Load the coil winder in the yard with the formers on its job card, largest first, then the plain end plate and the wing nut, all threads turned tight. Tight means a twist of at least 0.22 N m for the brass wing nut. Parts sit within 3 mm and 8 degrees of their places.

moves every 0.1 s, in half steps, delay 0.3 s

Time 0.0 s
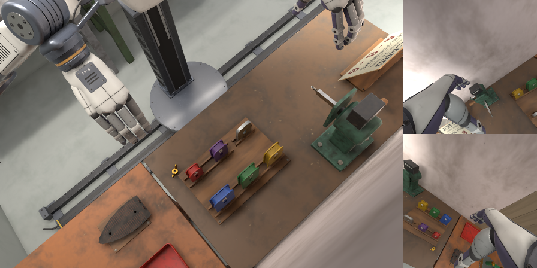C567 R445634320500600500565500424096t515488623i521606624m504606625r487607622l472604602e362633345 L540633360500600500435500576096t515512623i521394624m504394625r487393622l472396602e548622449

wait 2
Ri501500500r500489501l500498501
Ri502500500m501500500r500458494l502476507
Ri502500500m502500500r502437467l506446496
Rm502500500r503450448l507439468
Rl505462455
Rl501489465
Rl500500486
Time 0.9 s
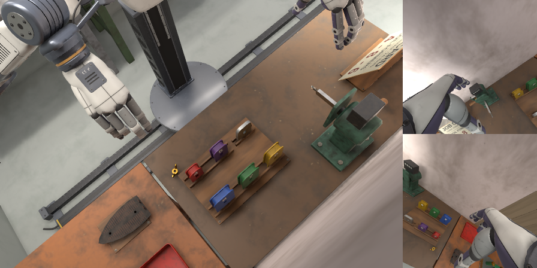C567 R445634320500600500565500424096t515488623i523605624m505606625r488549602l476562605e362633345 L540633360500600500435500576096t515512623i521394624m504394625r487393622l472396602e548623449

Rr500501495l501500495
R502500501l501501497
R505504503504498498500r500500498l501500499
R514510508508496495500r500500499l500501499
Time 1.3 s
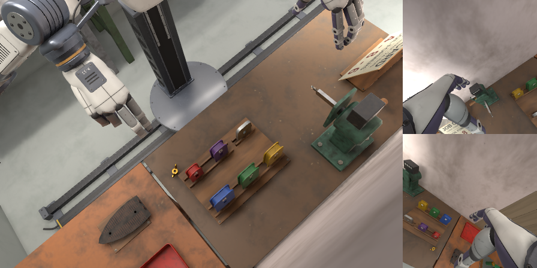C567 R445634320500600500565500424096t515488623i523606624m506606625r490539570l478538563e362633345 L540633360500600500435500576096t515512623i521394624m504394625r487393622l472396602e548623449

R523516512511494493500
R534522518516492489500
R541526525521490485500
R547530531528488482500
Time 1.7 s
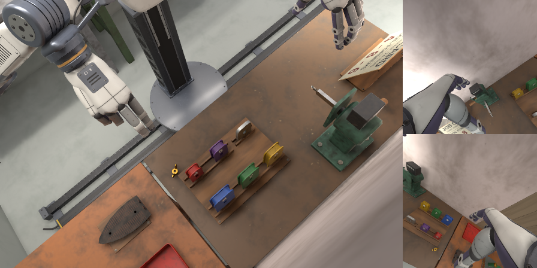C567 R447635321502600504566501425096t515488623i523606624m506606625r490540567l479538560e362634345 L540633360500600500435500576096t515512623i521394624m504394625r487393622l472396602e548622449

R552530538532486478500
R557530544539488475500
R561526549545490471500
R562522552554492469500
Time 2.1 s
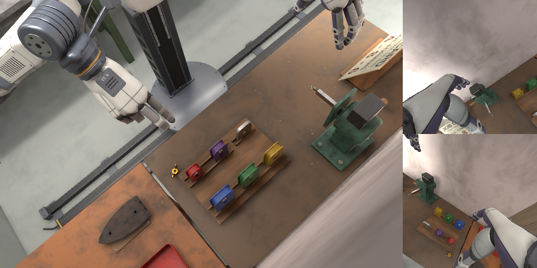C567 R456640327512597521572506431096t515488623i523606624m506606625r490540566l479539560e363638344 L540633360500600500435500576096t515512623i521394624m504394625r487393622l472396602e548622449

R561516554560496466500
R557506549567500463500
R553496539574504463500
R549488523580510464500
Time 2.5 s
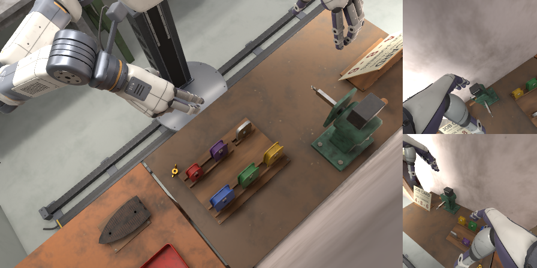C567 R470645339529579554579512440096t515488623i523606624m506606625r490540566l479539560e365645343 L540633360500600500435500576096t515512623i521394624m504394625r487393622l472396602e548622449

R545486504586516466500
R539486482591522469500
R530492458595528471500
R522502434600532474500
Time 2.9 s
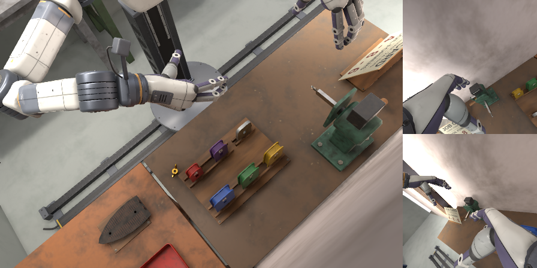C567 R482642347547531583581523446096t515488623i523606624m506606625r490540566l479539560e365655343 L540633360500600500435500576096t515512623i521394624m504394625r487393622l472396602e548622449

R514512419603534476500
R509518419604530475500
R506516433600524474500e505568522
R501516449594518476500e508566526
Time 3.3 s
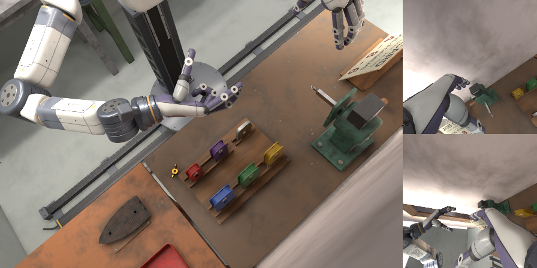C567 R488638336563463568577544453096t515488623i523606624m506606625r490540566l479539560e364668346 L540633360500600500435500576096t515512623i521394624m504394625r487393622l472396602e548623449

R495520457592514476500e510568530
R491534462590512480500e511574535
R489554465589510484500e510574541
R488570469589506489500
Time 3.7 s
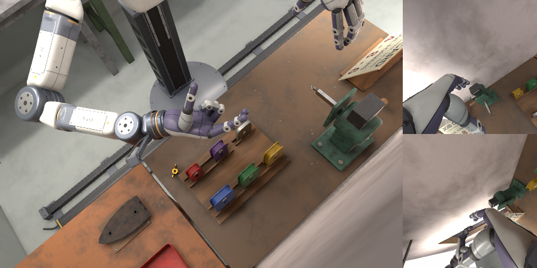C567 R489640321560421514580556477096t515488623i523606624m506606625r490540566l479539560e366683351 L540633360500600500435500576096t515512623i521394624m504394625r487393622l472396602e548622449

R487584476586502494500
R482596480588502497500e499560551
R476604481588502502500e498554550
R474610482589500507500e495542544
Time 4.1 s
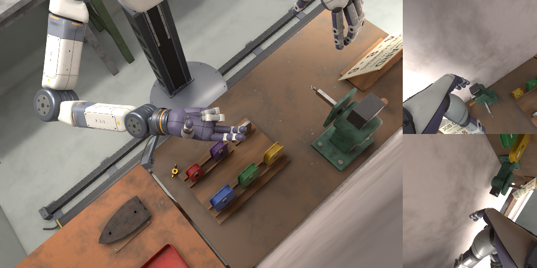C567 R486653311551425458585552509096t515488623i523606624m506606625r490540566l479539560e367697360 L540633360500600500435500576096t515512623i521394624m504394625r487393622l472396602e548622449

R469606481587498511500e493526531
R467596489582498512500e495518523
R467584496574500512500e494512517
R466572505567500513500e495508511
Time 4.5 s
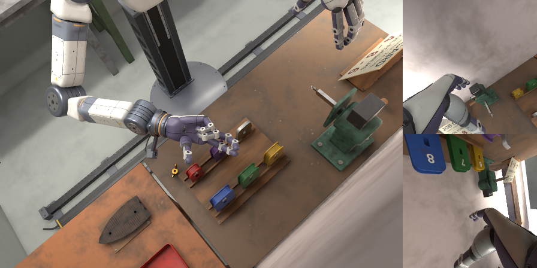C567 R481676306552466422583540538096t515488623i523606624m506606625r490540566l479539560e366705369 L540633360500600500435500576096t515512623i521394624m504394625r487393622l472396602e548623449

R467562512561498511500e497506510
R471550517552496511500e497504510
R471540520546496509500e498502508
R475532522540496508500e497504505
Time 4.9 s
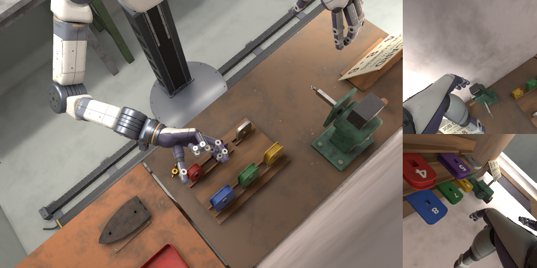C567 R474695306554515417580522556096t515488623i523606624m506606625r490540566l479539560e364707372 L540633360500600500435500576096t515512623i521394624m504394625r487393622l472396602e548623449

R478526521534496506500e497504505
R481518519527496505500e498502503
R486512515521498504500e499500502
R491510511515498502500e499500502
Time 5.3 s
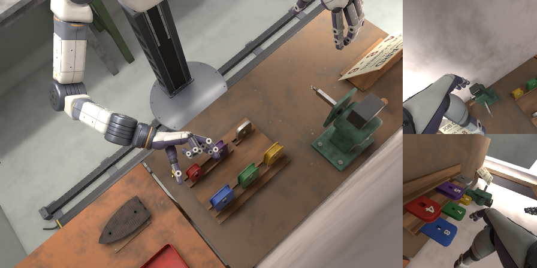C567 R469705311555543428577507563096t515488623i523606624m506606625r490540566l479539560e364708374 L540633360500600500435500576096t515512623i521394624m504394625r487393622l472396602e548623449

R495504504508500502500
hold
R500500500500500500500
hold
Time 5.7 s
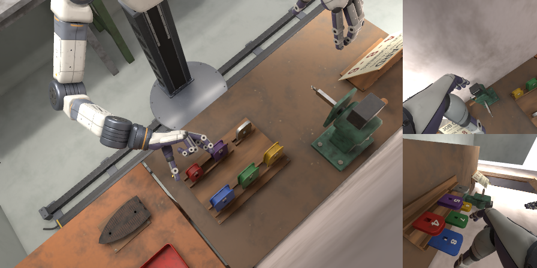C567 R466708314555554436576500565096t515488623i523606624m506606625r490540566l479539560e363708374 L540633360500600500435500576096t515512623i521394624m504394625r487393622l472396602e548622449

hold
hold
Re511510505
Re525522513
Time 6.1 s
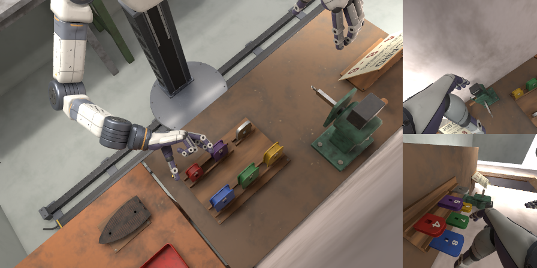C567 R466708314555554436576500565096t515488623i523606624m506606625r490540566l479539560e363708374 L540633360500600500435500576096t515512623i521394624m504394625r487393622l472396602e548622449

Re535530519
Re530522516
hold
hold
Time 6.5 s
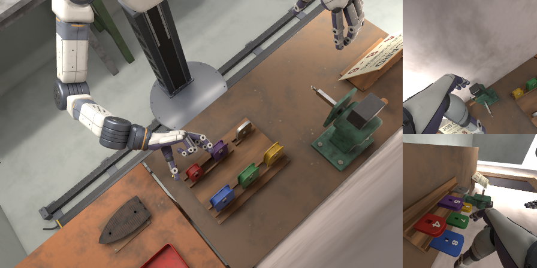C567 R466708314555554436576500565096t515488623i523606624m506606625r490540566l479539560e367712377 L540633360500600500435500576096t515512623i521394624m504394625r487393622l472396602e548623449

hold
R508510491
R519520481
R527530472
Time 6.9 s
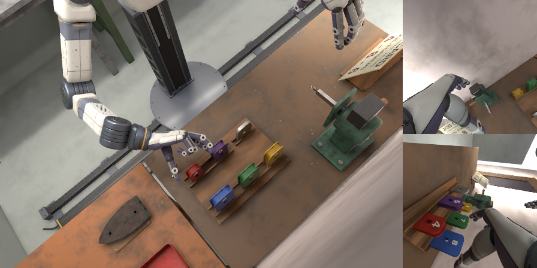C567 R466708314555554436576500565096t515488623i523606624m506606625r490540566l479539560e369713378 L540633360500600500435500576096t515512623i521394624m504394625r487393622l472396602e548622449

R530534467
R525528471
R517520480
R508510491
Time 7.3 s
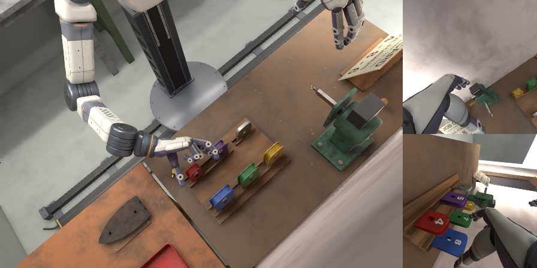C567 R471714308555555436576500565096t515488623i523606624m506606625r490540566l479539560e374713376 L540633360500600500435500576096t515512623i521394624m504394625r487393622l472396602e548622449

hold
R500500500
hold
hold
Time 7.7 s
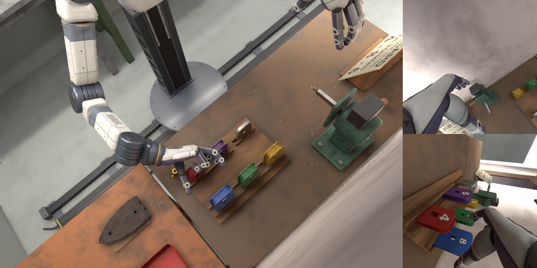C567 R473716306555554436576500565096t515488623i523606624m506606625r490540566l479539560e377713374 L540633360500600500435500576096t515512623i521394624m504394625r487393622l472396602e548622449

R509512489t500505501i500495501m500495500
R519522476
R531534465t500504501m500495500
R536538461
R530534467
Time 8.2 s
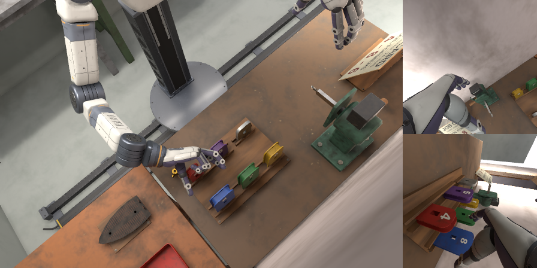C567 R475718304555554436576500565095t515492624i523601625m506602625r490540566l479539560e379713374 L540633360500600500435500576096t515512623i521394624m504394625r487393622l472396602e548622449

R522526476
R516520482
R514514485
R508508491
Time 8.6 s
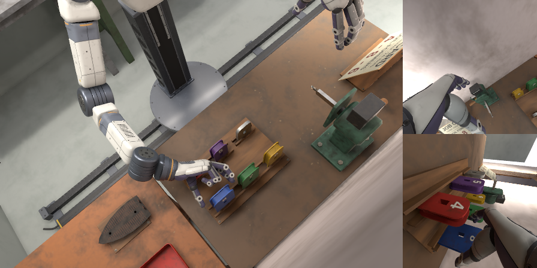C567 R481725297555555436576500565093t515493624i523600625m506600625r490540566l479539560e387712371 L540633360500600500435500576096t515512623i521394624m504394625r487393622l472396602e548622449

R505504496
hold
hold
hold
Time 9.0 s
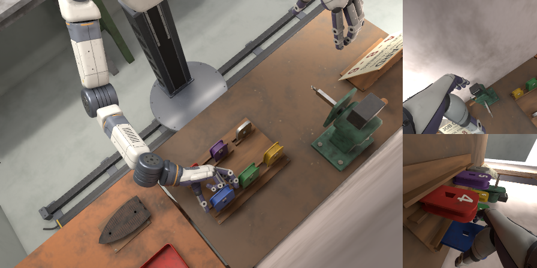C567 R483727294555554436576500565093t515493624i523600625m506600625r490540566l479539560e390712370 L540633360500600500435500576096t515512623i521394624m504394625r487393622l472396602e548622449

Rt500512500i500488500m500488500
hold
Rt500510500i501489500m500488500
Rt500510500i501491500
Rt500504500i500495500m500495500
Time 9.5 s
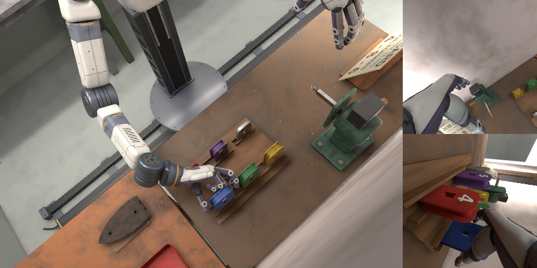C567 R483727294555554436576500565079t515500625i523593626m506594625r490540566l479539560e390712370 L540633360500600500435500576096t515512623i521394624m504394625r487393622l472396602e548622449

Rt500506500i499499500m500498500r500500499l500500499
Rt501517499i499494500m500493499r500500497l500500498
Rt501529497i499488500m500488498l501500497
R500498500t502530496i499486499m500486497r500500497
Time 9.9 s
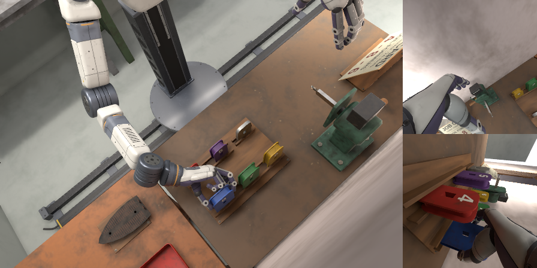C567 R483727294555554436576500565067t515505625i524587625m506587626r490540566l479539560e390712370 L540633360500600500435500576096t515512623i521394624m504394625r487393622l472396602e548622449

R500496500t502530496i499484499m500484497r500500497l501501497
R500482500r500500497
R500460500r500500497l500500498
R498436511r500500497l500500498e496492491
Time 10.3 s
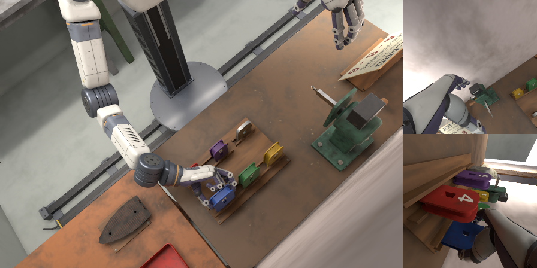C567 R483727294555554436576500565064t516507625i524586625m506586625r490540562l479539556e390712370 L540633360500600500435500576096t515512623i521394624m504394625r487393622l472396602e548622449

R494422529e487496494
R490414550r500501497l500501498
R488414565
R491416576
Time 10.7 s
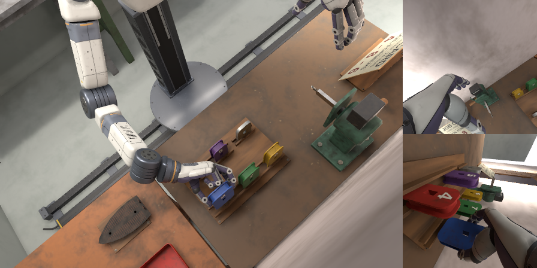C567 R483715297555554436576500565064t516507625i524586625m507586625r491540559l479540554e388711368 L540633360500600500435500576096t515512623i521394624m504394625r487393622l472396602e548623449

R498422581r499501499l500501499
R518440586e507504504
R546466586e531512510
R570490585r500502499l500501499e551518517
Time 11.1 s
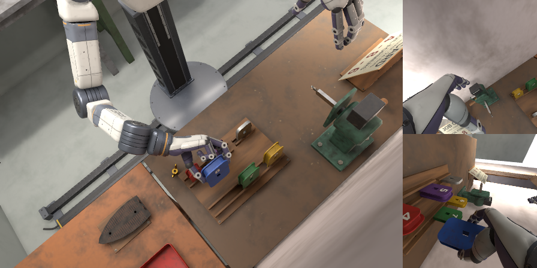C567 R481698312554554436576500565064t516507625i524586625m507586625r490541557l479541552e383710368 L540633360500600500435500576096t515512623i521394624m504394625r487393622l472396602e548623449

R582508578e559520522
R585516575e564522525
R584518574e567520529
R585518575e569518533
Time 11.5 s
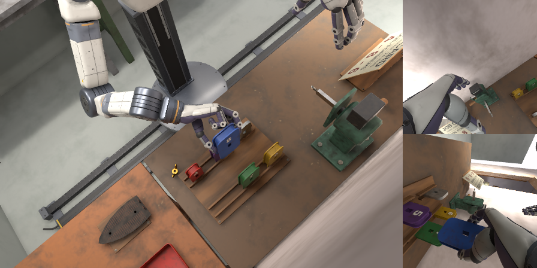C567 R496695332554555436576500565064t516507625i524586625m507586625r490543556l478542551e392714372 L540633360500600500435500576096t515512623i521394624m504394625r487393622l472396602e548622449

R585518575e569514537
R587518576e560506525
R585516575e546490498
R584518574e540478480
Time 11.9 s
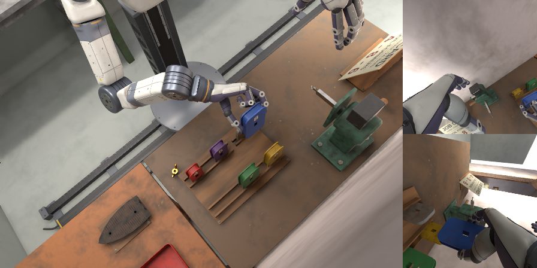C567 R511699345554555436576500565064t516507625i524586625m507586625r490543556l478542551e406718378 L540633360500600500435500576096t515512623i521394624m504394625r487393622l472396602e548622449

R584518574e545472476
R584518574e550468476
R578516571e554464477
R567514559e549470488
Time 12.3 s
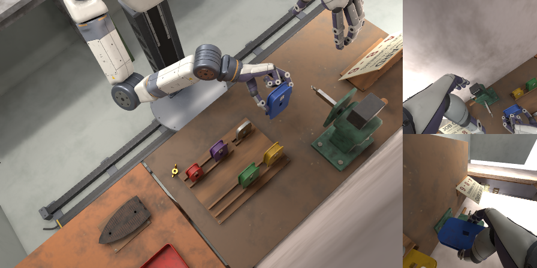C567 R529703361554554436576500565064t516507625i524586625m507586625r490543556l478542551e416714377 L540633360500600500435500576096t515512623i521394624m504394625r487393622l472396602e548622449

R550512545e542484504
R530506528
R512502512
hold
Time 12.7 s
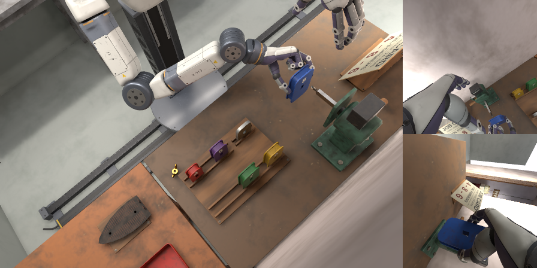C567 R544706374554554436576501565064t516507625i524586625m507586625r490543556l478542551e426708375 L540633360500600500435500576096t515512623i521394624m504394625r487393622l472396602e548622449

hold
hold
hold
hold
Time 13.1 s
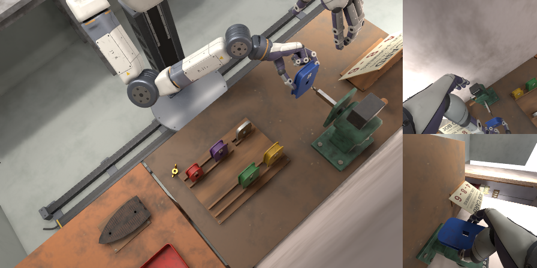C567 R545706375554554436576500565064t516507625i524586625m507586625r490543556l478542551e428708376 L540633360500600500435500576096t515512623i521394624m504394625r487393622l472396602e548622449

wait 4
R509500489500498500500
R517498480
R520498475
R522498476
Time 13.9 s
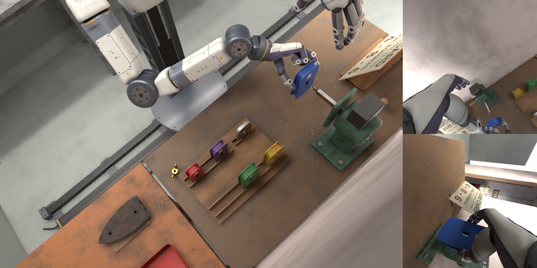C567 R545706375555554436576500565064t516507625i524586625m507586625r490543556l478542551e428708375 L540633360500600500435500576096t515512623i521394624m504394625r487393622l472396602e548623449

R521500477
R521498477
R524500472
R531500465
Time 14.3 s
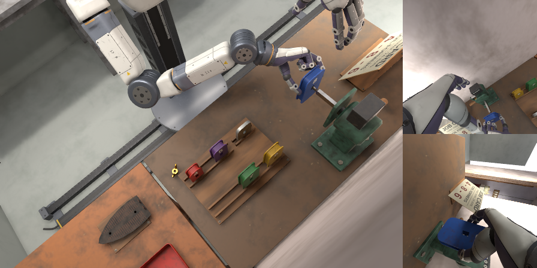C567 R550706370555555437576500566064t516507625i524586625m507586625r490543556l478542551e431705373 L540633360500600500435500576096t515512623i521394624m504394625r487393622l472396602e548622449

R538498457
R540498454
R534498460
R526498469
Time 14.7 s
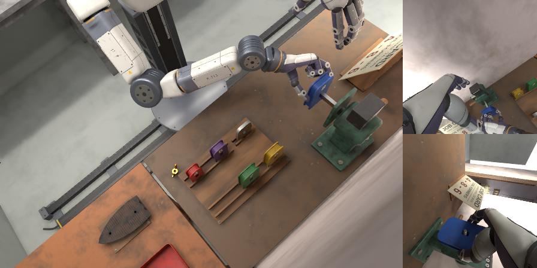C567 R556706363555555437575500566064t516507625i524586625m507586625r490543556l478542551e435700371 L540633360500600500435500576096t515512623i521394624m504394625r487393622l472396602e548622449

R520498479
R514498485
R508498491t500530495
hold
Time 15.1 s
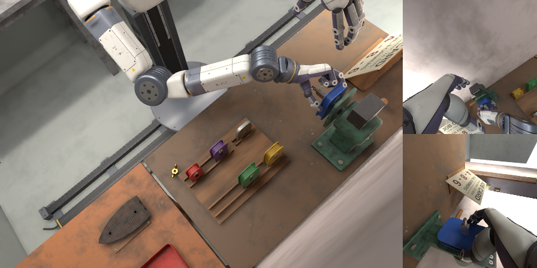C567 R562706355555555437576500566064t516507625i524586625m507586625r490543556l478542551e440695370 L540633360500600500435500576096t515512623i521394624m504394625r487393622l472396602e548622449

hold
hold
hold
R500500500t499516499i499492500m499492499
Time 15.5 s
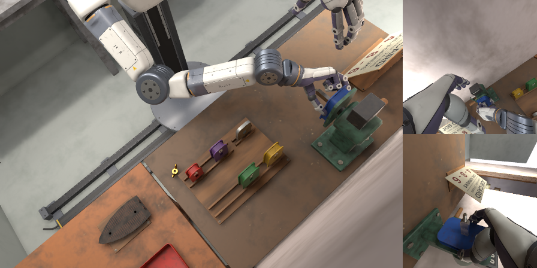C567 R564706354555555437575500566065t516507624i524586625m507586625r490543556l478542551e441694370 L540633360500600500435500576096t515512623i521394624m504394625r487393622l472396602e548622449

Rt500500501i500499500m500499500
R500500500500500500500t500498500i500502500m500502500
R497496501t500497500i500505500m500504500
R489484510t500491499i500510500m500510500r500499502l500499501
R478470521t499492500i500508500r500497504l501497503
R460456523t499496500i500503500m500505500r500499505l500498504
R445450513r500499503l500500505
R429458490m499499500r500500502l500499504
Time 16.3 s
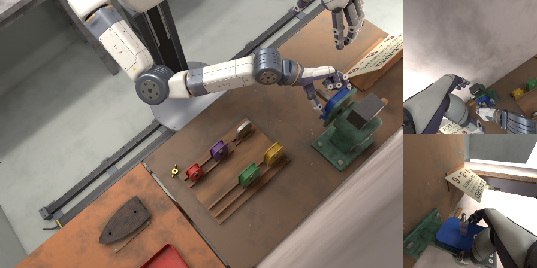C567 R562704355555554437575500566080t516499624i524594626m507593625r490542557l478541551e439695369 L540633360500600500435500576096t515512623i521394624m504394625r487393622l472396602e548623449

R419478465t500501500r500500502l501499504
R415510451r500500502
R420538451r500500502e417526482
R427554455500502500500r500500502l500500501e416528491
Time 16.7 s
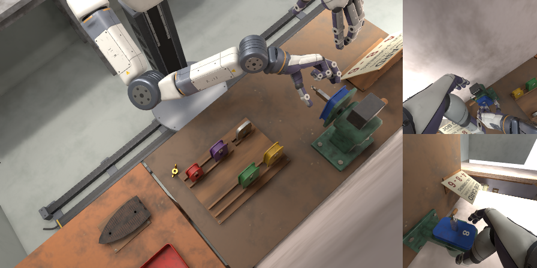C567 R550695356555554437575500566083t515497624i524595626m506596625r490541561l478539557e429696363 L540633360500600499435500576096t515512623i521394624m504394625r487393622l472396602e548623449

R429562459r500500502e416524496
R432566458r500500502
R433568459
R437566462r500499501
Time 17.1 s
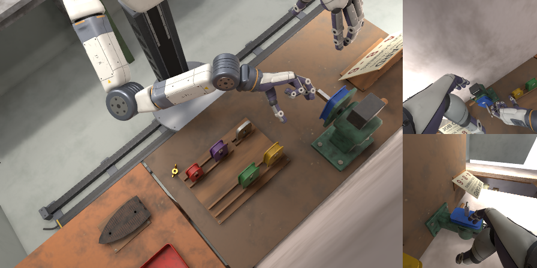C567 R533703346555554437576500565082t515498624i524595626m506595625r490541564l478539559e411702360 L540633360500600500435500576096t515512623i521394624m504394625r487393622l472396602e548622449

R444560466
R457546474
R469532481
R485516491
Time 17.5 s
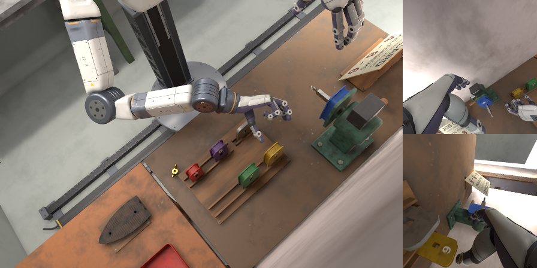C567 R520716338555554436576500565082t515498624i524595626m506595625r490540566l478539559e395703360 L540633360500600500435500576096t515512623i521394624m504394625r487393622l472396602e548622449

R495506497
hold
hold
hold
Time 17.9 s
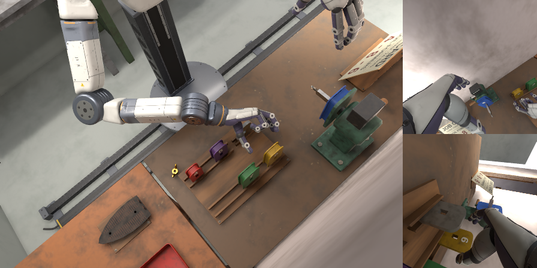C567 R514722335555554436576500565082t515498624i524595626m506595625r490540566l478539559e390703360 L540633360500600500435500576096t515512623i521394624m504394625r487393622l472396602e548622449

Re505514510
Re513532529
Re516542543
Re522542548
Re525542551
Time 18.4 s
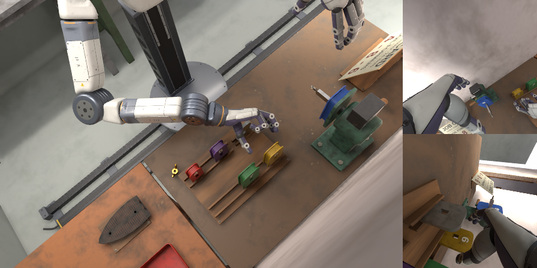C567 R514722335555554436576500565082t515498624i524595626m506595625r490540566l478539559e391706362 L540633360500600500435500576096t515512623i521394624m504394625r487393622l472396602e548623449

Re527540552
hold
Re510510515
hold
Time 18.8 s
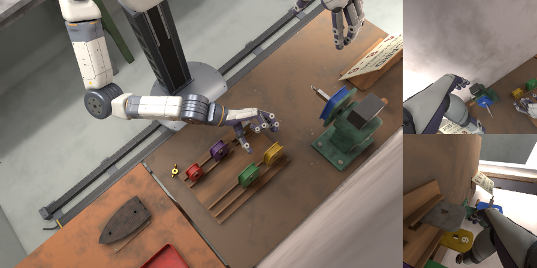C567 R514722335555554437576500565082t515498624i524595626m506595625r490540566l478539559e396715373 L540633360500600500435500576096t515512623i521394624m504394625r487393622l472396602e548623449

hold
R500500500
hold
R506506494
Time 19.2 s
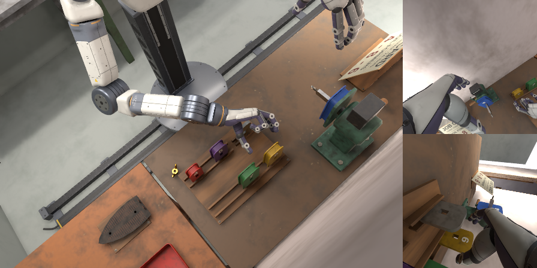C567 R514722335555554437576500565082t515498624i524595626m506595625r490540566l478539559e397716375 L540633360500600500435500576096t515512623i521394624m504394625r487393622l472396602e548622449

R515518483
R523528474
R524530472502502501500
R521524473
R518522478500500500500
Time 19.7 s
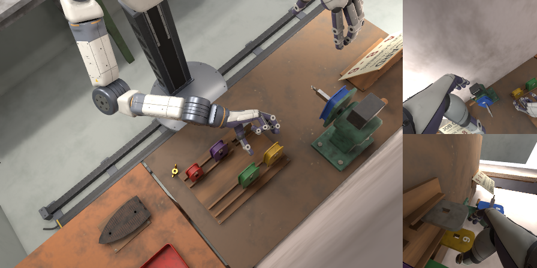C567 R516725333555554436576500565082t515498624i524595626m506595625r490540566l478539559e400715374 L540633360500600500435500576096t515512623i521394624m504394625r487393622l472396602e548622449

R514514485
R506508494
hold
hold
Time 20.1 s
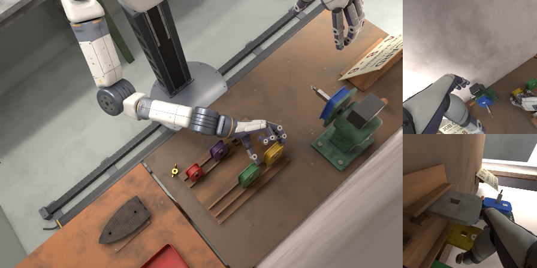C567 R520730327554555436576500565082t515498624i524595626m506595625r490540566l478539559e404714372 L540633360500600500435500576096t515512623i521394624m504394625r487393622l472396602e548622449

hold
Rt500511500i500490500m500489500
Rt500512500i500489500m500488500
Rt499512500i500490500m500488500
Rt499511500i500489500m500489500
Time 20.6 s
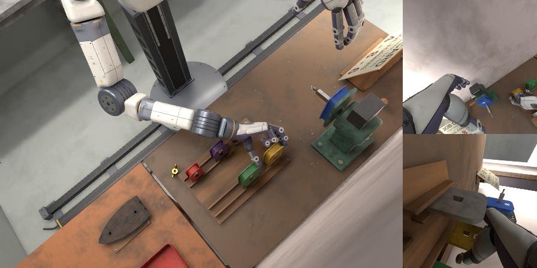C567 R521730327554555436576500565082t516498624i524595626m506595625r490540566l478539559e404714372 L540633360500600500435500576096t515512623i521394624m504394625r487393622l472396602e548622449

Rt500509500i500494500m500495500
Rt500499500i499500500m500499500
Rt501509499i499497499m500496499r500500499l501500499
Rt501521497i499491499m500490498r500500497l501500497
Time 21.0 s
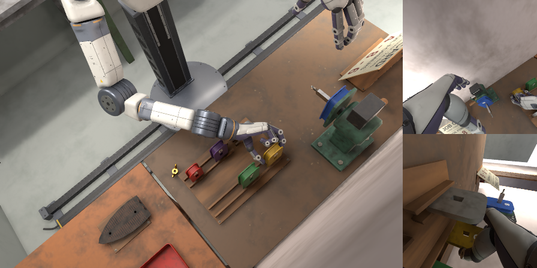C567 R521730327554555436576500565055t515511625i524581626m506581626r490540566l478539559e404714372 L540633360500600500435500576096t515512623i521394624m504394625r487393622l472396602e548622449

Rt502530494i499486498m500486496
Rm500486496r500500497l501500497
R500498500t502530494i499484498m500483496r500500497l501501497
R500496500t502529494r500500497
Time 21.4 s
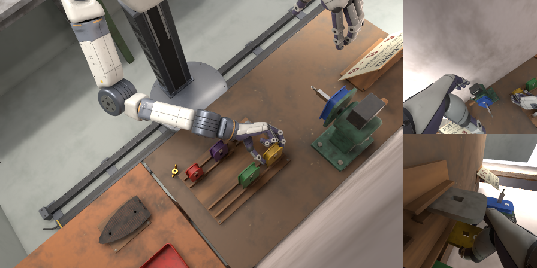C567 R521730327554555436576500565053t515513624i524581625m506581625r490540564l479539558e404714372 L540633360500600500435500576096t515512623i521394624m504394625r487393622l472396602e548622449

R500484500r500500497l500500498
R500464500r500500497l500500498
R503448514
R512442542
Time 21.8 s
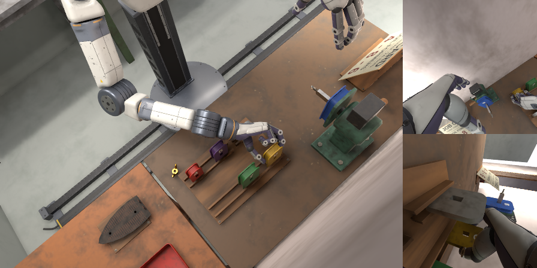C567 R521728327554555436576500565052t515513624i524580625m507580625r491540560l479540554e404713372 L540633360500600500435500576096t515512623i521394624m504394625r487393622l472396602e548622449

R519450572r499501499l500501499e522516525
R523464593
R525472604
R529474607r500501499l500501499e528516538
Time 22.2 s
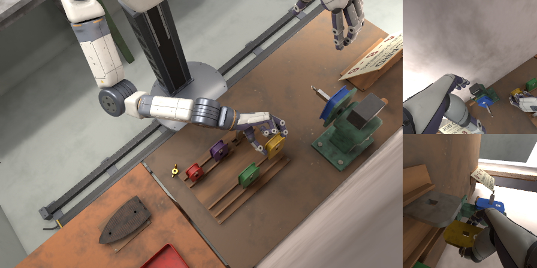C567 R523718337554555436576500565052t515513624i524580625m507580625r490540558l479540552e406714373 L540633360500600500435500576096t515512623i521394624m504394625r487393622l472396602e548623449

R532474606e527502514
R538472603e531488491
R547472592r500502499e542474477
R562474580e560470483
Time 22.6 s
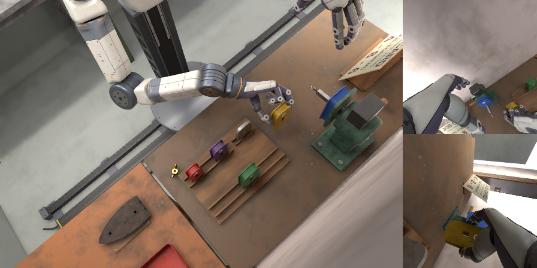C567 R529713357554555436576500565052t515513624i524580625m507580625r490541557l478541551e412717380 L540632360500600500435500576096t515512623i521394624m504394625r487393622l472396602e548622449

R563478557e566476500
R556484532
R539488512
hold
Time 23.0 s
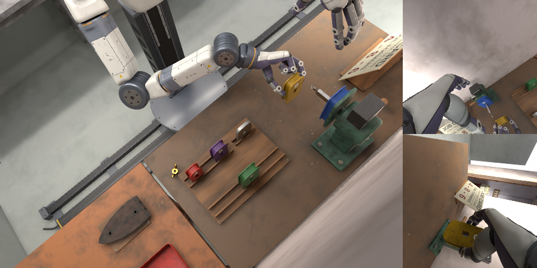C567 R540708374554555436576500565052t515513624i524580625m507580625r490543556l478541551e423712378 L540633360500600500435500576096t515512623i521394624m504394625r487393622l472396602e548623449

R503498499
hold
R500500500
hold
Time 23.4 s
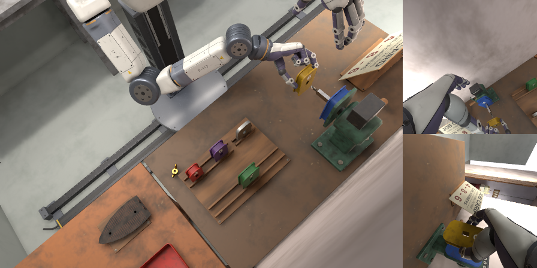C567 R545706375554555436576500565052t515513624i524580625m507580625r490543556l478541551e428710379 L540633360500600500435500576096t515512623i521394624m504394625r487393622l472396602e548623449

hold
hold
hold
hold
hold
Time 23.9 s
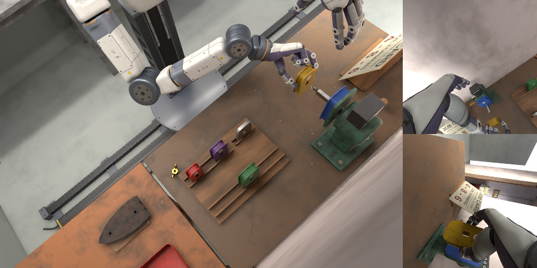C567 R545706375554555436576500565052t515513624i524580625m507580625r490543556l478541551e428710379 L540633360500600500435500576096t515512623i521394624m504394625r487393622l472396602e548623449

hold
R508502491
R518502483497500501500
R520500479
R519500481
R517500480
R517498480
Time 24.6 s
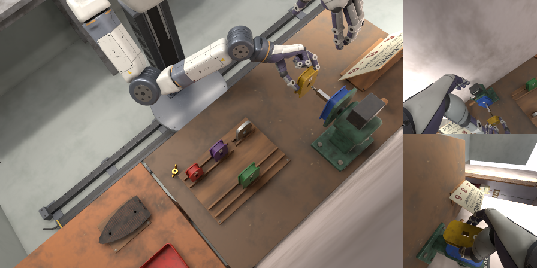C567 R548706373554554436576501565052t515513624i524580625m507580625r490543556l478541551e430709378 L540633360500600500435500576096t515512623i521394624m504394625r487393622l472396602e548623449

R517498480
R521500477
R527500472
R531500465
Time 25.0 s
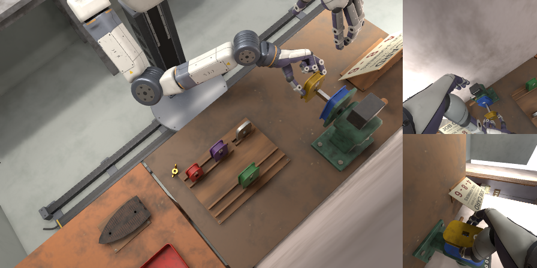C567 R551706368554554436576501565052t515513624i524580625m507580625r490543556l478541551e433706376 L540633360500600500435500576096t515512623i521394624m504394625r487393622l472396602e548623449

R527500467
R521498473
R517498480
R513500487
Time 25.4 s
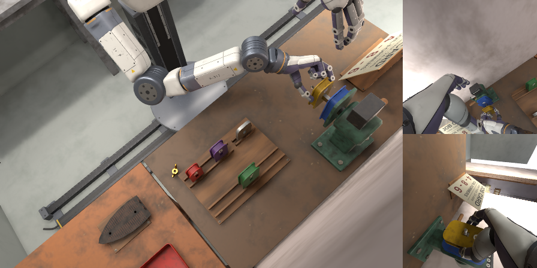C567 R557706362554554436576501565052t515513624i524580625m507580625r490543556l478541551e437702374 L540633360500600500435500576096t515512623i521394624m504394625r487393622l472396602e548623449

R507500492
hold
hold
hold
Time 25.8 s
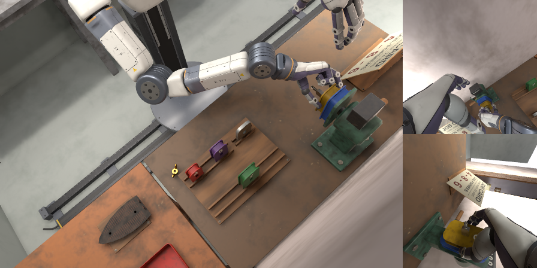C567 R560706358554554436576501565052t515512624i524580625m507579625r490543556l478541551e439700373 L540633360500600500435500576096t515512623i521394624m504394625r487393622l472396602e548623449

R500500500t501516498i499493499m499492498
Rt499500500i499500500m500499500
Rt500498500i500502500m500502500
R496496502t500496500i500504500m500504500
R487482513t500492500i500510500m500510500r500499502l500499501
R474468524i500508500r500497503l501497503
R450456533t500496500i500504500m500505500r500498506l501498505
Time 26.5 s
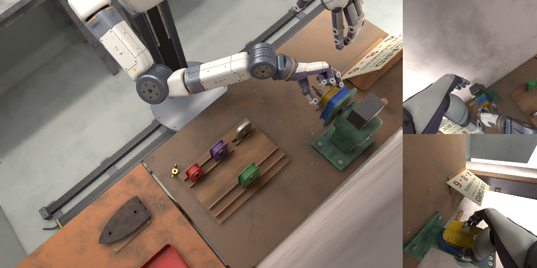C567 R560706358554554436576501565057t515510625i524581625m507581625r490543556l478541551e438700373 L540633360500600500435500576096t515512623i521394624m504394625r487393622l472396602e548623449

R427454531t499500500r500499504l500499503e453510476
R406464520t500501500r500500503l500500502e431506460
R393478507r500500502l500500502
R386490499502500501500r500500502
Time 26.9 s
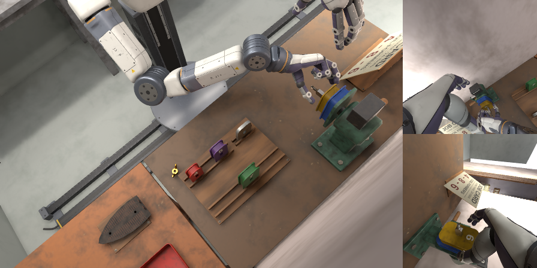C567 R553699364554554436576501565072t515503625i524590625m507590625r490540561l479539555e433702371 L540633360500600500435500576096t515512623i521394624m504394625r487393622l472396602e548623449

R384494495r500500502l501500502
R386500487r500500502
R387508478r500500502l500500502
R391520467r500500502
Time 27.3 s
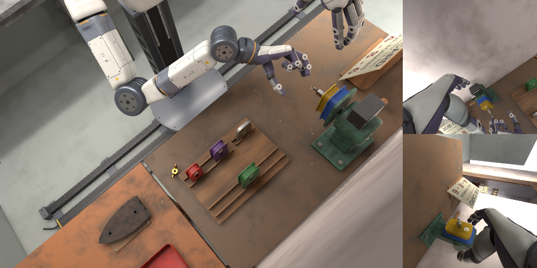C567 R530694365555554436576500565071t515504625i524589626m507590625r490540563l478539557e414704364 L540633360500600500435500576096t515512623i521394624m504394625r487393622l472396602e548622449

R397530458l500500501e376500500
R405538449e376494507
R410544443500500500500e375478506
R415546439e379460503
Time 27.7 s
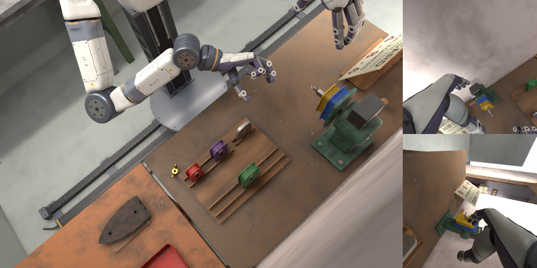C567 R507697360554554436576500565071t515504625i524589626m507590625r490540566l478539559e389705362 L540633360500600500435500576096t515512623i521394624m504394625r487393622l472396602e548623449

R415548436e383446504
R415548436e392436504
R415548439
R417550440
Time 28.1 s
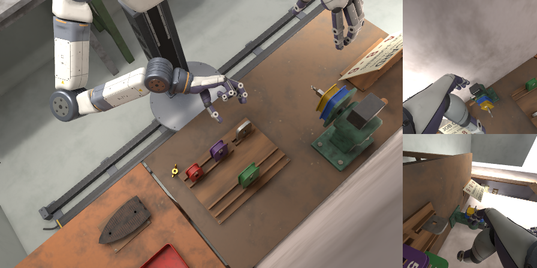C567 R488706348555554436576500565071t515504625i524589626m507590625r490540566l479539559e363697363 L540633360500600500435500576096t515512623i521394624m504394625r487393622l472396602e548622449

R418548438
R424544444
R432538450e462440500
R444532457e473478514
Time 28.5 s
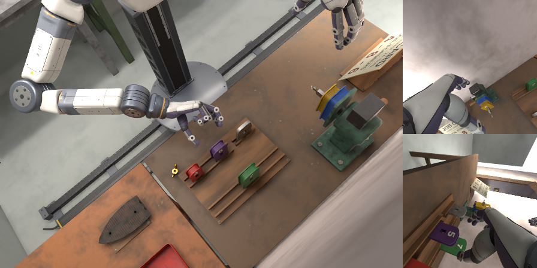C567 R470716335555554436576500565071t515504625i524589626m507590625r490540566l479539559e345680363 L540633360500600500435500576096t515512623i521394624m504394625r487393622l472396602e548622449

R457526467e481502519
R472516481
R488506493
hold
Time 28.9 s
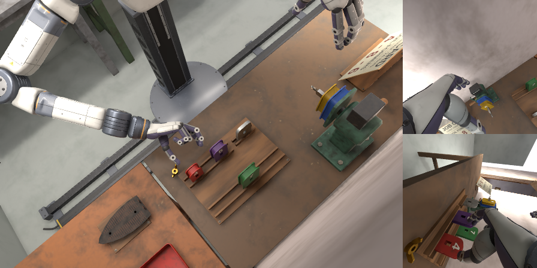C567 R457723325554554436576500565071t515504625i524589626m507590625r490540566l479539559e339673364 L540633360500600500435500576096t515512623i521394624m504394625r487393622l472396602e548622449

hold
hold
R500500500
hold
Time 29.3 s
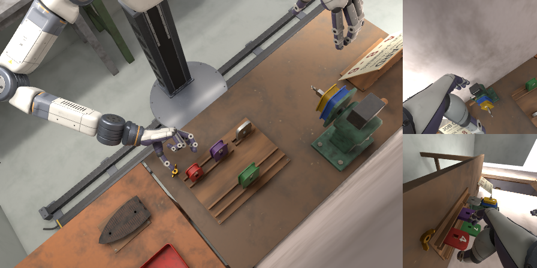C567 R454725323554554436576500565071t515504625i524589626m507590625r490540566l479539559e338673365 L540633360500600500435500576096t515512623i521394624m504394625r487393622l472396602e548622449

hold
R501502498
R510514487
R522526476
R525530471502498501500
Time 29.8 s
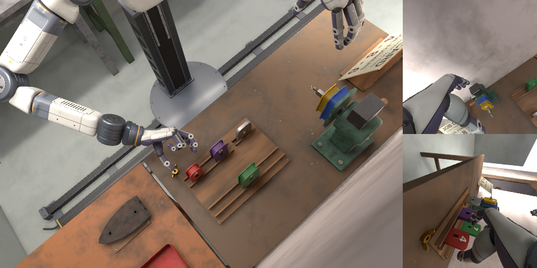C567 R455725323554554436576500565071t515504625i524589626m507590625r490540566l479539559e338673365 L540633360500600500435500576096t515512623i521394624m504394625r487393622l472396602e548622449

R524528472
R519524476
R516518482
R509510489
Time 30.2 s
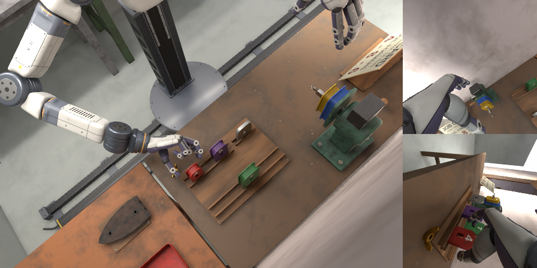C567 R459730318555555437575500566071t515504625i524589626m507590625r490540566l479539559e344683365 L540633360500600500435500576096t515512623i521394624m504394625r487393622l472396602e548622449

hold
hold
hold
Rt500511500i500489500m500488500
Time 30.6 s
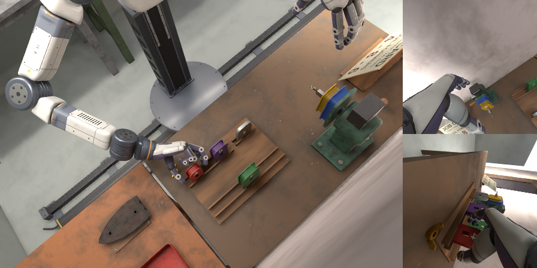C567 R461733316555555437575500566071t515504625i524589626m507590625r490540566l479539559e347687365 L540633360500600500435500576096t515512623i521394624m504394625r487393622l472396602e548622449

hold
Rt500510500i500489500m500488500
Rt500510500i500488500m500489500
Rt500510500i500494500m500494500
Rt500499500i499499500m500499500
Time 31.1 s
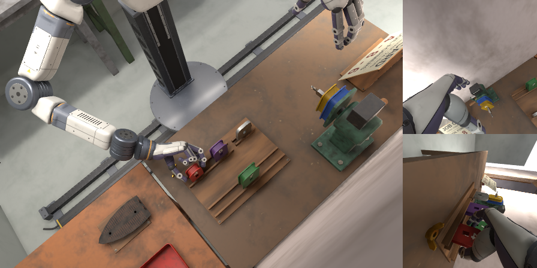C567 R461733316555555437575500566049t515514625i524578626m507578626r490540566l479539559e347687365 L540633360500600500435500576096t515512623i521394624m504394625r487393622l472396602e548622449

Rt501509498i499495499m499495498r500500499l500500499
Rt502520495i499489497m499490496r500500497l501500497
Rt502529492i499486496m499486495
Rt502528493r500500497l501501497
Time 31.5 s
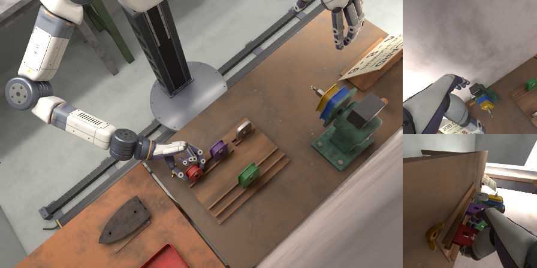C567 R461733316555555437575500566043t515516625i524574626m507574626r490540566l479539559e347687365 L540633360500600500435500576096t515512623i521394624m504394625r487393622l472396602e548622449

R500498500t502529493i498484497m500485496r500500497l501501497
R500496500r500500497
R500482500r500500497l500500498
R500462500
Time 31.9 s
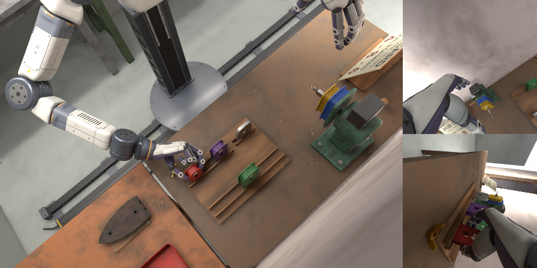C567 R461733316555555437575500566040t516518624i524573625m506573625r490540562l479540555e347687365 L540633360500600500435500576096t515512623i521394624m504394625r487393622l472396602e548622449

R505438503t502530492r500501497l500500498
R515420509e491450476
R525406517
R533400522r499501498l500501499
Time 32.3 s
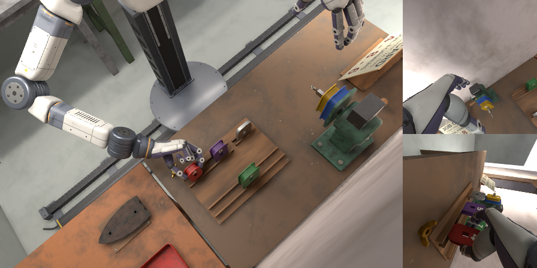C567 R462726316555555437576500566040t515517624i524573626m507572625r491540559l479540553e346682363 L540633360500600500435500576096t515512623i521394624m504394625r487393622l472396602e548622449

R544406531
R558418543
R572444551501500498500
R582474557r500502499l500501500
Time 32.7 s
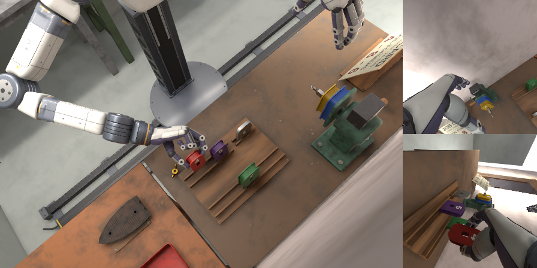C567 R468706320555555437575501566040t515517624i524573626m507572625r490542556l479541551e347675358 L540633360500600500435500576096t515512623i521394624m504394625r487393622l472396602e548622449

R588498563
R592506565
R590510564
R590510567
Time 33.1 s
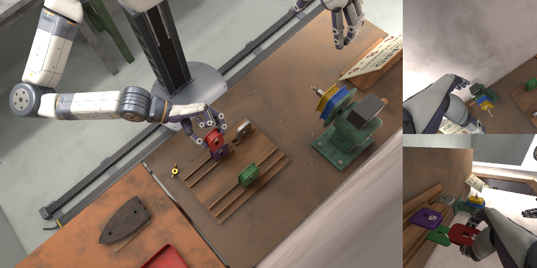C567 R485699332555555437575500566040t515517624i524573626m507572625r490543556l478542551e362685354 L540633360500600500435500576096t515512623i521394624m504394625r487393622l472396602e548622449

R590512567
R590512567
R590512567
R592510565e605540536
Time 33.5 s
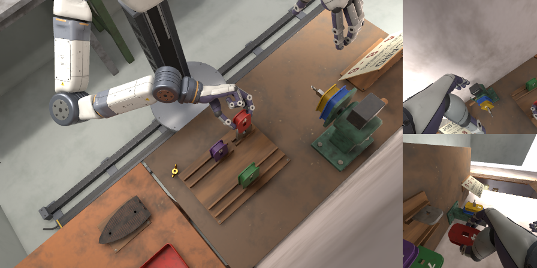C567 R504701346555555437575500566040t515517624i524573626m507572625r490543556l478542551e383697356 L540633360500600500435500576096t515512623i521394624m504394625r487393622l472396602e548622449

R589510566e602532541
R589512566
R587510565
R585510561
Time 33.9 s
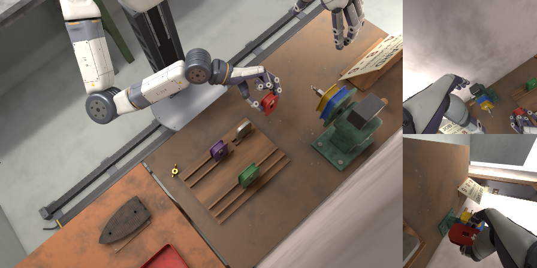C567 R523703360555555437575500566040t515517624i524573626m507572625r490543556l478542551e405705363 L540633360500600500435500576096t515512623i521394624m504394625r487393622l472396602e548623449

R573508554
R553506539
R530504523
R513502510
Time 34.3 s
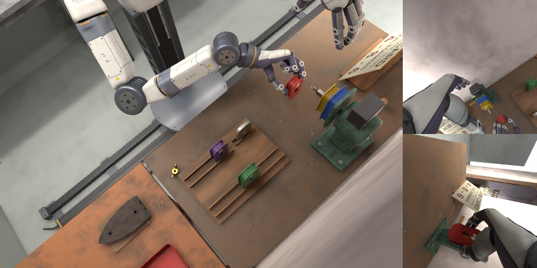C567 R541706372555555437575500566040t515517624i524573626m507572625r490543556l478542551e423707371 L540633360500600500435500576096t515512623i521394624m504394625r487393622l472396602e548622449

hold
hold
hold
hold
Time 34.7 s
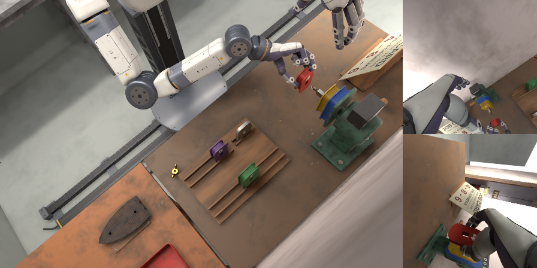C567 R545706375555555437575500566040t515517624i524573626m507572625r490543556l478542551e427707373 L540633360500600500435500576096t515512623i521394624m504394625r487393622l472396602e548622449

R510502492
R518504483
R522502479499502502500
R521500477
R518498478
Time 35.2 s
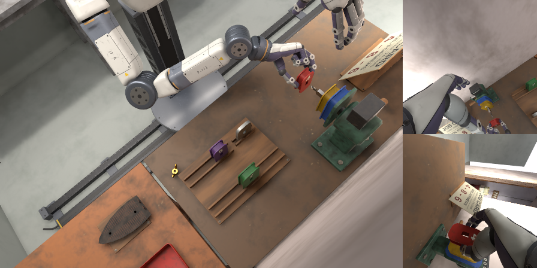C567 R546706374555555437575500566040t515517624i524573626m507572625r490543556l478542551e428706373 L540633360500600500435500576096t515512623i521394624m504394625r487393622l472396602e548623449

R517500480
R518498478
R518500478
R519500476t501529492i499485496m499486495
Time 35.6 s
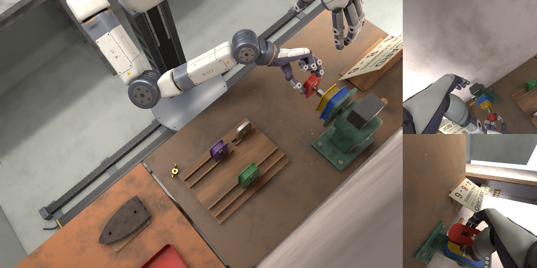C567 R551707370554555436576501565040t515517624i524573626m507572625r490543556l478542551e431703372 L540633360500600500435500576096t515512623i521394624m504394625r487393622l472396602e548623449

R519500476
R517500480
R512500484
R506500490
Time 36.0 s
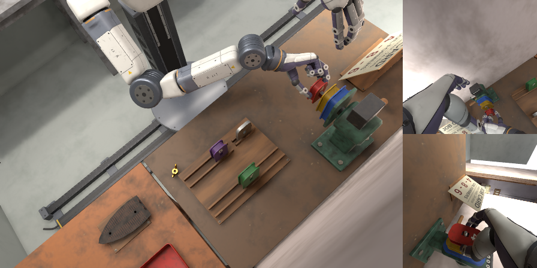C567 R555706365554555436576501565040t515518624i524573626m507573625r490543556l478542551e434701371 L540633360500600500435500576096t515512623i521394624m504394625r487393622l472396602e548622449

R502500497
hold
hold
Rt502522496i498489498m499489497
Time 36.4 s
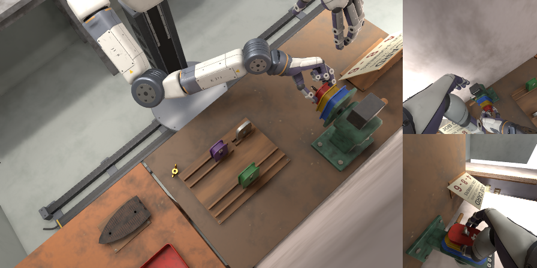C567 R557706363554555436576501565040t515517624i525572625m507572625r490543556l478542551e435699370 L540633360500600500435500576096t515512623i521394624m504394625r487393622l472396602e548622449

R498500499t500508499i499496499m500496499
Rt500499500i500501500m500501500
R497498501t500497500i501503500m500503500
R488484512t500495500i500505500m500505500
R477472523t500485499i500517499m500517499r500498504l501498502
R452470529498500499500t500489500i499516500l501497503
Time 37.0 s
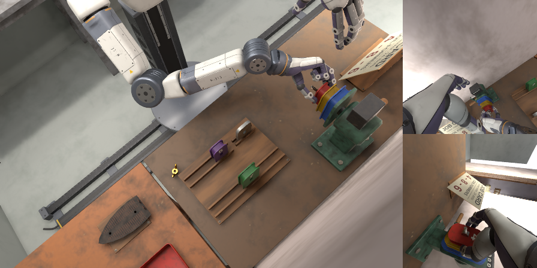C567 R557706363554555436576501565045t515515624i525575625m507575626r490543556l478542551e435699370 L540633360500600500435500576096t515512623i521394624m504394625r487393622l472396602e548622449

R428478529497500498500i499510500m500509500r500498507l500498505
R412504514496500495500t500499500i499501500r500500504
R404528500494500494500r500500502l500500502
R400544491494500494500t500501500i500499500r500500502l501500502
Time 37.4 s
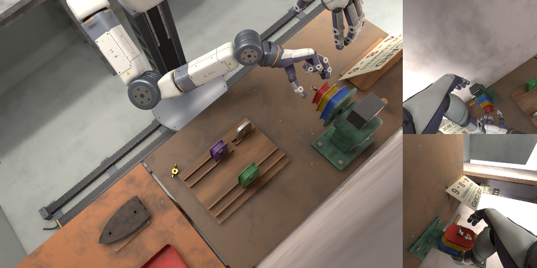C567 R547701368555554436576501565073t515503624i524591625m507590625r490541560l479539554e429702369 L540633360500600500435500576096t515512623i521394624m504394625r487393622l472396602e548623449

R399546490494500494500e384536506
R401546489494500494500r500500502
R401546489493500496500r500500502l500500502
R403546486491502495500
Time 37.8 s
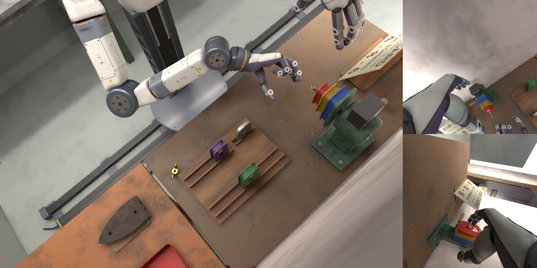C567 R527708367557548434576500565071t515504624i524590625m507590625r490541564l479539558e407710368 L540633360500600500435500576096t515512623i521394624m504394625r487393622l472396602e548623449

R406548478492502493500r500499501
R413548470494500494500
R425544466494500494500
R445534467
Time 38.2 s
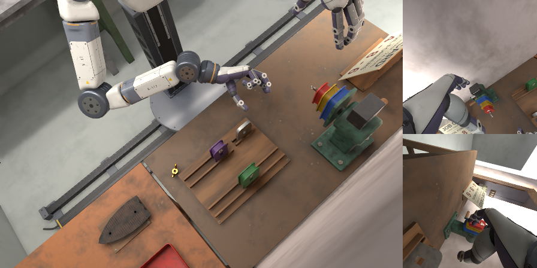C567 R506718364559542431576500565071t515504624i524590625m507590625r490541566l478539559e381712371 L540633360500600500435500576096t515512623i521394624m504394625r487393622l472396602e548623449

R466526472497502498500
R485512482
R497506493498500499500
hold
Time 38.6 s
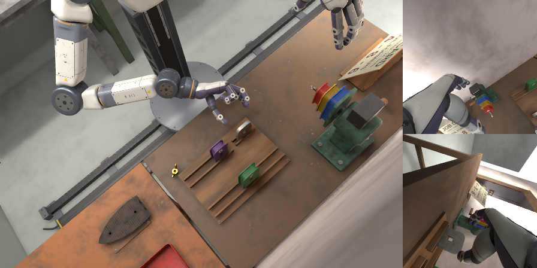C567 R494725357560538430576499565071t515504624i524590625m507590625r490540566l478539559e366708372 L540633360500600500435500576096t515512623i521394624m504394625r487393622l472396602e548623449

hold
hold
R510512487
R522526476499500502500
R528530470
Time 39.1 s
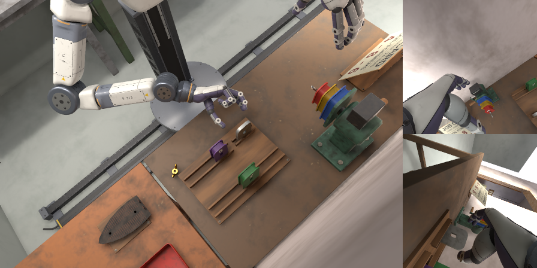C567 R493725356560537429576499565071t515504624i524590625m507590625r490540566l478539559e365708372 L540633360500600500435500576096t515512623i521394624m504394625r487393622l472396602e548622449

R524528472
R519522476
R516518482
R509510489
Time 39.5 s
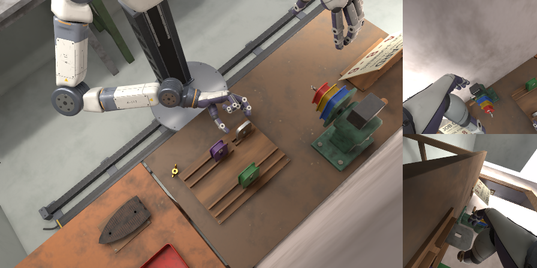C567 R498730351560537429576500565071t515504624i524590625m507590625r490540566l478539559e370708370 L540633360500600500435500576096t515512623i521394624m504394625r487393622l472396602e548622449

hold
hold
hold
Rt500512500i500488500m500488500
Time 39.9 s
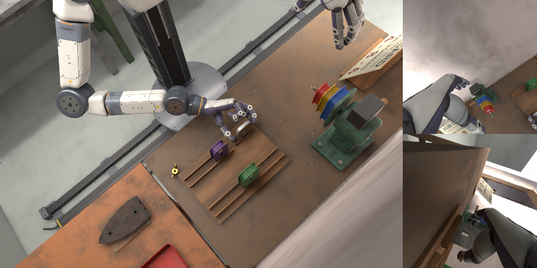C567 R500733348560537429576500565071t515504624i524590625m507590625r490540566l478539559e372708369 L540633360500600500435500576096t515512623i521394624m504394625r487393622l472396602e548622449

hold
Rt500511500i500488500m500488500
Rt500501500i500501500m500500499
Rt501512499i499497500m499496499r500500498l500501498
Rt502524496i499491499m499491497r500500497l501500497
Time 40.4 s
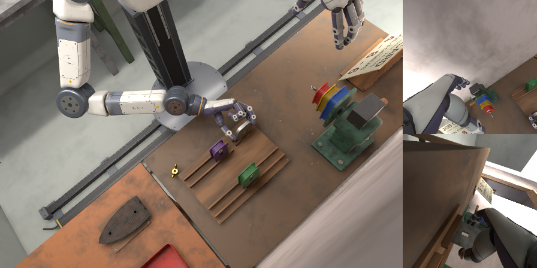C567 R500733348560537429576500565053t515512624i524580625m507580626r490540566l478539559e372708369 L540633360500600500435500576096t515512623i521394624m504394625r487393622l472396602e548622449

Rt502528495i499487498m499487497r500500497l501501497
Rt502525495r500500497l501501497
Rt502528494i499483497m500483496r500500497
R500498500r500500497l500500498
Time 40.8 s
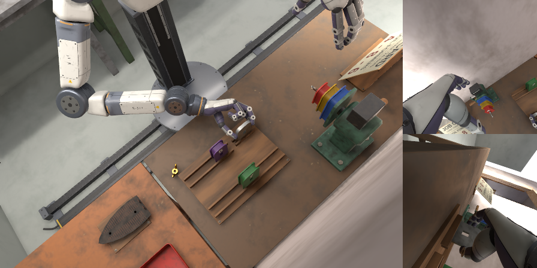C567 R500733348560537429576500565051t515515624i523580626m506580625r490540563l479539557e372708369 L540633360500600500435500576096t515512623i521394624m504394625r487393622l472396602e548622449

R500484500r500500497l500500498
R500462500
R511446509t502530493i499485498m499485496r500501498l500501498
R530442528
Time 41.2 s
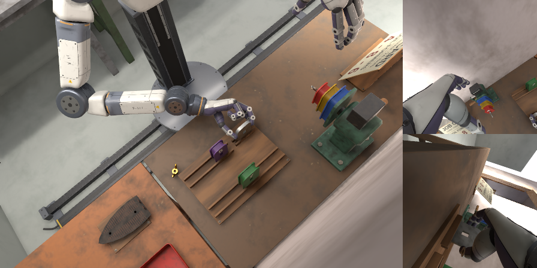C567 R500732348560538429576500565050t515514625i524579625m507579625r490540560l479540554e372708369 L540633360500600500435500576096t515512623i521394624m504394625r487393622l472396602e548622449

R551446547
R566456561r499501499l500501499
R577462566
R585466561
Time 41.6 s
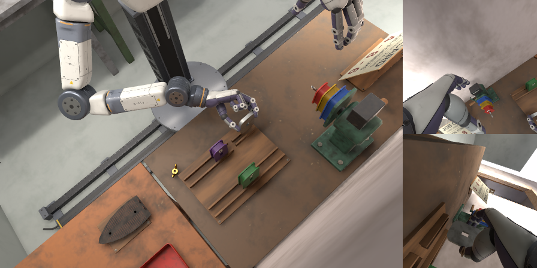C567 R506721353560538429576500565050t515514625i524579625m506579625r490541558l478541552e378708367 L540633360500600500435500576096t515512623i521394624m504394625r487393622l472396602e548622449

R588468551t501529493r500501499
R594468546e608512526
R595470537e605502527
R592472533e599492523
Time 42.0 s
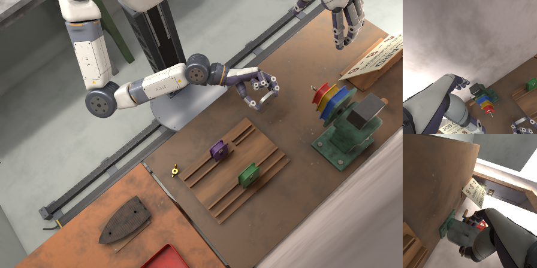C567 R523714366560538429576501565050t515514624i524579625m506579625r490542557l478542551e399714372 L540633360500600500435500576096t515512623i521394624m504394625r487393622l472396602e548622449

R577478523e581486517
R559482515e561488511
R534490506
R512494503
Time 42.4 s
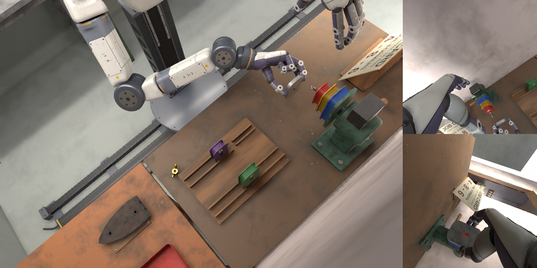C567 R542708373560537429576501565050t515514624i524579625m506579625r490542556l478542551e419713377 L540633360500600500435500576096t515512623i521394624m504394625r487393622l472396602e548622449

hold
hold
hold
hold
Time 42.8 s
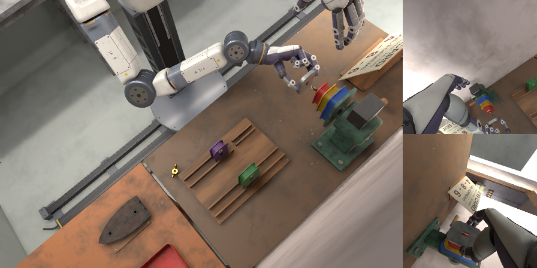C567 R547707374560537429576501565050t515514624i524579625m506579625r490542556l478542551e424712378 L540633360500600500435500576096t515512623i521394624m504394625r487393622l472396602e548623449

R511500490
R519498481502498501500
R522496476
R519498476
R520500479
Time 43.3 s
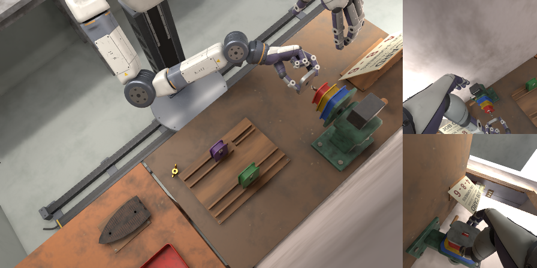C567 R548707372560538429576501565050t515514624i524579625m506579625r490542556l478542551e425710377 L540633360500600500435500576096t515512623i521394624m504394625r487393622l472396602e548623449

R519500481
R516500482
R513498482
R509500489
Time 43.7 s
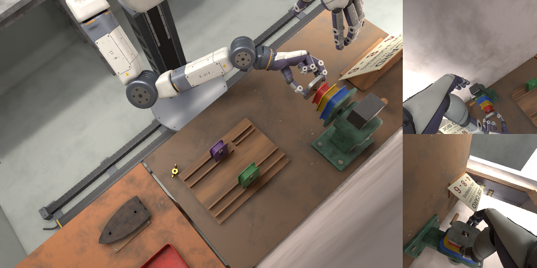C567 R552707367560538430576500565050t515514624i524579625m506579625r490542556l478542551e428707374 L540633360500600500435500576096t515512623i521394624m504394625r487393622l472396602e548623449

hold
hold
R502500497
hold
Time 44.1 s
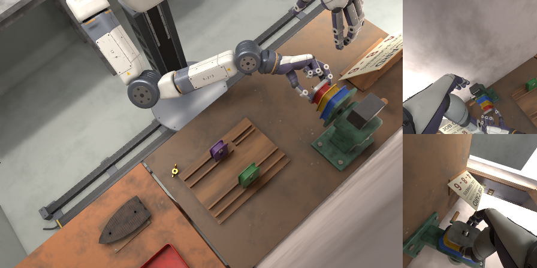C567 R554707365560538430576500565050t515514624i524579625m506579625r490542556l478542551e430706374 L540632360500600500435500576096t515512623i521394624m504394625r487393622l472396602e548623449

Rt500515498i499492499m500493499
R501500498t499500500i500499500m500499500
Rt500498500i500502500m500502500
Rt500497500i500504500m500504500
Rt500491500i500511500m500511500r500499502l500499501
Rt500487500i500512500m500512500r500499504l501498505
R493496508t500491500i500508500m500508500l500499503
R485490517t500497500r500499506l501498503
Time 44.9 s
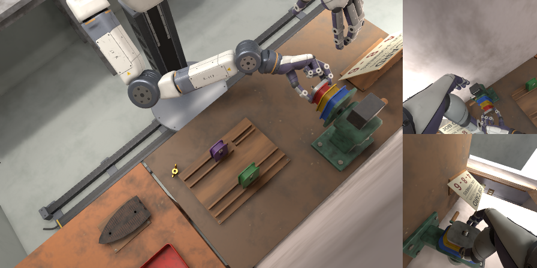C567 R555706365560538430576500565061t515509624i524585626m507584625r490542557l478542551e430706373 L540633360500600500435500576096t515512623i521394624m504394625r487393622l472396602e548623449

R477482526t500501500l501498503
R470476533r500499505
R470476533r500500502l500500502
R477480526r500500502
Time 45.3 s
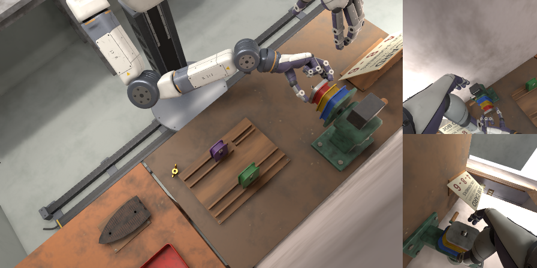C567 R552704368560538430576500566077t515500624i524592626m507592625r490540563l479539556e428707374 L540633360500600500435500576096t515512623i521394624m504394625r487393622l472396602e548623449

R485488517l500500501
Rl500500501
hold
hold
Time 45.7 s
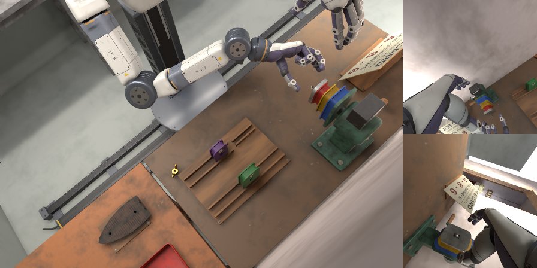C567 R547700373561538430576500566077t515501624i524592626m507592625r490540566l479539558e426709375 L540633360500600500435500576096t515512623i521394624m504394625r487393622l472396602e548623449

Ri499501500m500499500
Rt500497500i497504500m499487497
Rt501492500i495509500m498464482
Rt500489499i493511499m499458463
Rt500491499i494508498m501469455
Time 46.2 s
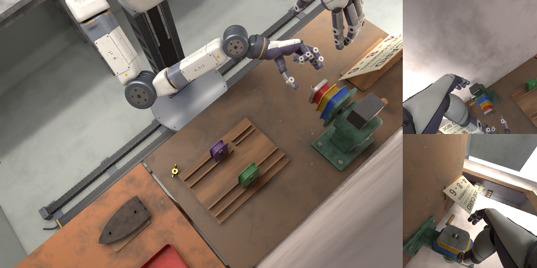C567 R547700374560538430576500565077t515501624i523593626m507591625r490540566l478539559e426709375 L540633360500600500435500576096t515512623i521394624m504394625r487393622l472396602e548623449

Rt500495499
hold
Rm500499496
hold
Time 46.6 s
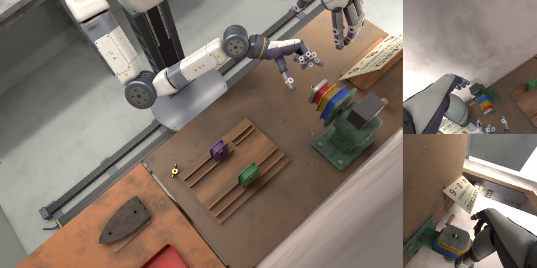C567 R547700374560538430576500565071t515489623i516605624m506545582r490540566l478539559e426709375 L540633360500600500435500576096t515512623i521394624m504394625r487393622l472396602e548623449

R490502497502500501500t500511501i500489502
R472508488507502504500
R446514477513502510500t500514501i500487501
R425518469518502513500t500512500i500489500
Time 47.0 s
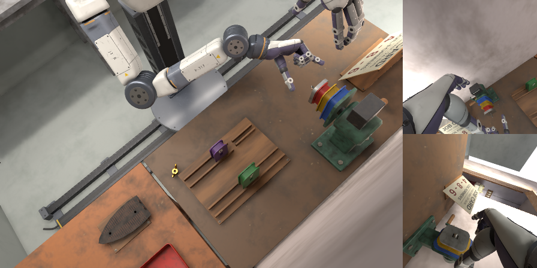C567 R546700374560539430576500566067t515491624i515603625m506544575r490540566l478539559e425709375 L540633360500600500435500576096t515512623i521394624m504394625r487393622l472396602e548623449

R412520463521502515500t500512500i500490500
R407524460524504519500t500512500i500489500e425494469
R406524459524504519500t500511500i500489500e422490471
R407524460525502517500t500510500i500489500e422486471
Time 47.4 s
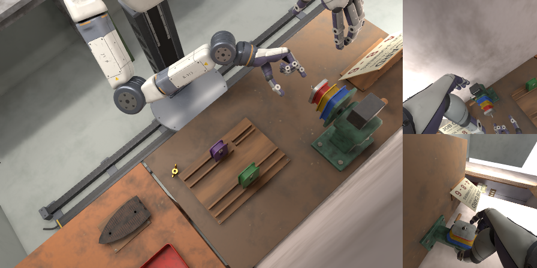C567 R532704368556551435577499564042t515508625i515586626m506544574r490540566l478539559e414709369 L540633360500600500435500576096t515512623i521394624m504394625r487393622l472396602e548623449

R408524458525502517500t500508500i500495500
R408524458524504519500t500502500i500495500
R408524456524504519500t500499500i500498500
R408526456524504519500t500505499i500491499m500500499r500500499
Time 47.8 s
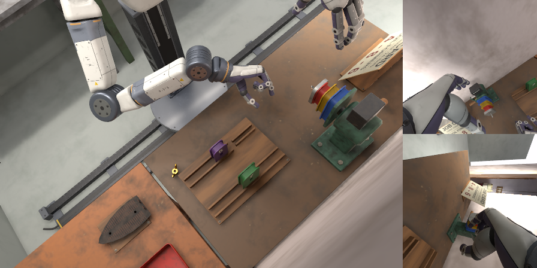C567 R509711359545571446578498562023t515521625i515574626m506543574r490540566l478539559e397706363 L540633360500600500435500576096t515512623i521394624m504394625r487393622l472396602e548623449

R411526453524504519500t500501500i500498500m500501500r500500499
R412526449524504519500t500508499i500493499m500500499
R412528444525502520500t500499500i500503500m500500501r500500501
R413528443526502518500t500499500r500500501
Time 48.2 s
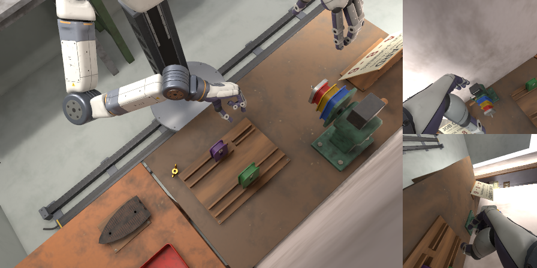C567 R492716351535583456580498560018t515523624i515568625m506544574r490540566l478539559e380699358 L540633360500600500435500576096t515512623i521394624m504394625r487393622l472396602e548623449

R417528440526504518500
R420528439524504519500
R421528438524502519500
R420528435525502520500
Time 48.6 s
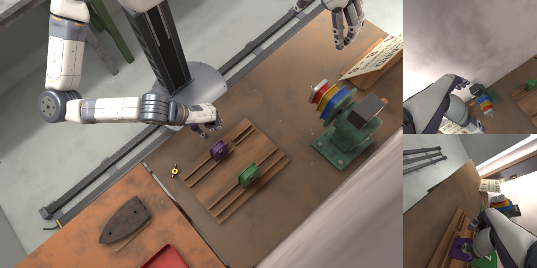C567 R473722339522593472582498558019t515523624i516571625m506544575r490540566l478539559e367692356 L540633360500600500435500576096t515512623i521394624m504394625r487393622l472396602e548623449

R424528437524504519500
R427526439522504518500
R440522449519502514500
R455516463514502511500
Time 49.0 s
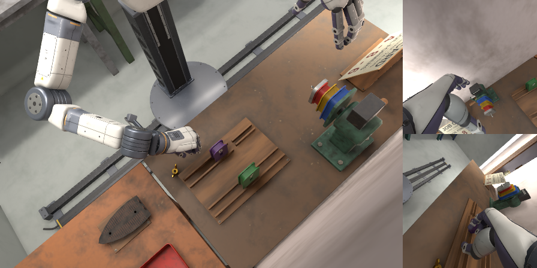C567 R456728327509599489583499556019t515523624i516571625m506544575r490540566l478539559e363687355 L540633360500600500435500576096t515512623i521394624m504394625r487393622l472396602e548623449

R471510478509502508500
R489504491
hold
hold
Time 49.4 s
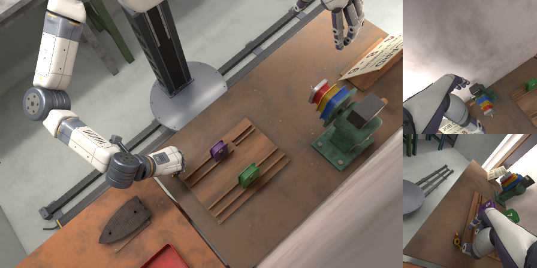C567 R445732319501600500584499554019t515523624i516571625m506544575r490540566l478539559e364686354 L540633360500600500435500576096t515512623i521394624m504394625r487393622l472396602e548623449

hold
R500500500
hold
hold
R500520500
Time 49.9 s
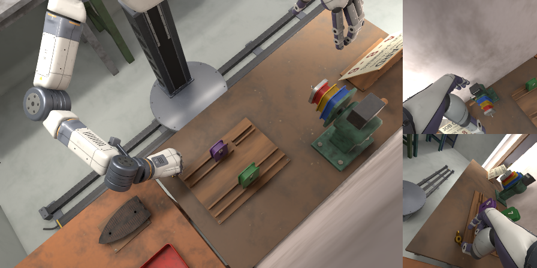C567 R445732319500600500584500554019t515523624i516571625m506544575r490540566l478539559e364686354 L540633360500600500435500576096t515512623i521394624m504394625r487393622l472396602e548623449

R498540499
R498550499499498502500
R498544499
R500538500
R500530500
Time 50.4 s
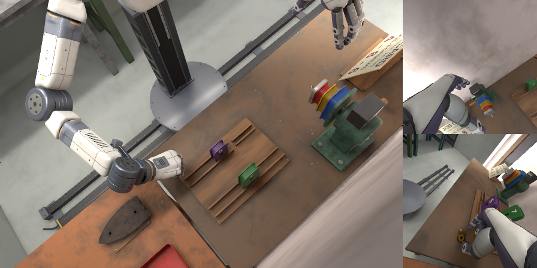C567 R445738318500600500584500555019t515523624i516571625m506544575r490540566l478539559e365688355 L540633360500600500435500576096t515512623i521394624m504394625r487393622l472396602e548623449

R500516500
R500506500
hold
hold
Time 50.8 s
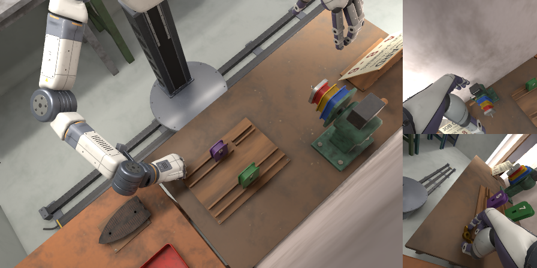C567 R445745318500600499584501555019t515523624i516571625m506544575r490540566l478539559e366690356 L540633360500600500435500576096t515512623i521394624m504394625r487393622l472396602e548623449

Rt500505500i499496500
hold
Rt500505500i500495500
Rt500504500i500494500
Rt500504500
Ri501494500
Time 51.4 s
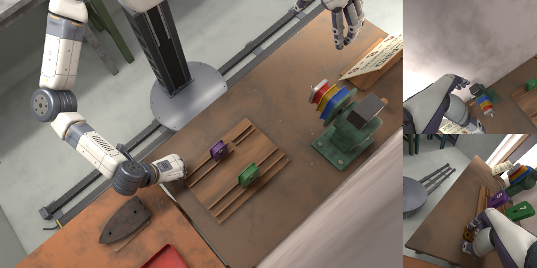C567 R445745319500600499584500555014t515527624i515569626m506543575r490540566l478539559e366690356 L540633360500600500435500576096t515512623i521394624m504394625r487393622l472396602e548623449

Rt500503500i501494500
Rt500504500i501493500
Rt500502500i500496499
Rt500507498i501491497m500500498r500500498l501501499
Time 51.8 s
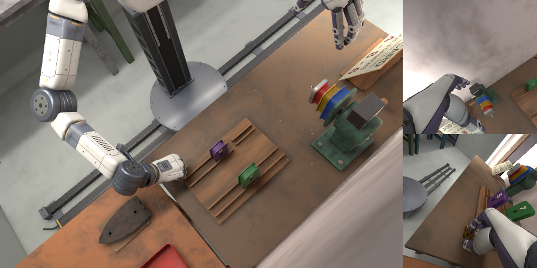C567 R445745319500600499584500555008t515531624i515564626m506543575r490540566l478539559e366690356 L540633360500600500435500576096t515512623i521394624m504394625r487393622l472396602e548623449

Rt501513496i502487495m500500497r500500497l501501497
Ri502488496m500500497r500500497
R500500500t501508498i501493498m500500497r500500497l501500497
R500498500t501506498i501495498m500500497r500500497l500500498
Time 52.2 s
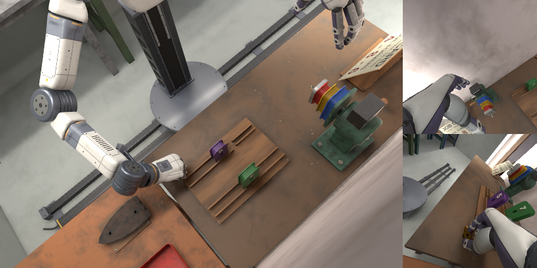C567 R445745318500600499584501555006t515532625i515561626m506544574r490540565l479539558e366690356 L540633360500600500435500576096t515512623i521394624m504394625r487393622l472396602e548623449

R500486500m500500497r500500497l500500498
R500464500m500500497r500500497l500501498
R500438500m500500497r500501498
R502416501
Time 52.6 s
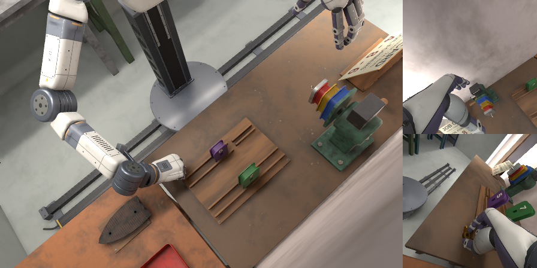C567 R445744318500600499584501555006t515532624i516561625m506544569r490540561l479540555e366690356 L540633360500600500435500576096t515512623i521394624m504394625r487393622l472396602e548623449

R500406500
R500402500m500500498r499501499
R505404503498500499500
R515406509495498497500
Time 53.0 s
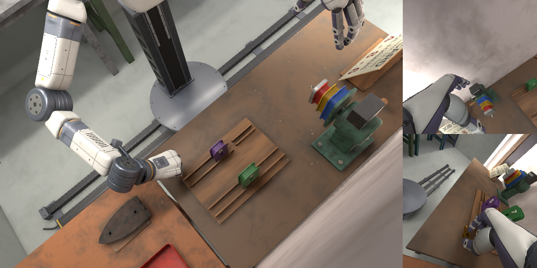C567 R445730319500600499584501555006t515532624i516561625m506544567r490541559l479541553e364685353 L540633360500600500435500576096t515512623i521394624m504394625r487393622l472396602e548623449

R536428522488496493500
R560458536478496486500
R576488548471494482500
R581500552468492480500
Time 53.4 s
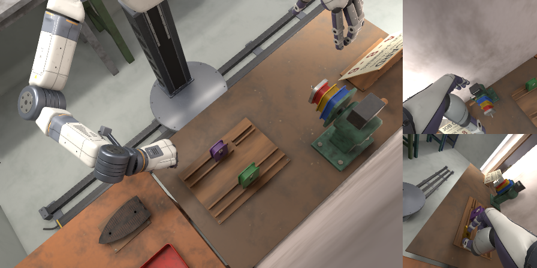C567 R447710320502600496583501556006t515532624i516561625m506544565r490541559l479541553e364680351 L540633360500600500435500576096t515512623i521394624m504394625r487393622l472396602e548623449

R580504549468492480500t501507498i501493498r500501499l500500499
R580502549469492481500t501509498i501491498m500501499r500501498l500501499
R579502551469492481500t501510497i501490497l500501499
R579504551468492480500t501506499i501494499r500501498l500501499
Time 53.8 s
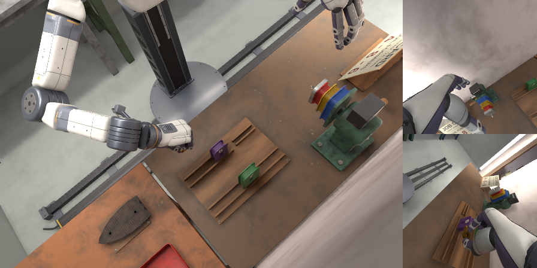C567 R465708330516595473580504559006t515532624i516561625m506544565r490541559l479541553e367684352 L540633360500600500435500576096t515512623i521394624m504394625r487393622l472396602e548623449

R580504549468492480500t501507498i501493498r500501499
R580504549468494480500t501506498
R580504549468494480500t501508498i501492498
R580504549468492483500t501506498i501493498
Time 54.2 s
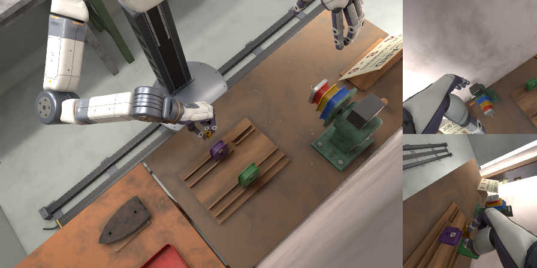C567 R481708338528585455578507562006t515532624i516562626m506545564r490542557l478542552e375691353 L540633360500600500435500576096t515512623i521394624m504394625r487393622l472396602e548623449

R579504548468492483500r500500501l501499501
R580504549468492480500i501494498
R580506549468492480500t500507498i501493498
R580506546466492482500t500509498i501492498r500500499l500500499
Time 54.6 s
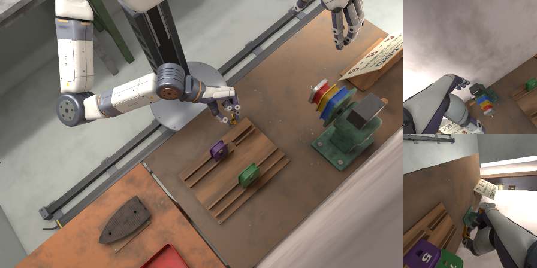C567 R498708348541568439576512564006t516532624i515561626m506545564r490543556l478542551e387699356 L540633360500600500435500576096t515512623i521394624m504394625r487393622l472396602e548623449

R580506546466494482500t501510497i502490497m500500499
R580506546468494480500t501511497i502488496l500501499
R580506546468492480500t501512496i502487495
R581506544466492482500t501513496
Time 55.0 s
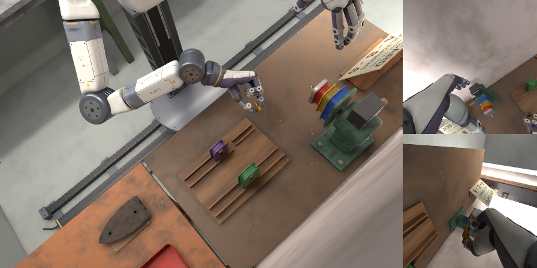C567 R516708357552546428574517565006t515533624i515561626m506545564r490543557l478541552e400707364 L540633360500600500435500576096t515512623i521394624m504394625r487393622l472396602e548623449

R579506543468492483500r500501499
R574506540471492482500i502488496
R563506536474494484500
R547506526479496488500
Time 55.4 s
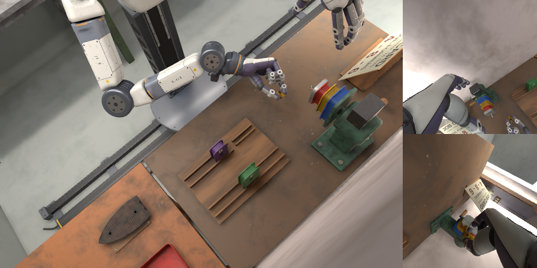C567 R533709367561521423573523564005t515533624i516560625m507545563r490543556l478542551e412713373 L540633360500600500435500576096t515512623i521394624m504394625r487393622l472396602e548623449

R528504515488496493500
R512502507495498497500t501509498i501492498
Rt501505499i501496499
Rm500500501r500499501l500499501
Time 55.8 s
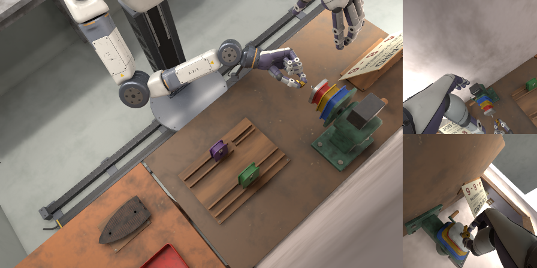C567 R545709374565501424573526563005t515533624i516560625m507545563r490543556l478542551e419716381 L540633360500600500435500576096t515512623i521394624m504394625r487393622l472396602e548623449

R499500497i501494499
Rm500500502r500499501l501499501
hold
hold
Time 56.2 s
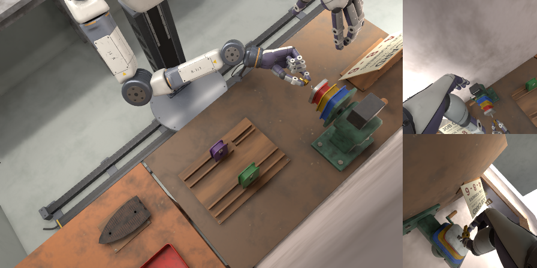C567 R546709374565500424573526563006t516533624i516562625m507545564r490543556l478541551e419716382 L540633360500600500435500576096t515512623i521394624m504394625r487393622l472396602e548623449

R499500497
hold
hold
hold
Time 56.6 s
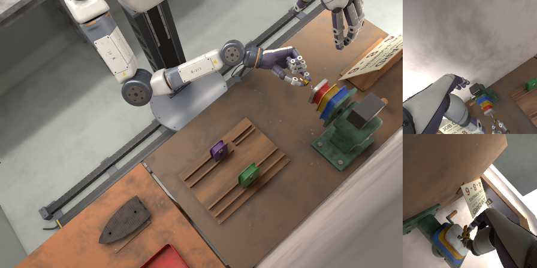C567 R546709374565500424573526563006t516532624i516562626m507545565r490542557l479541552e419716381 L540633360500600500435500576096t515512623i521394624m504394625r487393622l472396602e548623449

Re501492491
R502500501e503474464
Re508458441
R500500500e510448434
Re512444437
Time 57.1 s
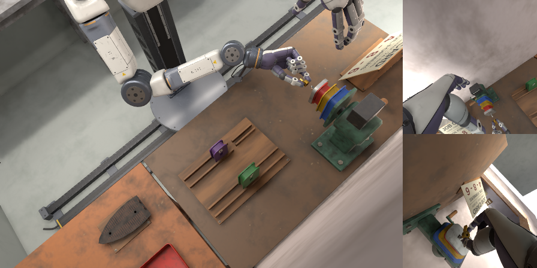C567 R546709374565500424573526563006t516532624i516562626m507545565r490542557l479541552e419714378 L540632360500600500435500576096t515512623i521394624m504394625r487393622l472396602e548622449

Re516436439
Re520432444
R502500501e524430449
R502500501e527428456
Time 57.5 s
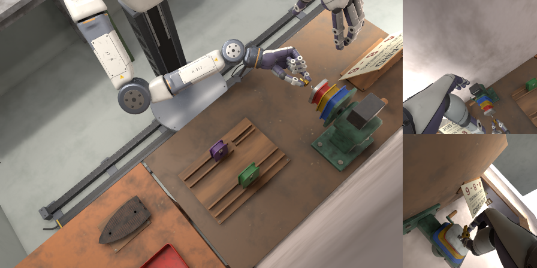C567 R546709374565500424573526563006t516532624i516562626m507545565r490542557l479541552e422702365 L540633360500600500435500576096t515512623i521394624m504394625r487393622l472396602e548622449

Re531422460
Re530426469
Re520450482
hold
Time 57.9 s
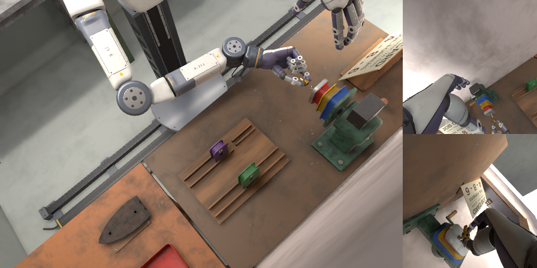C567 R546709374565500424573526563006t516532624i516562626m507545565r490542557l479541552e427687356 L540633360500600500435500576096t515512623i521394624m504394625r487393622l472396602e548622449

hold
R505496491502496501500
R512494484500492500500
R513494482500494500500
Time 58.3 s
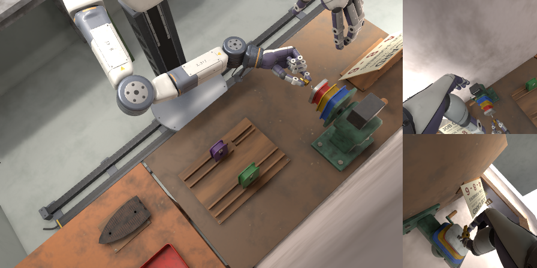C567 R546709374565500424573526563006t516532624i516562626m507545565r490542557l479541552e430681354 L540633360500600500435500576096t515512623i521394624m504394625r487393622l472396602e548622449

R512498488
R509500494
R504500498
hold
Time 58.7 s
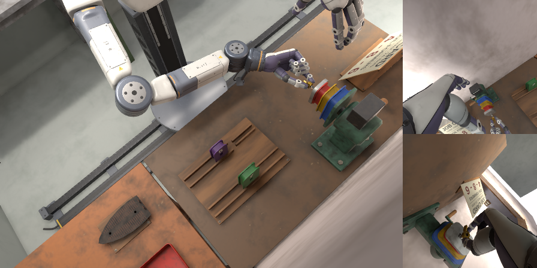C567 R549708371568500426571526565006t516532624i516562626m507545565r490542557l479541552e430679353 L540633360500600500435500576096t515512623i521394624m504394625r487393622l472396602e548622449

hold
R505500496500502500500
R509500494500504500500
R511500490500504500500
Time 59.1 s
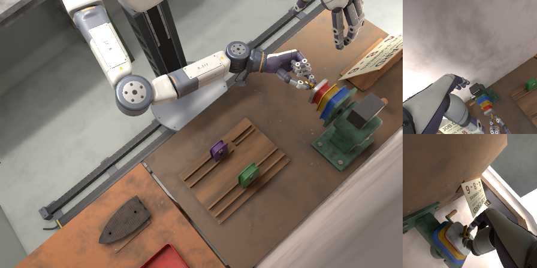C567 R549708370568500427571526566006t516532624i516561626m507545565r490542557l479541552e430679353 L540633360500600500435500576096t515512623i521394624m504394625r487393622l472396602e548622449

R509500489505504496500
R506498494524504472500e481552519
R502498497546502448500e461602542
R498502496555500437500t500507498r500500501e455618562
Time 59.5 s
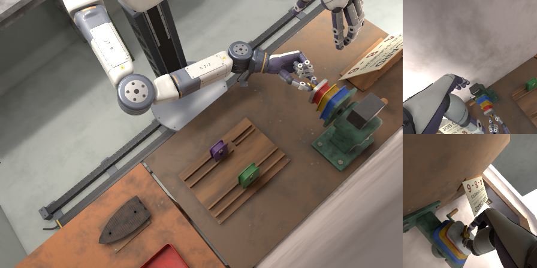C567 R551708368566500425573525564006t516532624i516561626m507545565r490542557l479541552e431680354 L540633360500600500435500576096t515512623i521394624m504394625r487393622l472396602e548622449

R495506497554500434500t501509498i500494498m500500499r500501500e469602570
R497506498552502438500t503510497i501491497l500501500
R498506499536500456500t504510497i501489496m500500498r499501499l500501499
Rt505510497i502488496r499500499
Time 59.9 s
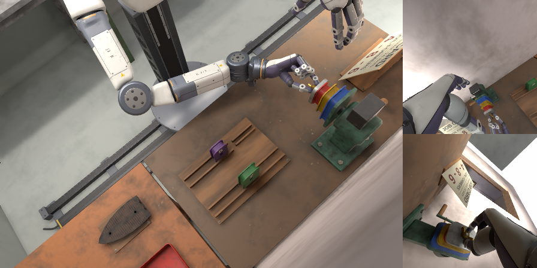C567 R551707368565501424573471562004t513534624i516561626m507545565r490542558l479541552e424700364 L540632360500600500435500576096t515512623i521394624m504394625r487393622l472396602e548622449

Rt505511497i502488496
Rt506512496i502487496r500500499
R501506503
Rt503506498i501493498
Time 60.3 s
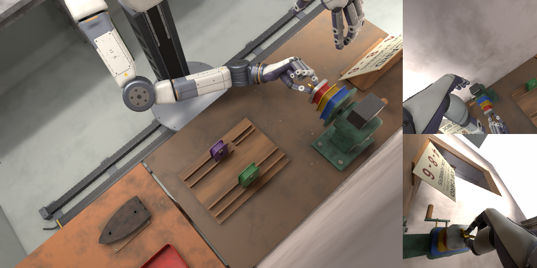C567 R551707368565500424565449556002t513535623i516559625m507545563r490543557l478542551e424705369 L540633360500600500435500576096t515512623i521394624m504394625r487393622l472396602e548622449

Rt500501500i500499500
Rt500498500i500502500
Rt501496500i500504499
Rt502490500i500509499m500500502r500499502l500499501
Rt502480500i500519499m500499505r500499504l500498504
Rt502484501i500516500m500497506l500499503
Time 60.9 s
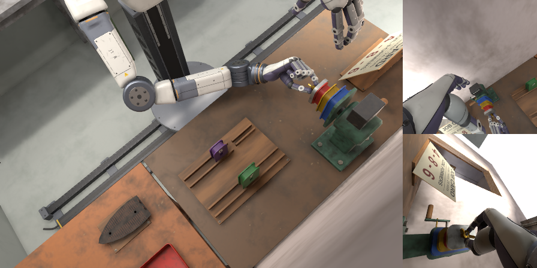C567 R551708368565500424565449556005t512533623i515562626m507545563r490543556l478542551e424705369 L540633360500600500435500576096t515512623i521394624m504394625r487393622l472396602e548622449

Ri500509501m500499507r500499506l501499505
Ri500501501m500500506l501499504
Rr500499504l501499504
R500500500497500505500r500500502
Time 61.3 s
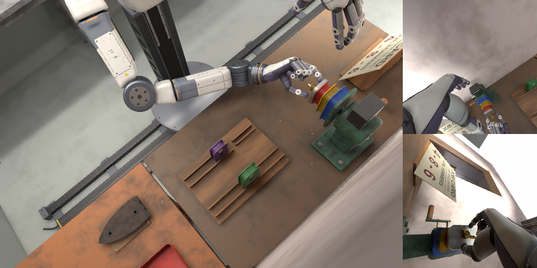C567 R551708368565500424565449556030t515516624i515579625m507543569r490542560l478540554e424705370 L540633360500600500435500576096t515512623i521394624m504394625r487393622l472396602e548622449

R502502501486500515500m500500501r500500502
R503504499472500530500l500500501e496484479
R502502501459500548500e501462461
R502500501451500557500
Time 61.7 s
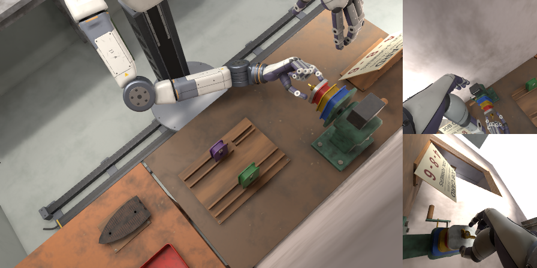C567 R551708368565500424568454558032t515514624i515579626m507543574r490541565l479539559e424705369 L540633360500600500435500576096t515512623i521394624m504394625r487393622l472396602e548622449

R501498503448498562500e532400435
R502500501445498567500
R500502500440500571500
R500504500438500575500
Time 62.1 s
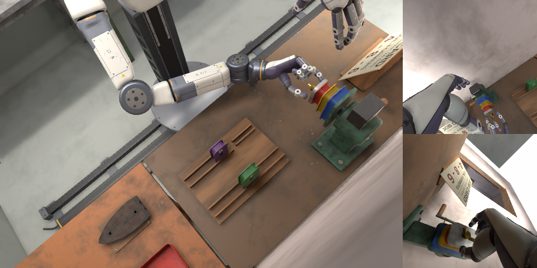C567 R551709368565500424576495565032t515514624i515579626m507543574r490541566l479539560e427692359 L540633360500600500435500576096t515512623i521394624m504394625r487393622l472396602e548622449

R499504502437500576500e587362506
R500502500440502576500
R500500500438502575500
R500500500438502575500e572450555
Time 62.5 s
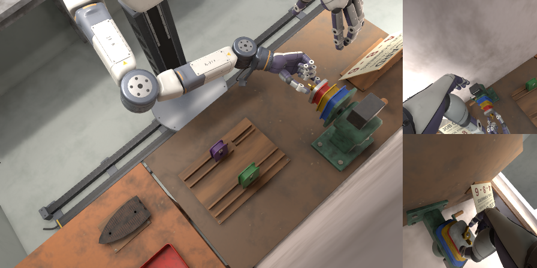C567 R551709368566499424562559553032t515514624i515579626m507543574r490541566l479539560e442664354 L540633360500600500435500576096t515512623i521394624m504394625r487393622l472396602e548622449

R502500501439502573500e556512558
R501502503442502572500e546554559
R501502503462502552500e528548543
R498506503484500523500
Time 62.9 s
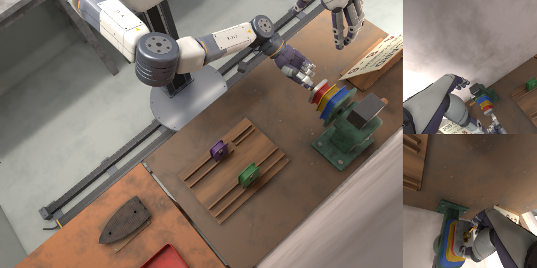C567 R551708368565499424512599508032t515514624i515579626m507543574r490541566l479539560e457653364 L540633360500600500435500576096t515512623i521394624m504394625r487393622l472396602e548623449

hold
R499502502500500500500
hold
R502500501
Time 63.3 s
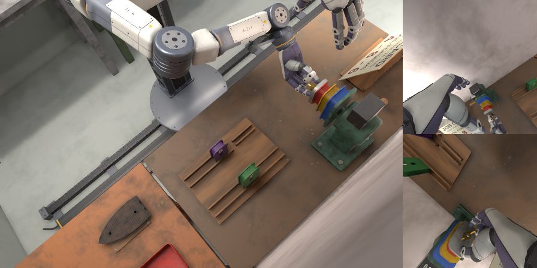C567 R551709368565500424489599491032t515514624i515579626m507543574r490541566l479539560e460659369 L540633360500600500435500576096t515512623i521394624m504394625r487393622l472396602e548622449

Rt500510500i500490500
R500500500t500512500i500488500
Rt500512500i500487500
Rt500511500i500491500
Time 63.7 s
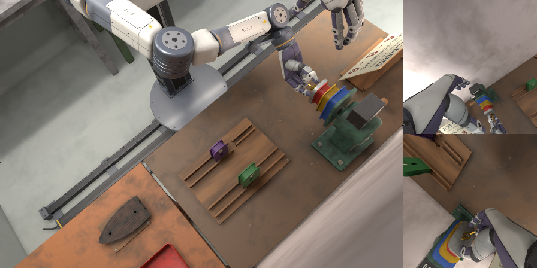C567 R551709368565500424489599491032t515514624i515579626m507543574r490541566l479539560e460659370 L540633360500600500435500576096t515512623i521394624m504394625r487393622l472396602e548622449

Rt500509500i500493500
Rt500504500i500495500
Rt500500499i500497499
Rt500505498i501492497m500500499r500500499l500500499
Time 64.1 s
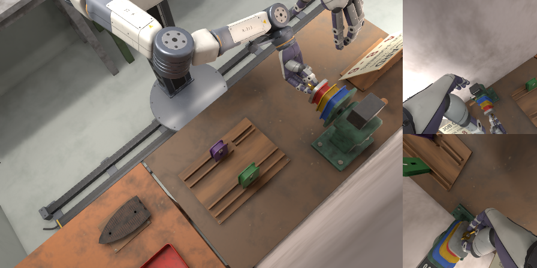C567 R551709368565500424489599491009t515530625i515564626m507543574r490541566l479539560e460659370 L540633360500600500435500576096t515512623i521394624m504394625r487393622l472396602e548622449

R501500498502500497500t501511497i502488496m500500497r500500497l501500497
R501500498510500487500e485520486
R503500499524500472500t500508498i501492498m500500497r500500497l501501497e463552473
R502500497546500448500m500500497r500500497l501501497e435574456
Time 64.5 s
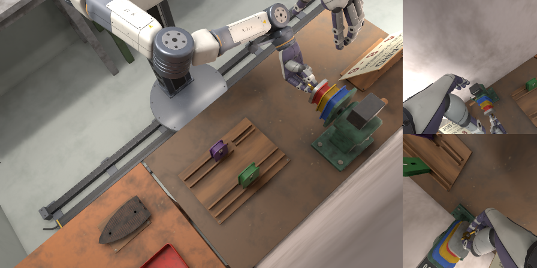C567 R551709368565500424490599491006t515531624i516560625m507543573r490541565l479539558e460659369 L540633360500600500435500576096t515512623i521394624m504394625r487393622l472396602e548622449

R502500497561500430500t501509497i501492497m500500497
R502498497568500419500t502511497i502490497m500500497r500500497l500500498
R501498498556500431500t503513496i502489496m500500497l500500498
R499500497531500460500t504514495i502487495m500500497r500501497l500500498
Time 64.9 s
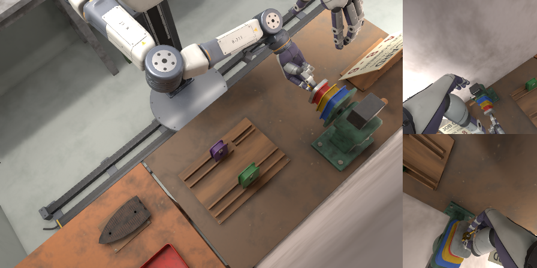C567 R551709368565501424523595521006t514531624i516560625m507544569r490541561l479540555e448672361 L540633360500600500435500576096t515512623i521394624m504394625r487393622l472396602e548623449

Rt504515495i502485494m500500497l500501498
R501500498m500500497r500501498
R501500498500500500500m500501498r500501498
Ri502485495l500501499
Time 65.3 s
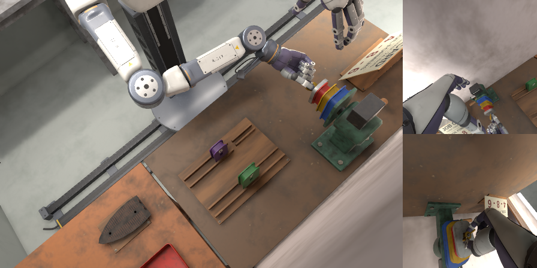C567 R551709368565500424551574544005t514532623i516560625m507544565r490541558l479540552e438681358 L540633360500600500435500576096t515512623i521394624m504394625r487393622l472396602e548623449

Rt504512497i502487496
R500500500t502505499i501494499
Rt500499500i500501500m500499500r500500501l500499501
Rt500497500i500502500
R498498499t500495500i500504500
R497474505499500502500t501486500i500514500m500501503r500499502l500500502
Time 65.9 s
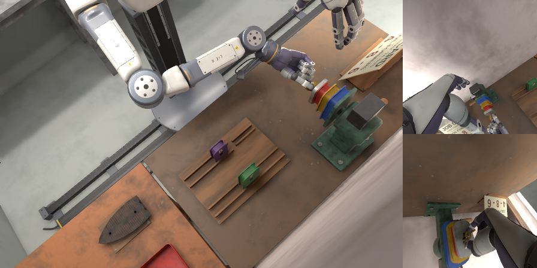C567 R551709368565500424551574544006t514531624i516561626m507544563r490542556l478541551e438681358 L540633360500600500435500576096t515512623i521394624m504394625r487393622l472396602e548623449

R495444509495500504500t501488500i499516499m500500506r500500504l501498503
R482434496494498506500i499515499m499500506r500499503l501499505
R463446475493500508500i498507499m499500506l501499503
R455488463493500508500m500500505r500500502l500500502
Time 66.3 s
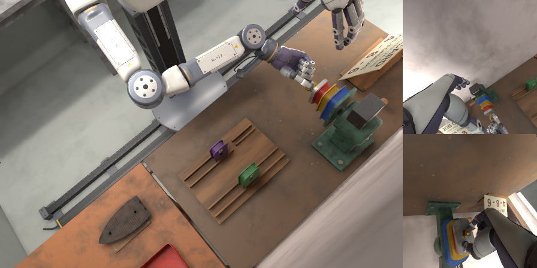C567 R551704368565500424549576543025t514520624i516576626m507544566r490541559l478540553e439678357 L540633360500600500435500576096t515512623i521394624m504394625r487393622l472396602e548623449

R458528465492500509500t501500501i500495500m500500504r500500502l500500502
R483556482492502509500i501493500
R513566506493502512500i502493500r499500502l500500502
R540542531493500512500i502496500
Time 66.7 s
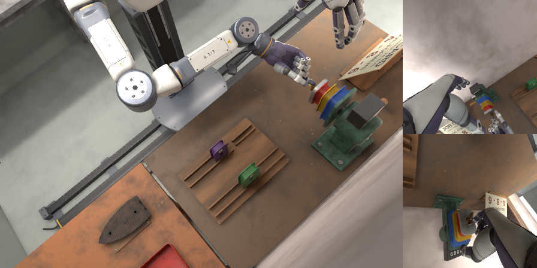C567 R543699364566500425545580539032t515517624i513584624m506544573r490541562l479539557e433674352 L540632360500600499435500576096t515512623i521394624m504394625r487393622l472396602e548623449

R553502544492500509500i501499501r500500502
R541462537492500509500
R517438518492500509500
R487440490493500508500r500499501
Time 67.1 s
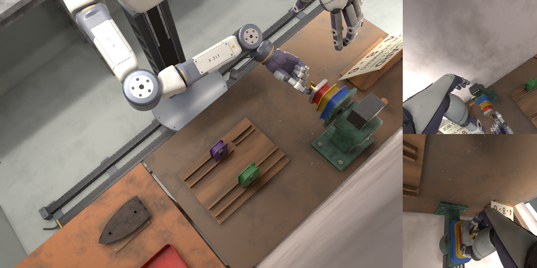C567 R549707367565500424539585534027t515517625i516575625m506544574r490541564l478539559e440676357 L540633360500600500435500576096t515512623i521394624m504394625r487393622l472396602e548623449

R462462465493500508500
R456502457492500509500i500496500
R464538467492500509500
R492562493492500509500i501497500
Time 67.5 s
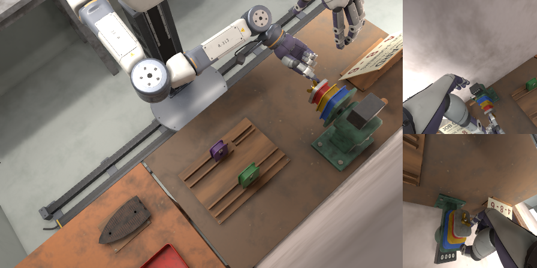C567 R548696367565501424534589530029t515518625i515579625m506544574r490540566l478539559e442669356 L541633360500600499435500576096t515512623i521394624m504394625r487393622l472396602e548623449

R525560517492500509500
R547528538492500509500
R553490544492500509500i500503501
R535454531492500509500i499504501
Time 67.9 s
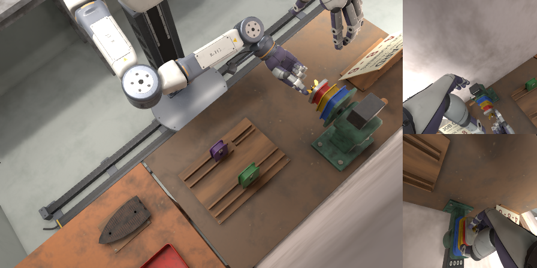C567 R547707365565500424527593524026t515518625i516572625m506544574r490540566l478539559e441672356 L540633360500600500435500576096t515512623i521394624m504394625r487393622l472396602e548623449

R510434511493500508500i499503500
R480444483493500508500
R459470463493500508500e471470466
R458512461492500509500i500495499
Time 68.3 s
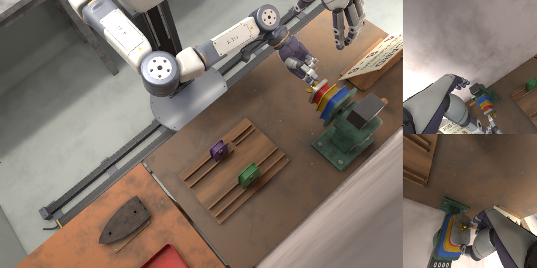C567 R553699370565500424521596519029t515518625i515580626m506544574r490540566l478539559e450668362 L541633360500600500435500576096t515512623i521394624m504394625r487393622l472396602e548623449

R471546471492500509500
R499562497492500509500i501498500
R529556522492502509500
R548522541492500509500
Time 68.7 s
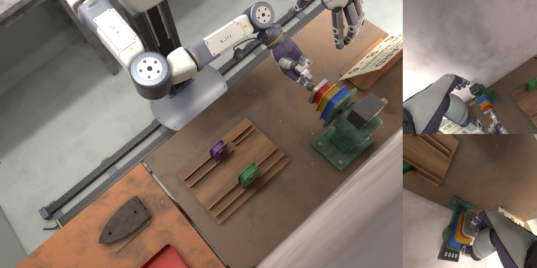C567 R545701363565500424515598513026t515518625i515574625m506544574r490540566l478539559e445665357 L540632360500600500435500576096t515512623i521394624m504394625r487393622l472396602e548622449

R551482543492500509500i500503500e550508552
R531448526492500509500i499503500e532496531
R502436504493500508500i499501500
R474450477493500508500
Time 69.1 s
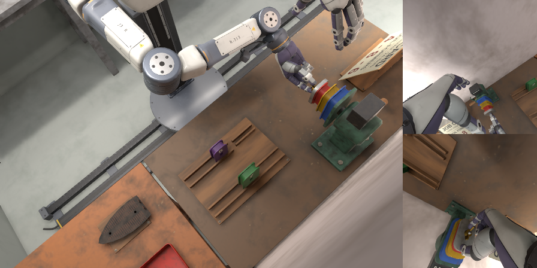C567 R553704370565500424509599508027t515518625i516576625m506544574r490540566l478539559e454668366 L540633360500600500435500576096t515512623i521394624m504394625r487393622l472396602e548623449

R456480461493500508500i500496500
R460522462492500509500
R477554477492500509500i501496500
R504560500492500509500i501499500
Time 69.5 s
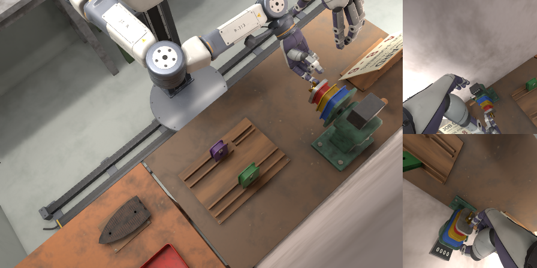C567 R549696366565500424502600502028t515518625i514577625m506544574r490540566l478539559e453665363 L540633360500600500435500576096t515512623i521394624m504394625r487393622l472396602e548622449

R532546524492500509500e531534545
R537522532493500508500i500502500e534530549
R524504522496500507500i500503500
R510504503498500503500
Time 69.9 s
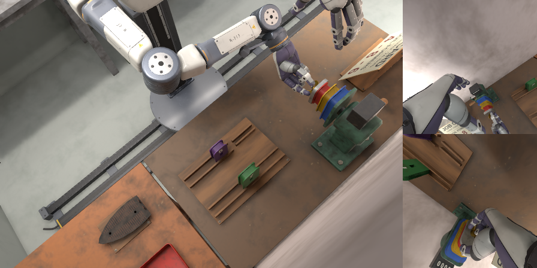C567 R549705366565500424496600497026t515518625i516573625m506544574r490540566l478539559e454669366 L540633360500600500435500576096t515512623i521394624m504394625r487393622l472396602e548623449

R502516489i499502500
R498518487
hold
R500504496
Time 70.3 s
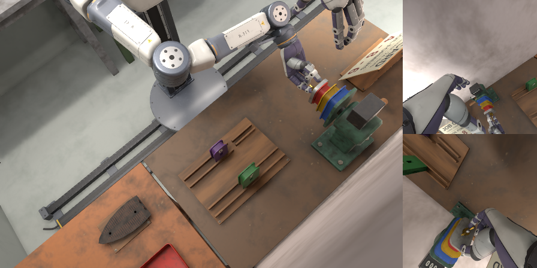C567 R552708368565501424493600495027t515518625i516576625m506544574r490540566l478539559e456672370 L540633360500600500435500576096t515512623i521394624m504394625r487393622l472396602e548622449

R500502496500500500500
hold
Rt500511499i500491500
Rt500513499i500489500
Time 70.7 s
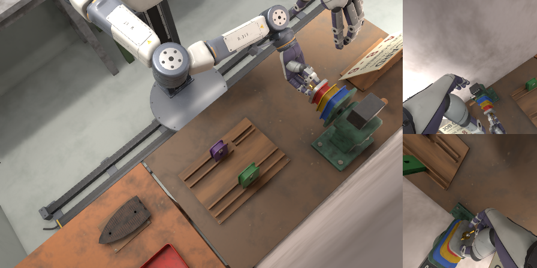C567 R552709367565500424493600494029t515516625i515577625m506544574r490540566l478539559e456672369 L540633360500600500435500576096t515512623i521394624m504394625r487393622l472396602e548622449

Rt500513500i500488500
R502498497t500510500i501489500
Rt500506499i501491498
Rt502515495i503484494m500500497r500500497l501501498
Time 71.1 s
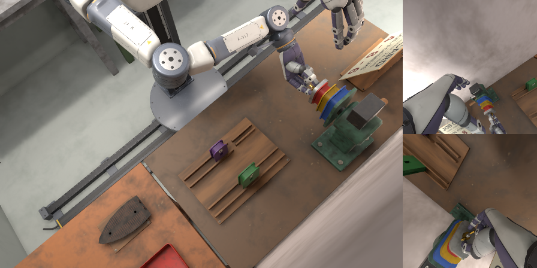C567 R552709367565500424493600495013t515528624i515568626m506544574r490540566l478539559e456672369 L540633360500600500435500576096t515512623i521394624m504394625r487393622l472396602e548622449

Rt503523490i504478490
Rm500500497r500500497l501501497
Rt502524491i503477491m500500497r500500497e502490497
Ri502477490m500500497l500500498e509468494
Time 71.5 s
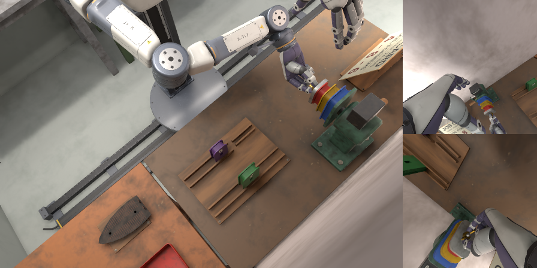C567 R552709367565500424493600494005t516532623i517560624m506544572r490540563l479540558e456672369 L540633360500600500435500576096t515512623i521394624m504394625r487393622l472396602e548622449

Rm500500497r500500497l500500498e515448495
R503500499i504478490m500500497l500500498e520434498
Rm500500497r500501497l500501498e520434503
R501500498503500499500e515438502
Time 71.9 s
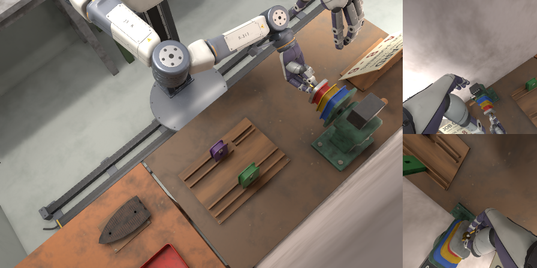C567 R552709367565500424493600494004t514532623i516559624m506544568r490540560l479540555e457666369 L540632360500600500435500576096t515512623i521394624m504394625r487393622l472396602e548622449

R499500497514500485500t504524490m500500497r500501498l500501498e497464489
R499500497529500468500
R499500497537500459500
R499500497539500456500t509524491i499477490m500501499r499501499l500500499
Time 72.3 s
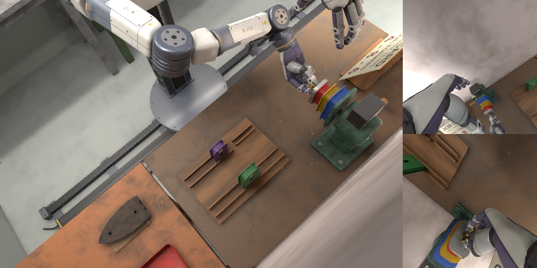C567 R552709367565500424497600498003t513533623i521559624m506544565r490541558l478541553e460655368 L540633360500600500435500576096t515512623i521394624m504394625r487393622l472396602e548623449

R499502497547500446500
R501502498553500436500t511524491
R503500499556500431500t510524491i504479491r500501499
R503498499558500432500t510522492i503481493
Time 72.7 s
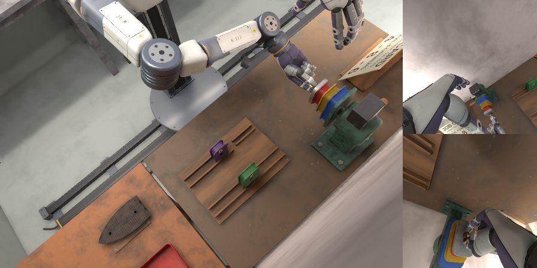C567 R552709367565501424529592526004t512533623i516559624m506545563r490542556l478542551e450661359 L540633360500600500435500576096t515512623i521394624m504394625r487393622l472396602e548622449

R501498498556498436500t510521492i502483493
R501500498552500438500t511520493i501484493e432606515
R501498498548500440500t511519493i502485494
R501498498543500444500t512518494i502486495
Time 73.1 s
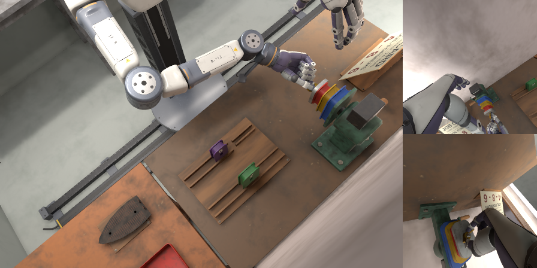C567 R552709367565502424564552556005t512532623i516559625m506545563r490543556l478541551e434680355 L540633360500600500435500576096t515512623i521394624m504394625r487393622l472396602e548622449

R501498498540500449500t513521493i502483494
R502496497538500453500t514523492i503482493e469598586
R500498496534500455500
R499500495532502459500e489570592
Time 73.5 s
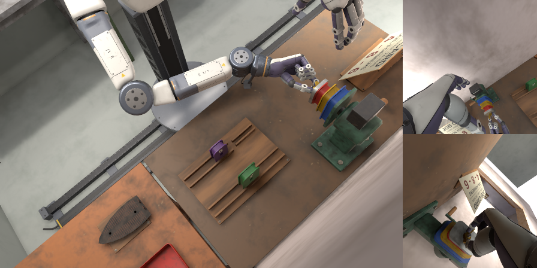C567 R552709367565501424576503565004t510532623i517559624m506545563r490543556l478541551e424702365 L540633360500600500435500576096t515512623i521394624m504394625r487393622l472396602e548623449

R499502495528502466500t516521493e498534553
R500502496525502471500t516519494i499483493
R500500496517502480500t516518494
R500500496t516517494i499484494
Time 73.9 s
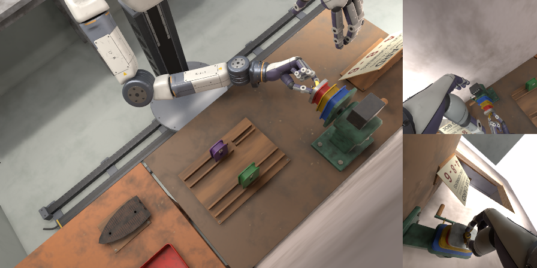C567 R552709367566500424572468562003t509534623i520559625m506545563r490543556l478541551e421715381 L540632360500600499435500576096t515512623i521394624m504394625r487393622l472396602e548622449

Rt516517495i500486495
Rt516516495
hold
Rt509509498i500492498
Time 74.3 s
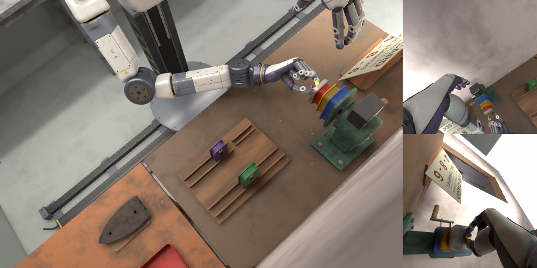C567 R552709368566501425569459560004t507533623i517559625m506545563r490543556l478541551e421716382 L540633360500600500435500576096t515512623i521394624m504394625r487393622l472396602e548623449

R498498496t501501500i500499500
Rt500498500i500502500
Rt501496500i500504500
R493496503t504489501i499510500m500499502r500499502l500499501
R482496517t508475501i498525500m500499506r500499504l500499504
R469490535t511473500i498528499r500497505l500499503
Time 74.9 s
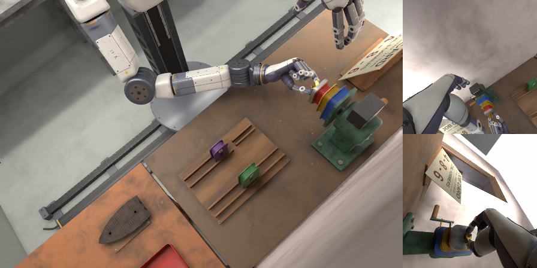C567 R552709367565501424569459559006t505532623i518561625m506545563r490543556l478541551e421716383 L540633360500600500435500576096t515512623i521394624m504394625r487393622l472396602e548622449

R458486549i497525498m500500506r500499506l501499505
R452482555t503496500i499507499m500500506l501500503
R452476555t500504501i500495501r500501503l500501503
R458474549t499505501i500492501m500500503r500500502l500500502
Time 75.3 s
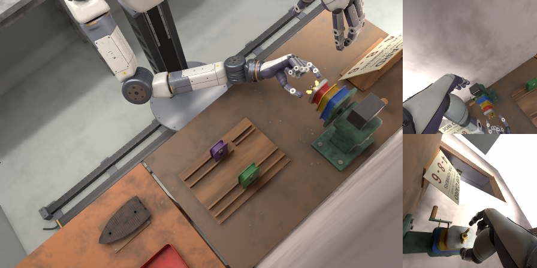C567 R546708373565501424569458559047t515505623i515590624m506544569r490540561l478540555e416719386 L540633360500600500435500576096t515512623i521394624m504394625r487393622l472396602e548622449

R470480538i500494501r500500502
R480486525
Rt500501500r500500501l501499501
hold
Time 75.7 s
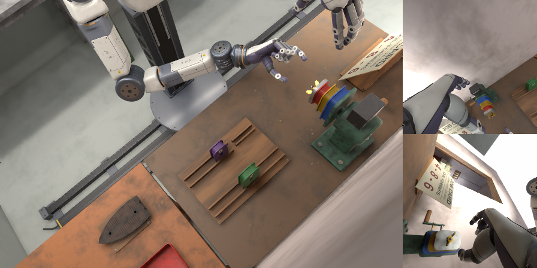C567 R538703384565500424569458559041t515508624i515585625m506544574r490540565l478540558e409723390 L540633360500600500435500576096t515512623i521394624m504394625r487393622l472396602e548622449

hold
R500500500
hold
hold
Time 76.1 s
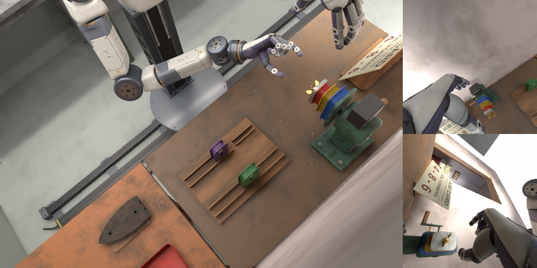C567 R537703385565500424569458559040t515509624i515584625m506544574r490540566l479539559e408723391 L540633360500600500435500576096t515512623i521394624m504394625r487393622l472396602e548622449

hold
R499500502
hold
hold
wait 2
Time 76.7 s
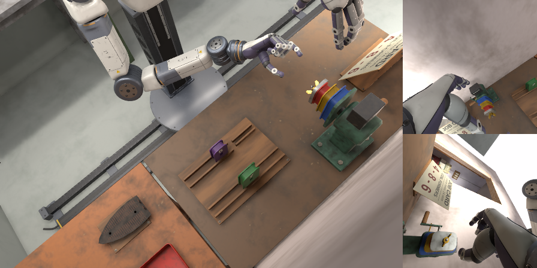C567 R536702385565500424569458559040t515509624i515584625m506544574r490540566l479539559e408723391 L540633360500600500435500576096t515512623i521394624m504394625r487393622l472396602e548622449

hold
hold
hold
hold
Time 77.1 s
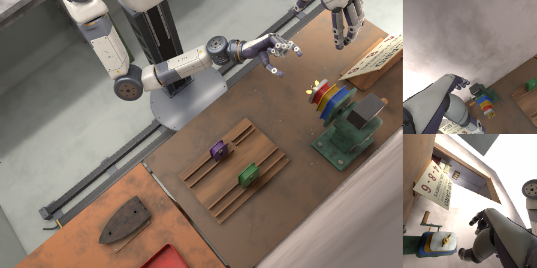C567 R536702385565500424569458559040t515509624i515584625m506544574r490540566l479539559e408723391 L540633360500600500435500576096t515512623i521394624m504394625r487393622l472396602e548622449

hold
hold
hold
hold
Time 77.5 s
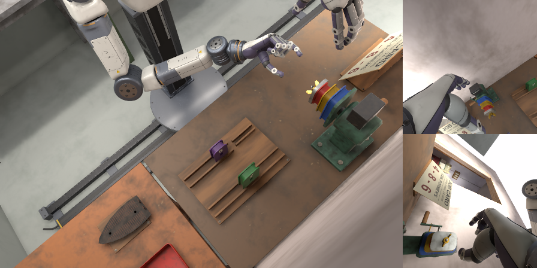C567 R536702385565500424569458559040t515509624i515584625m506544574r490540566l479539559e408723391 L540633360500600500435500576096t515512623i521394624m504394625r487393622l472396602e548622449

done
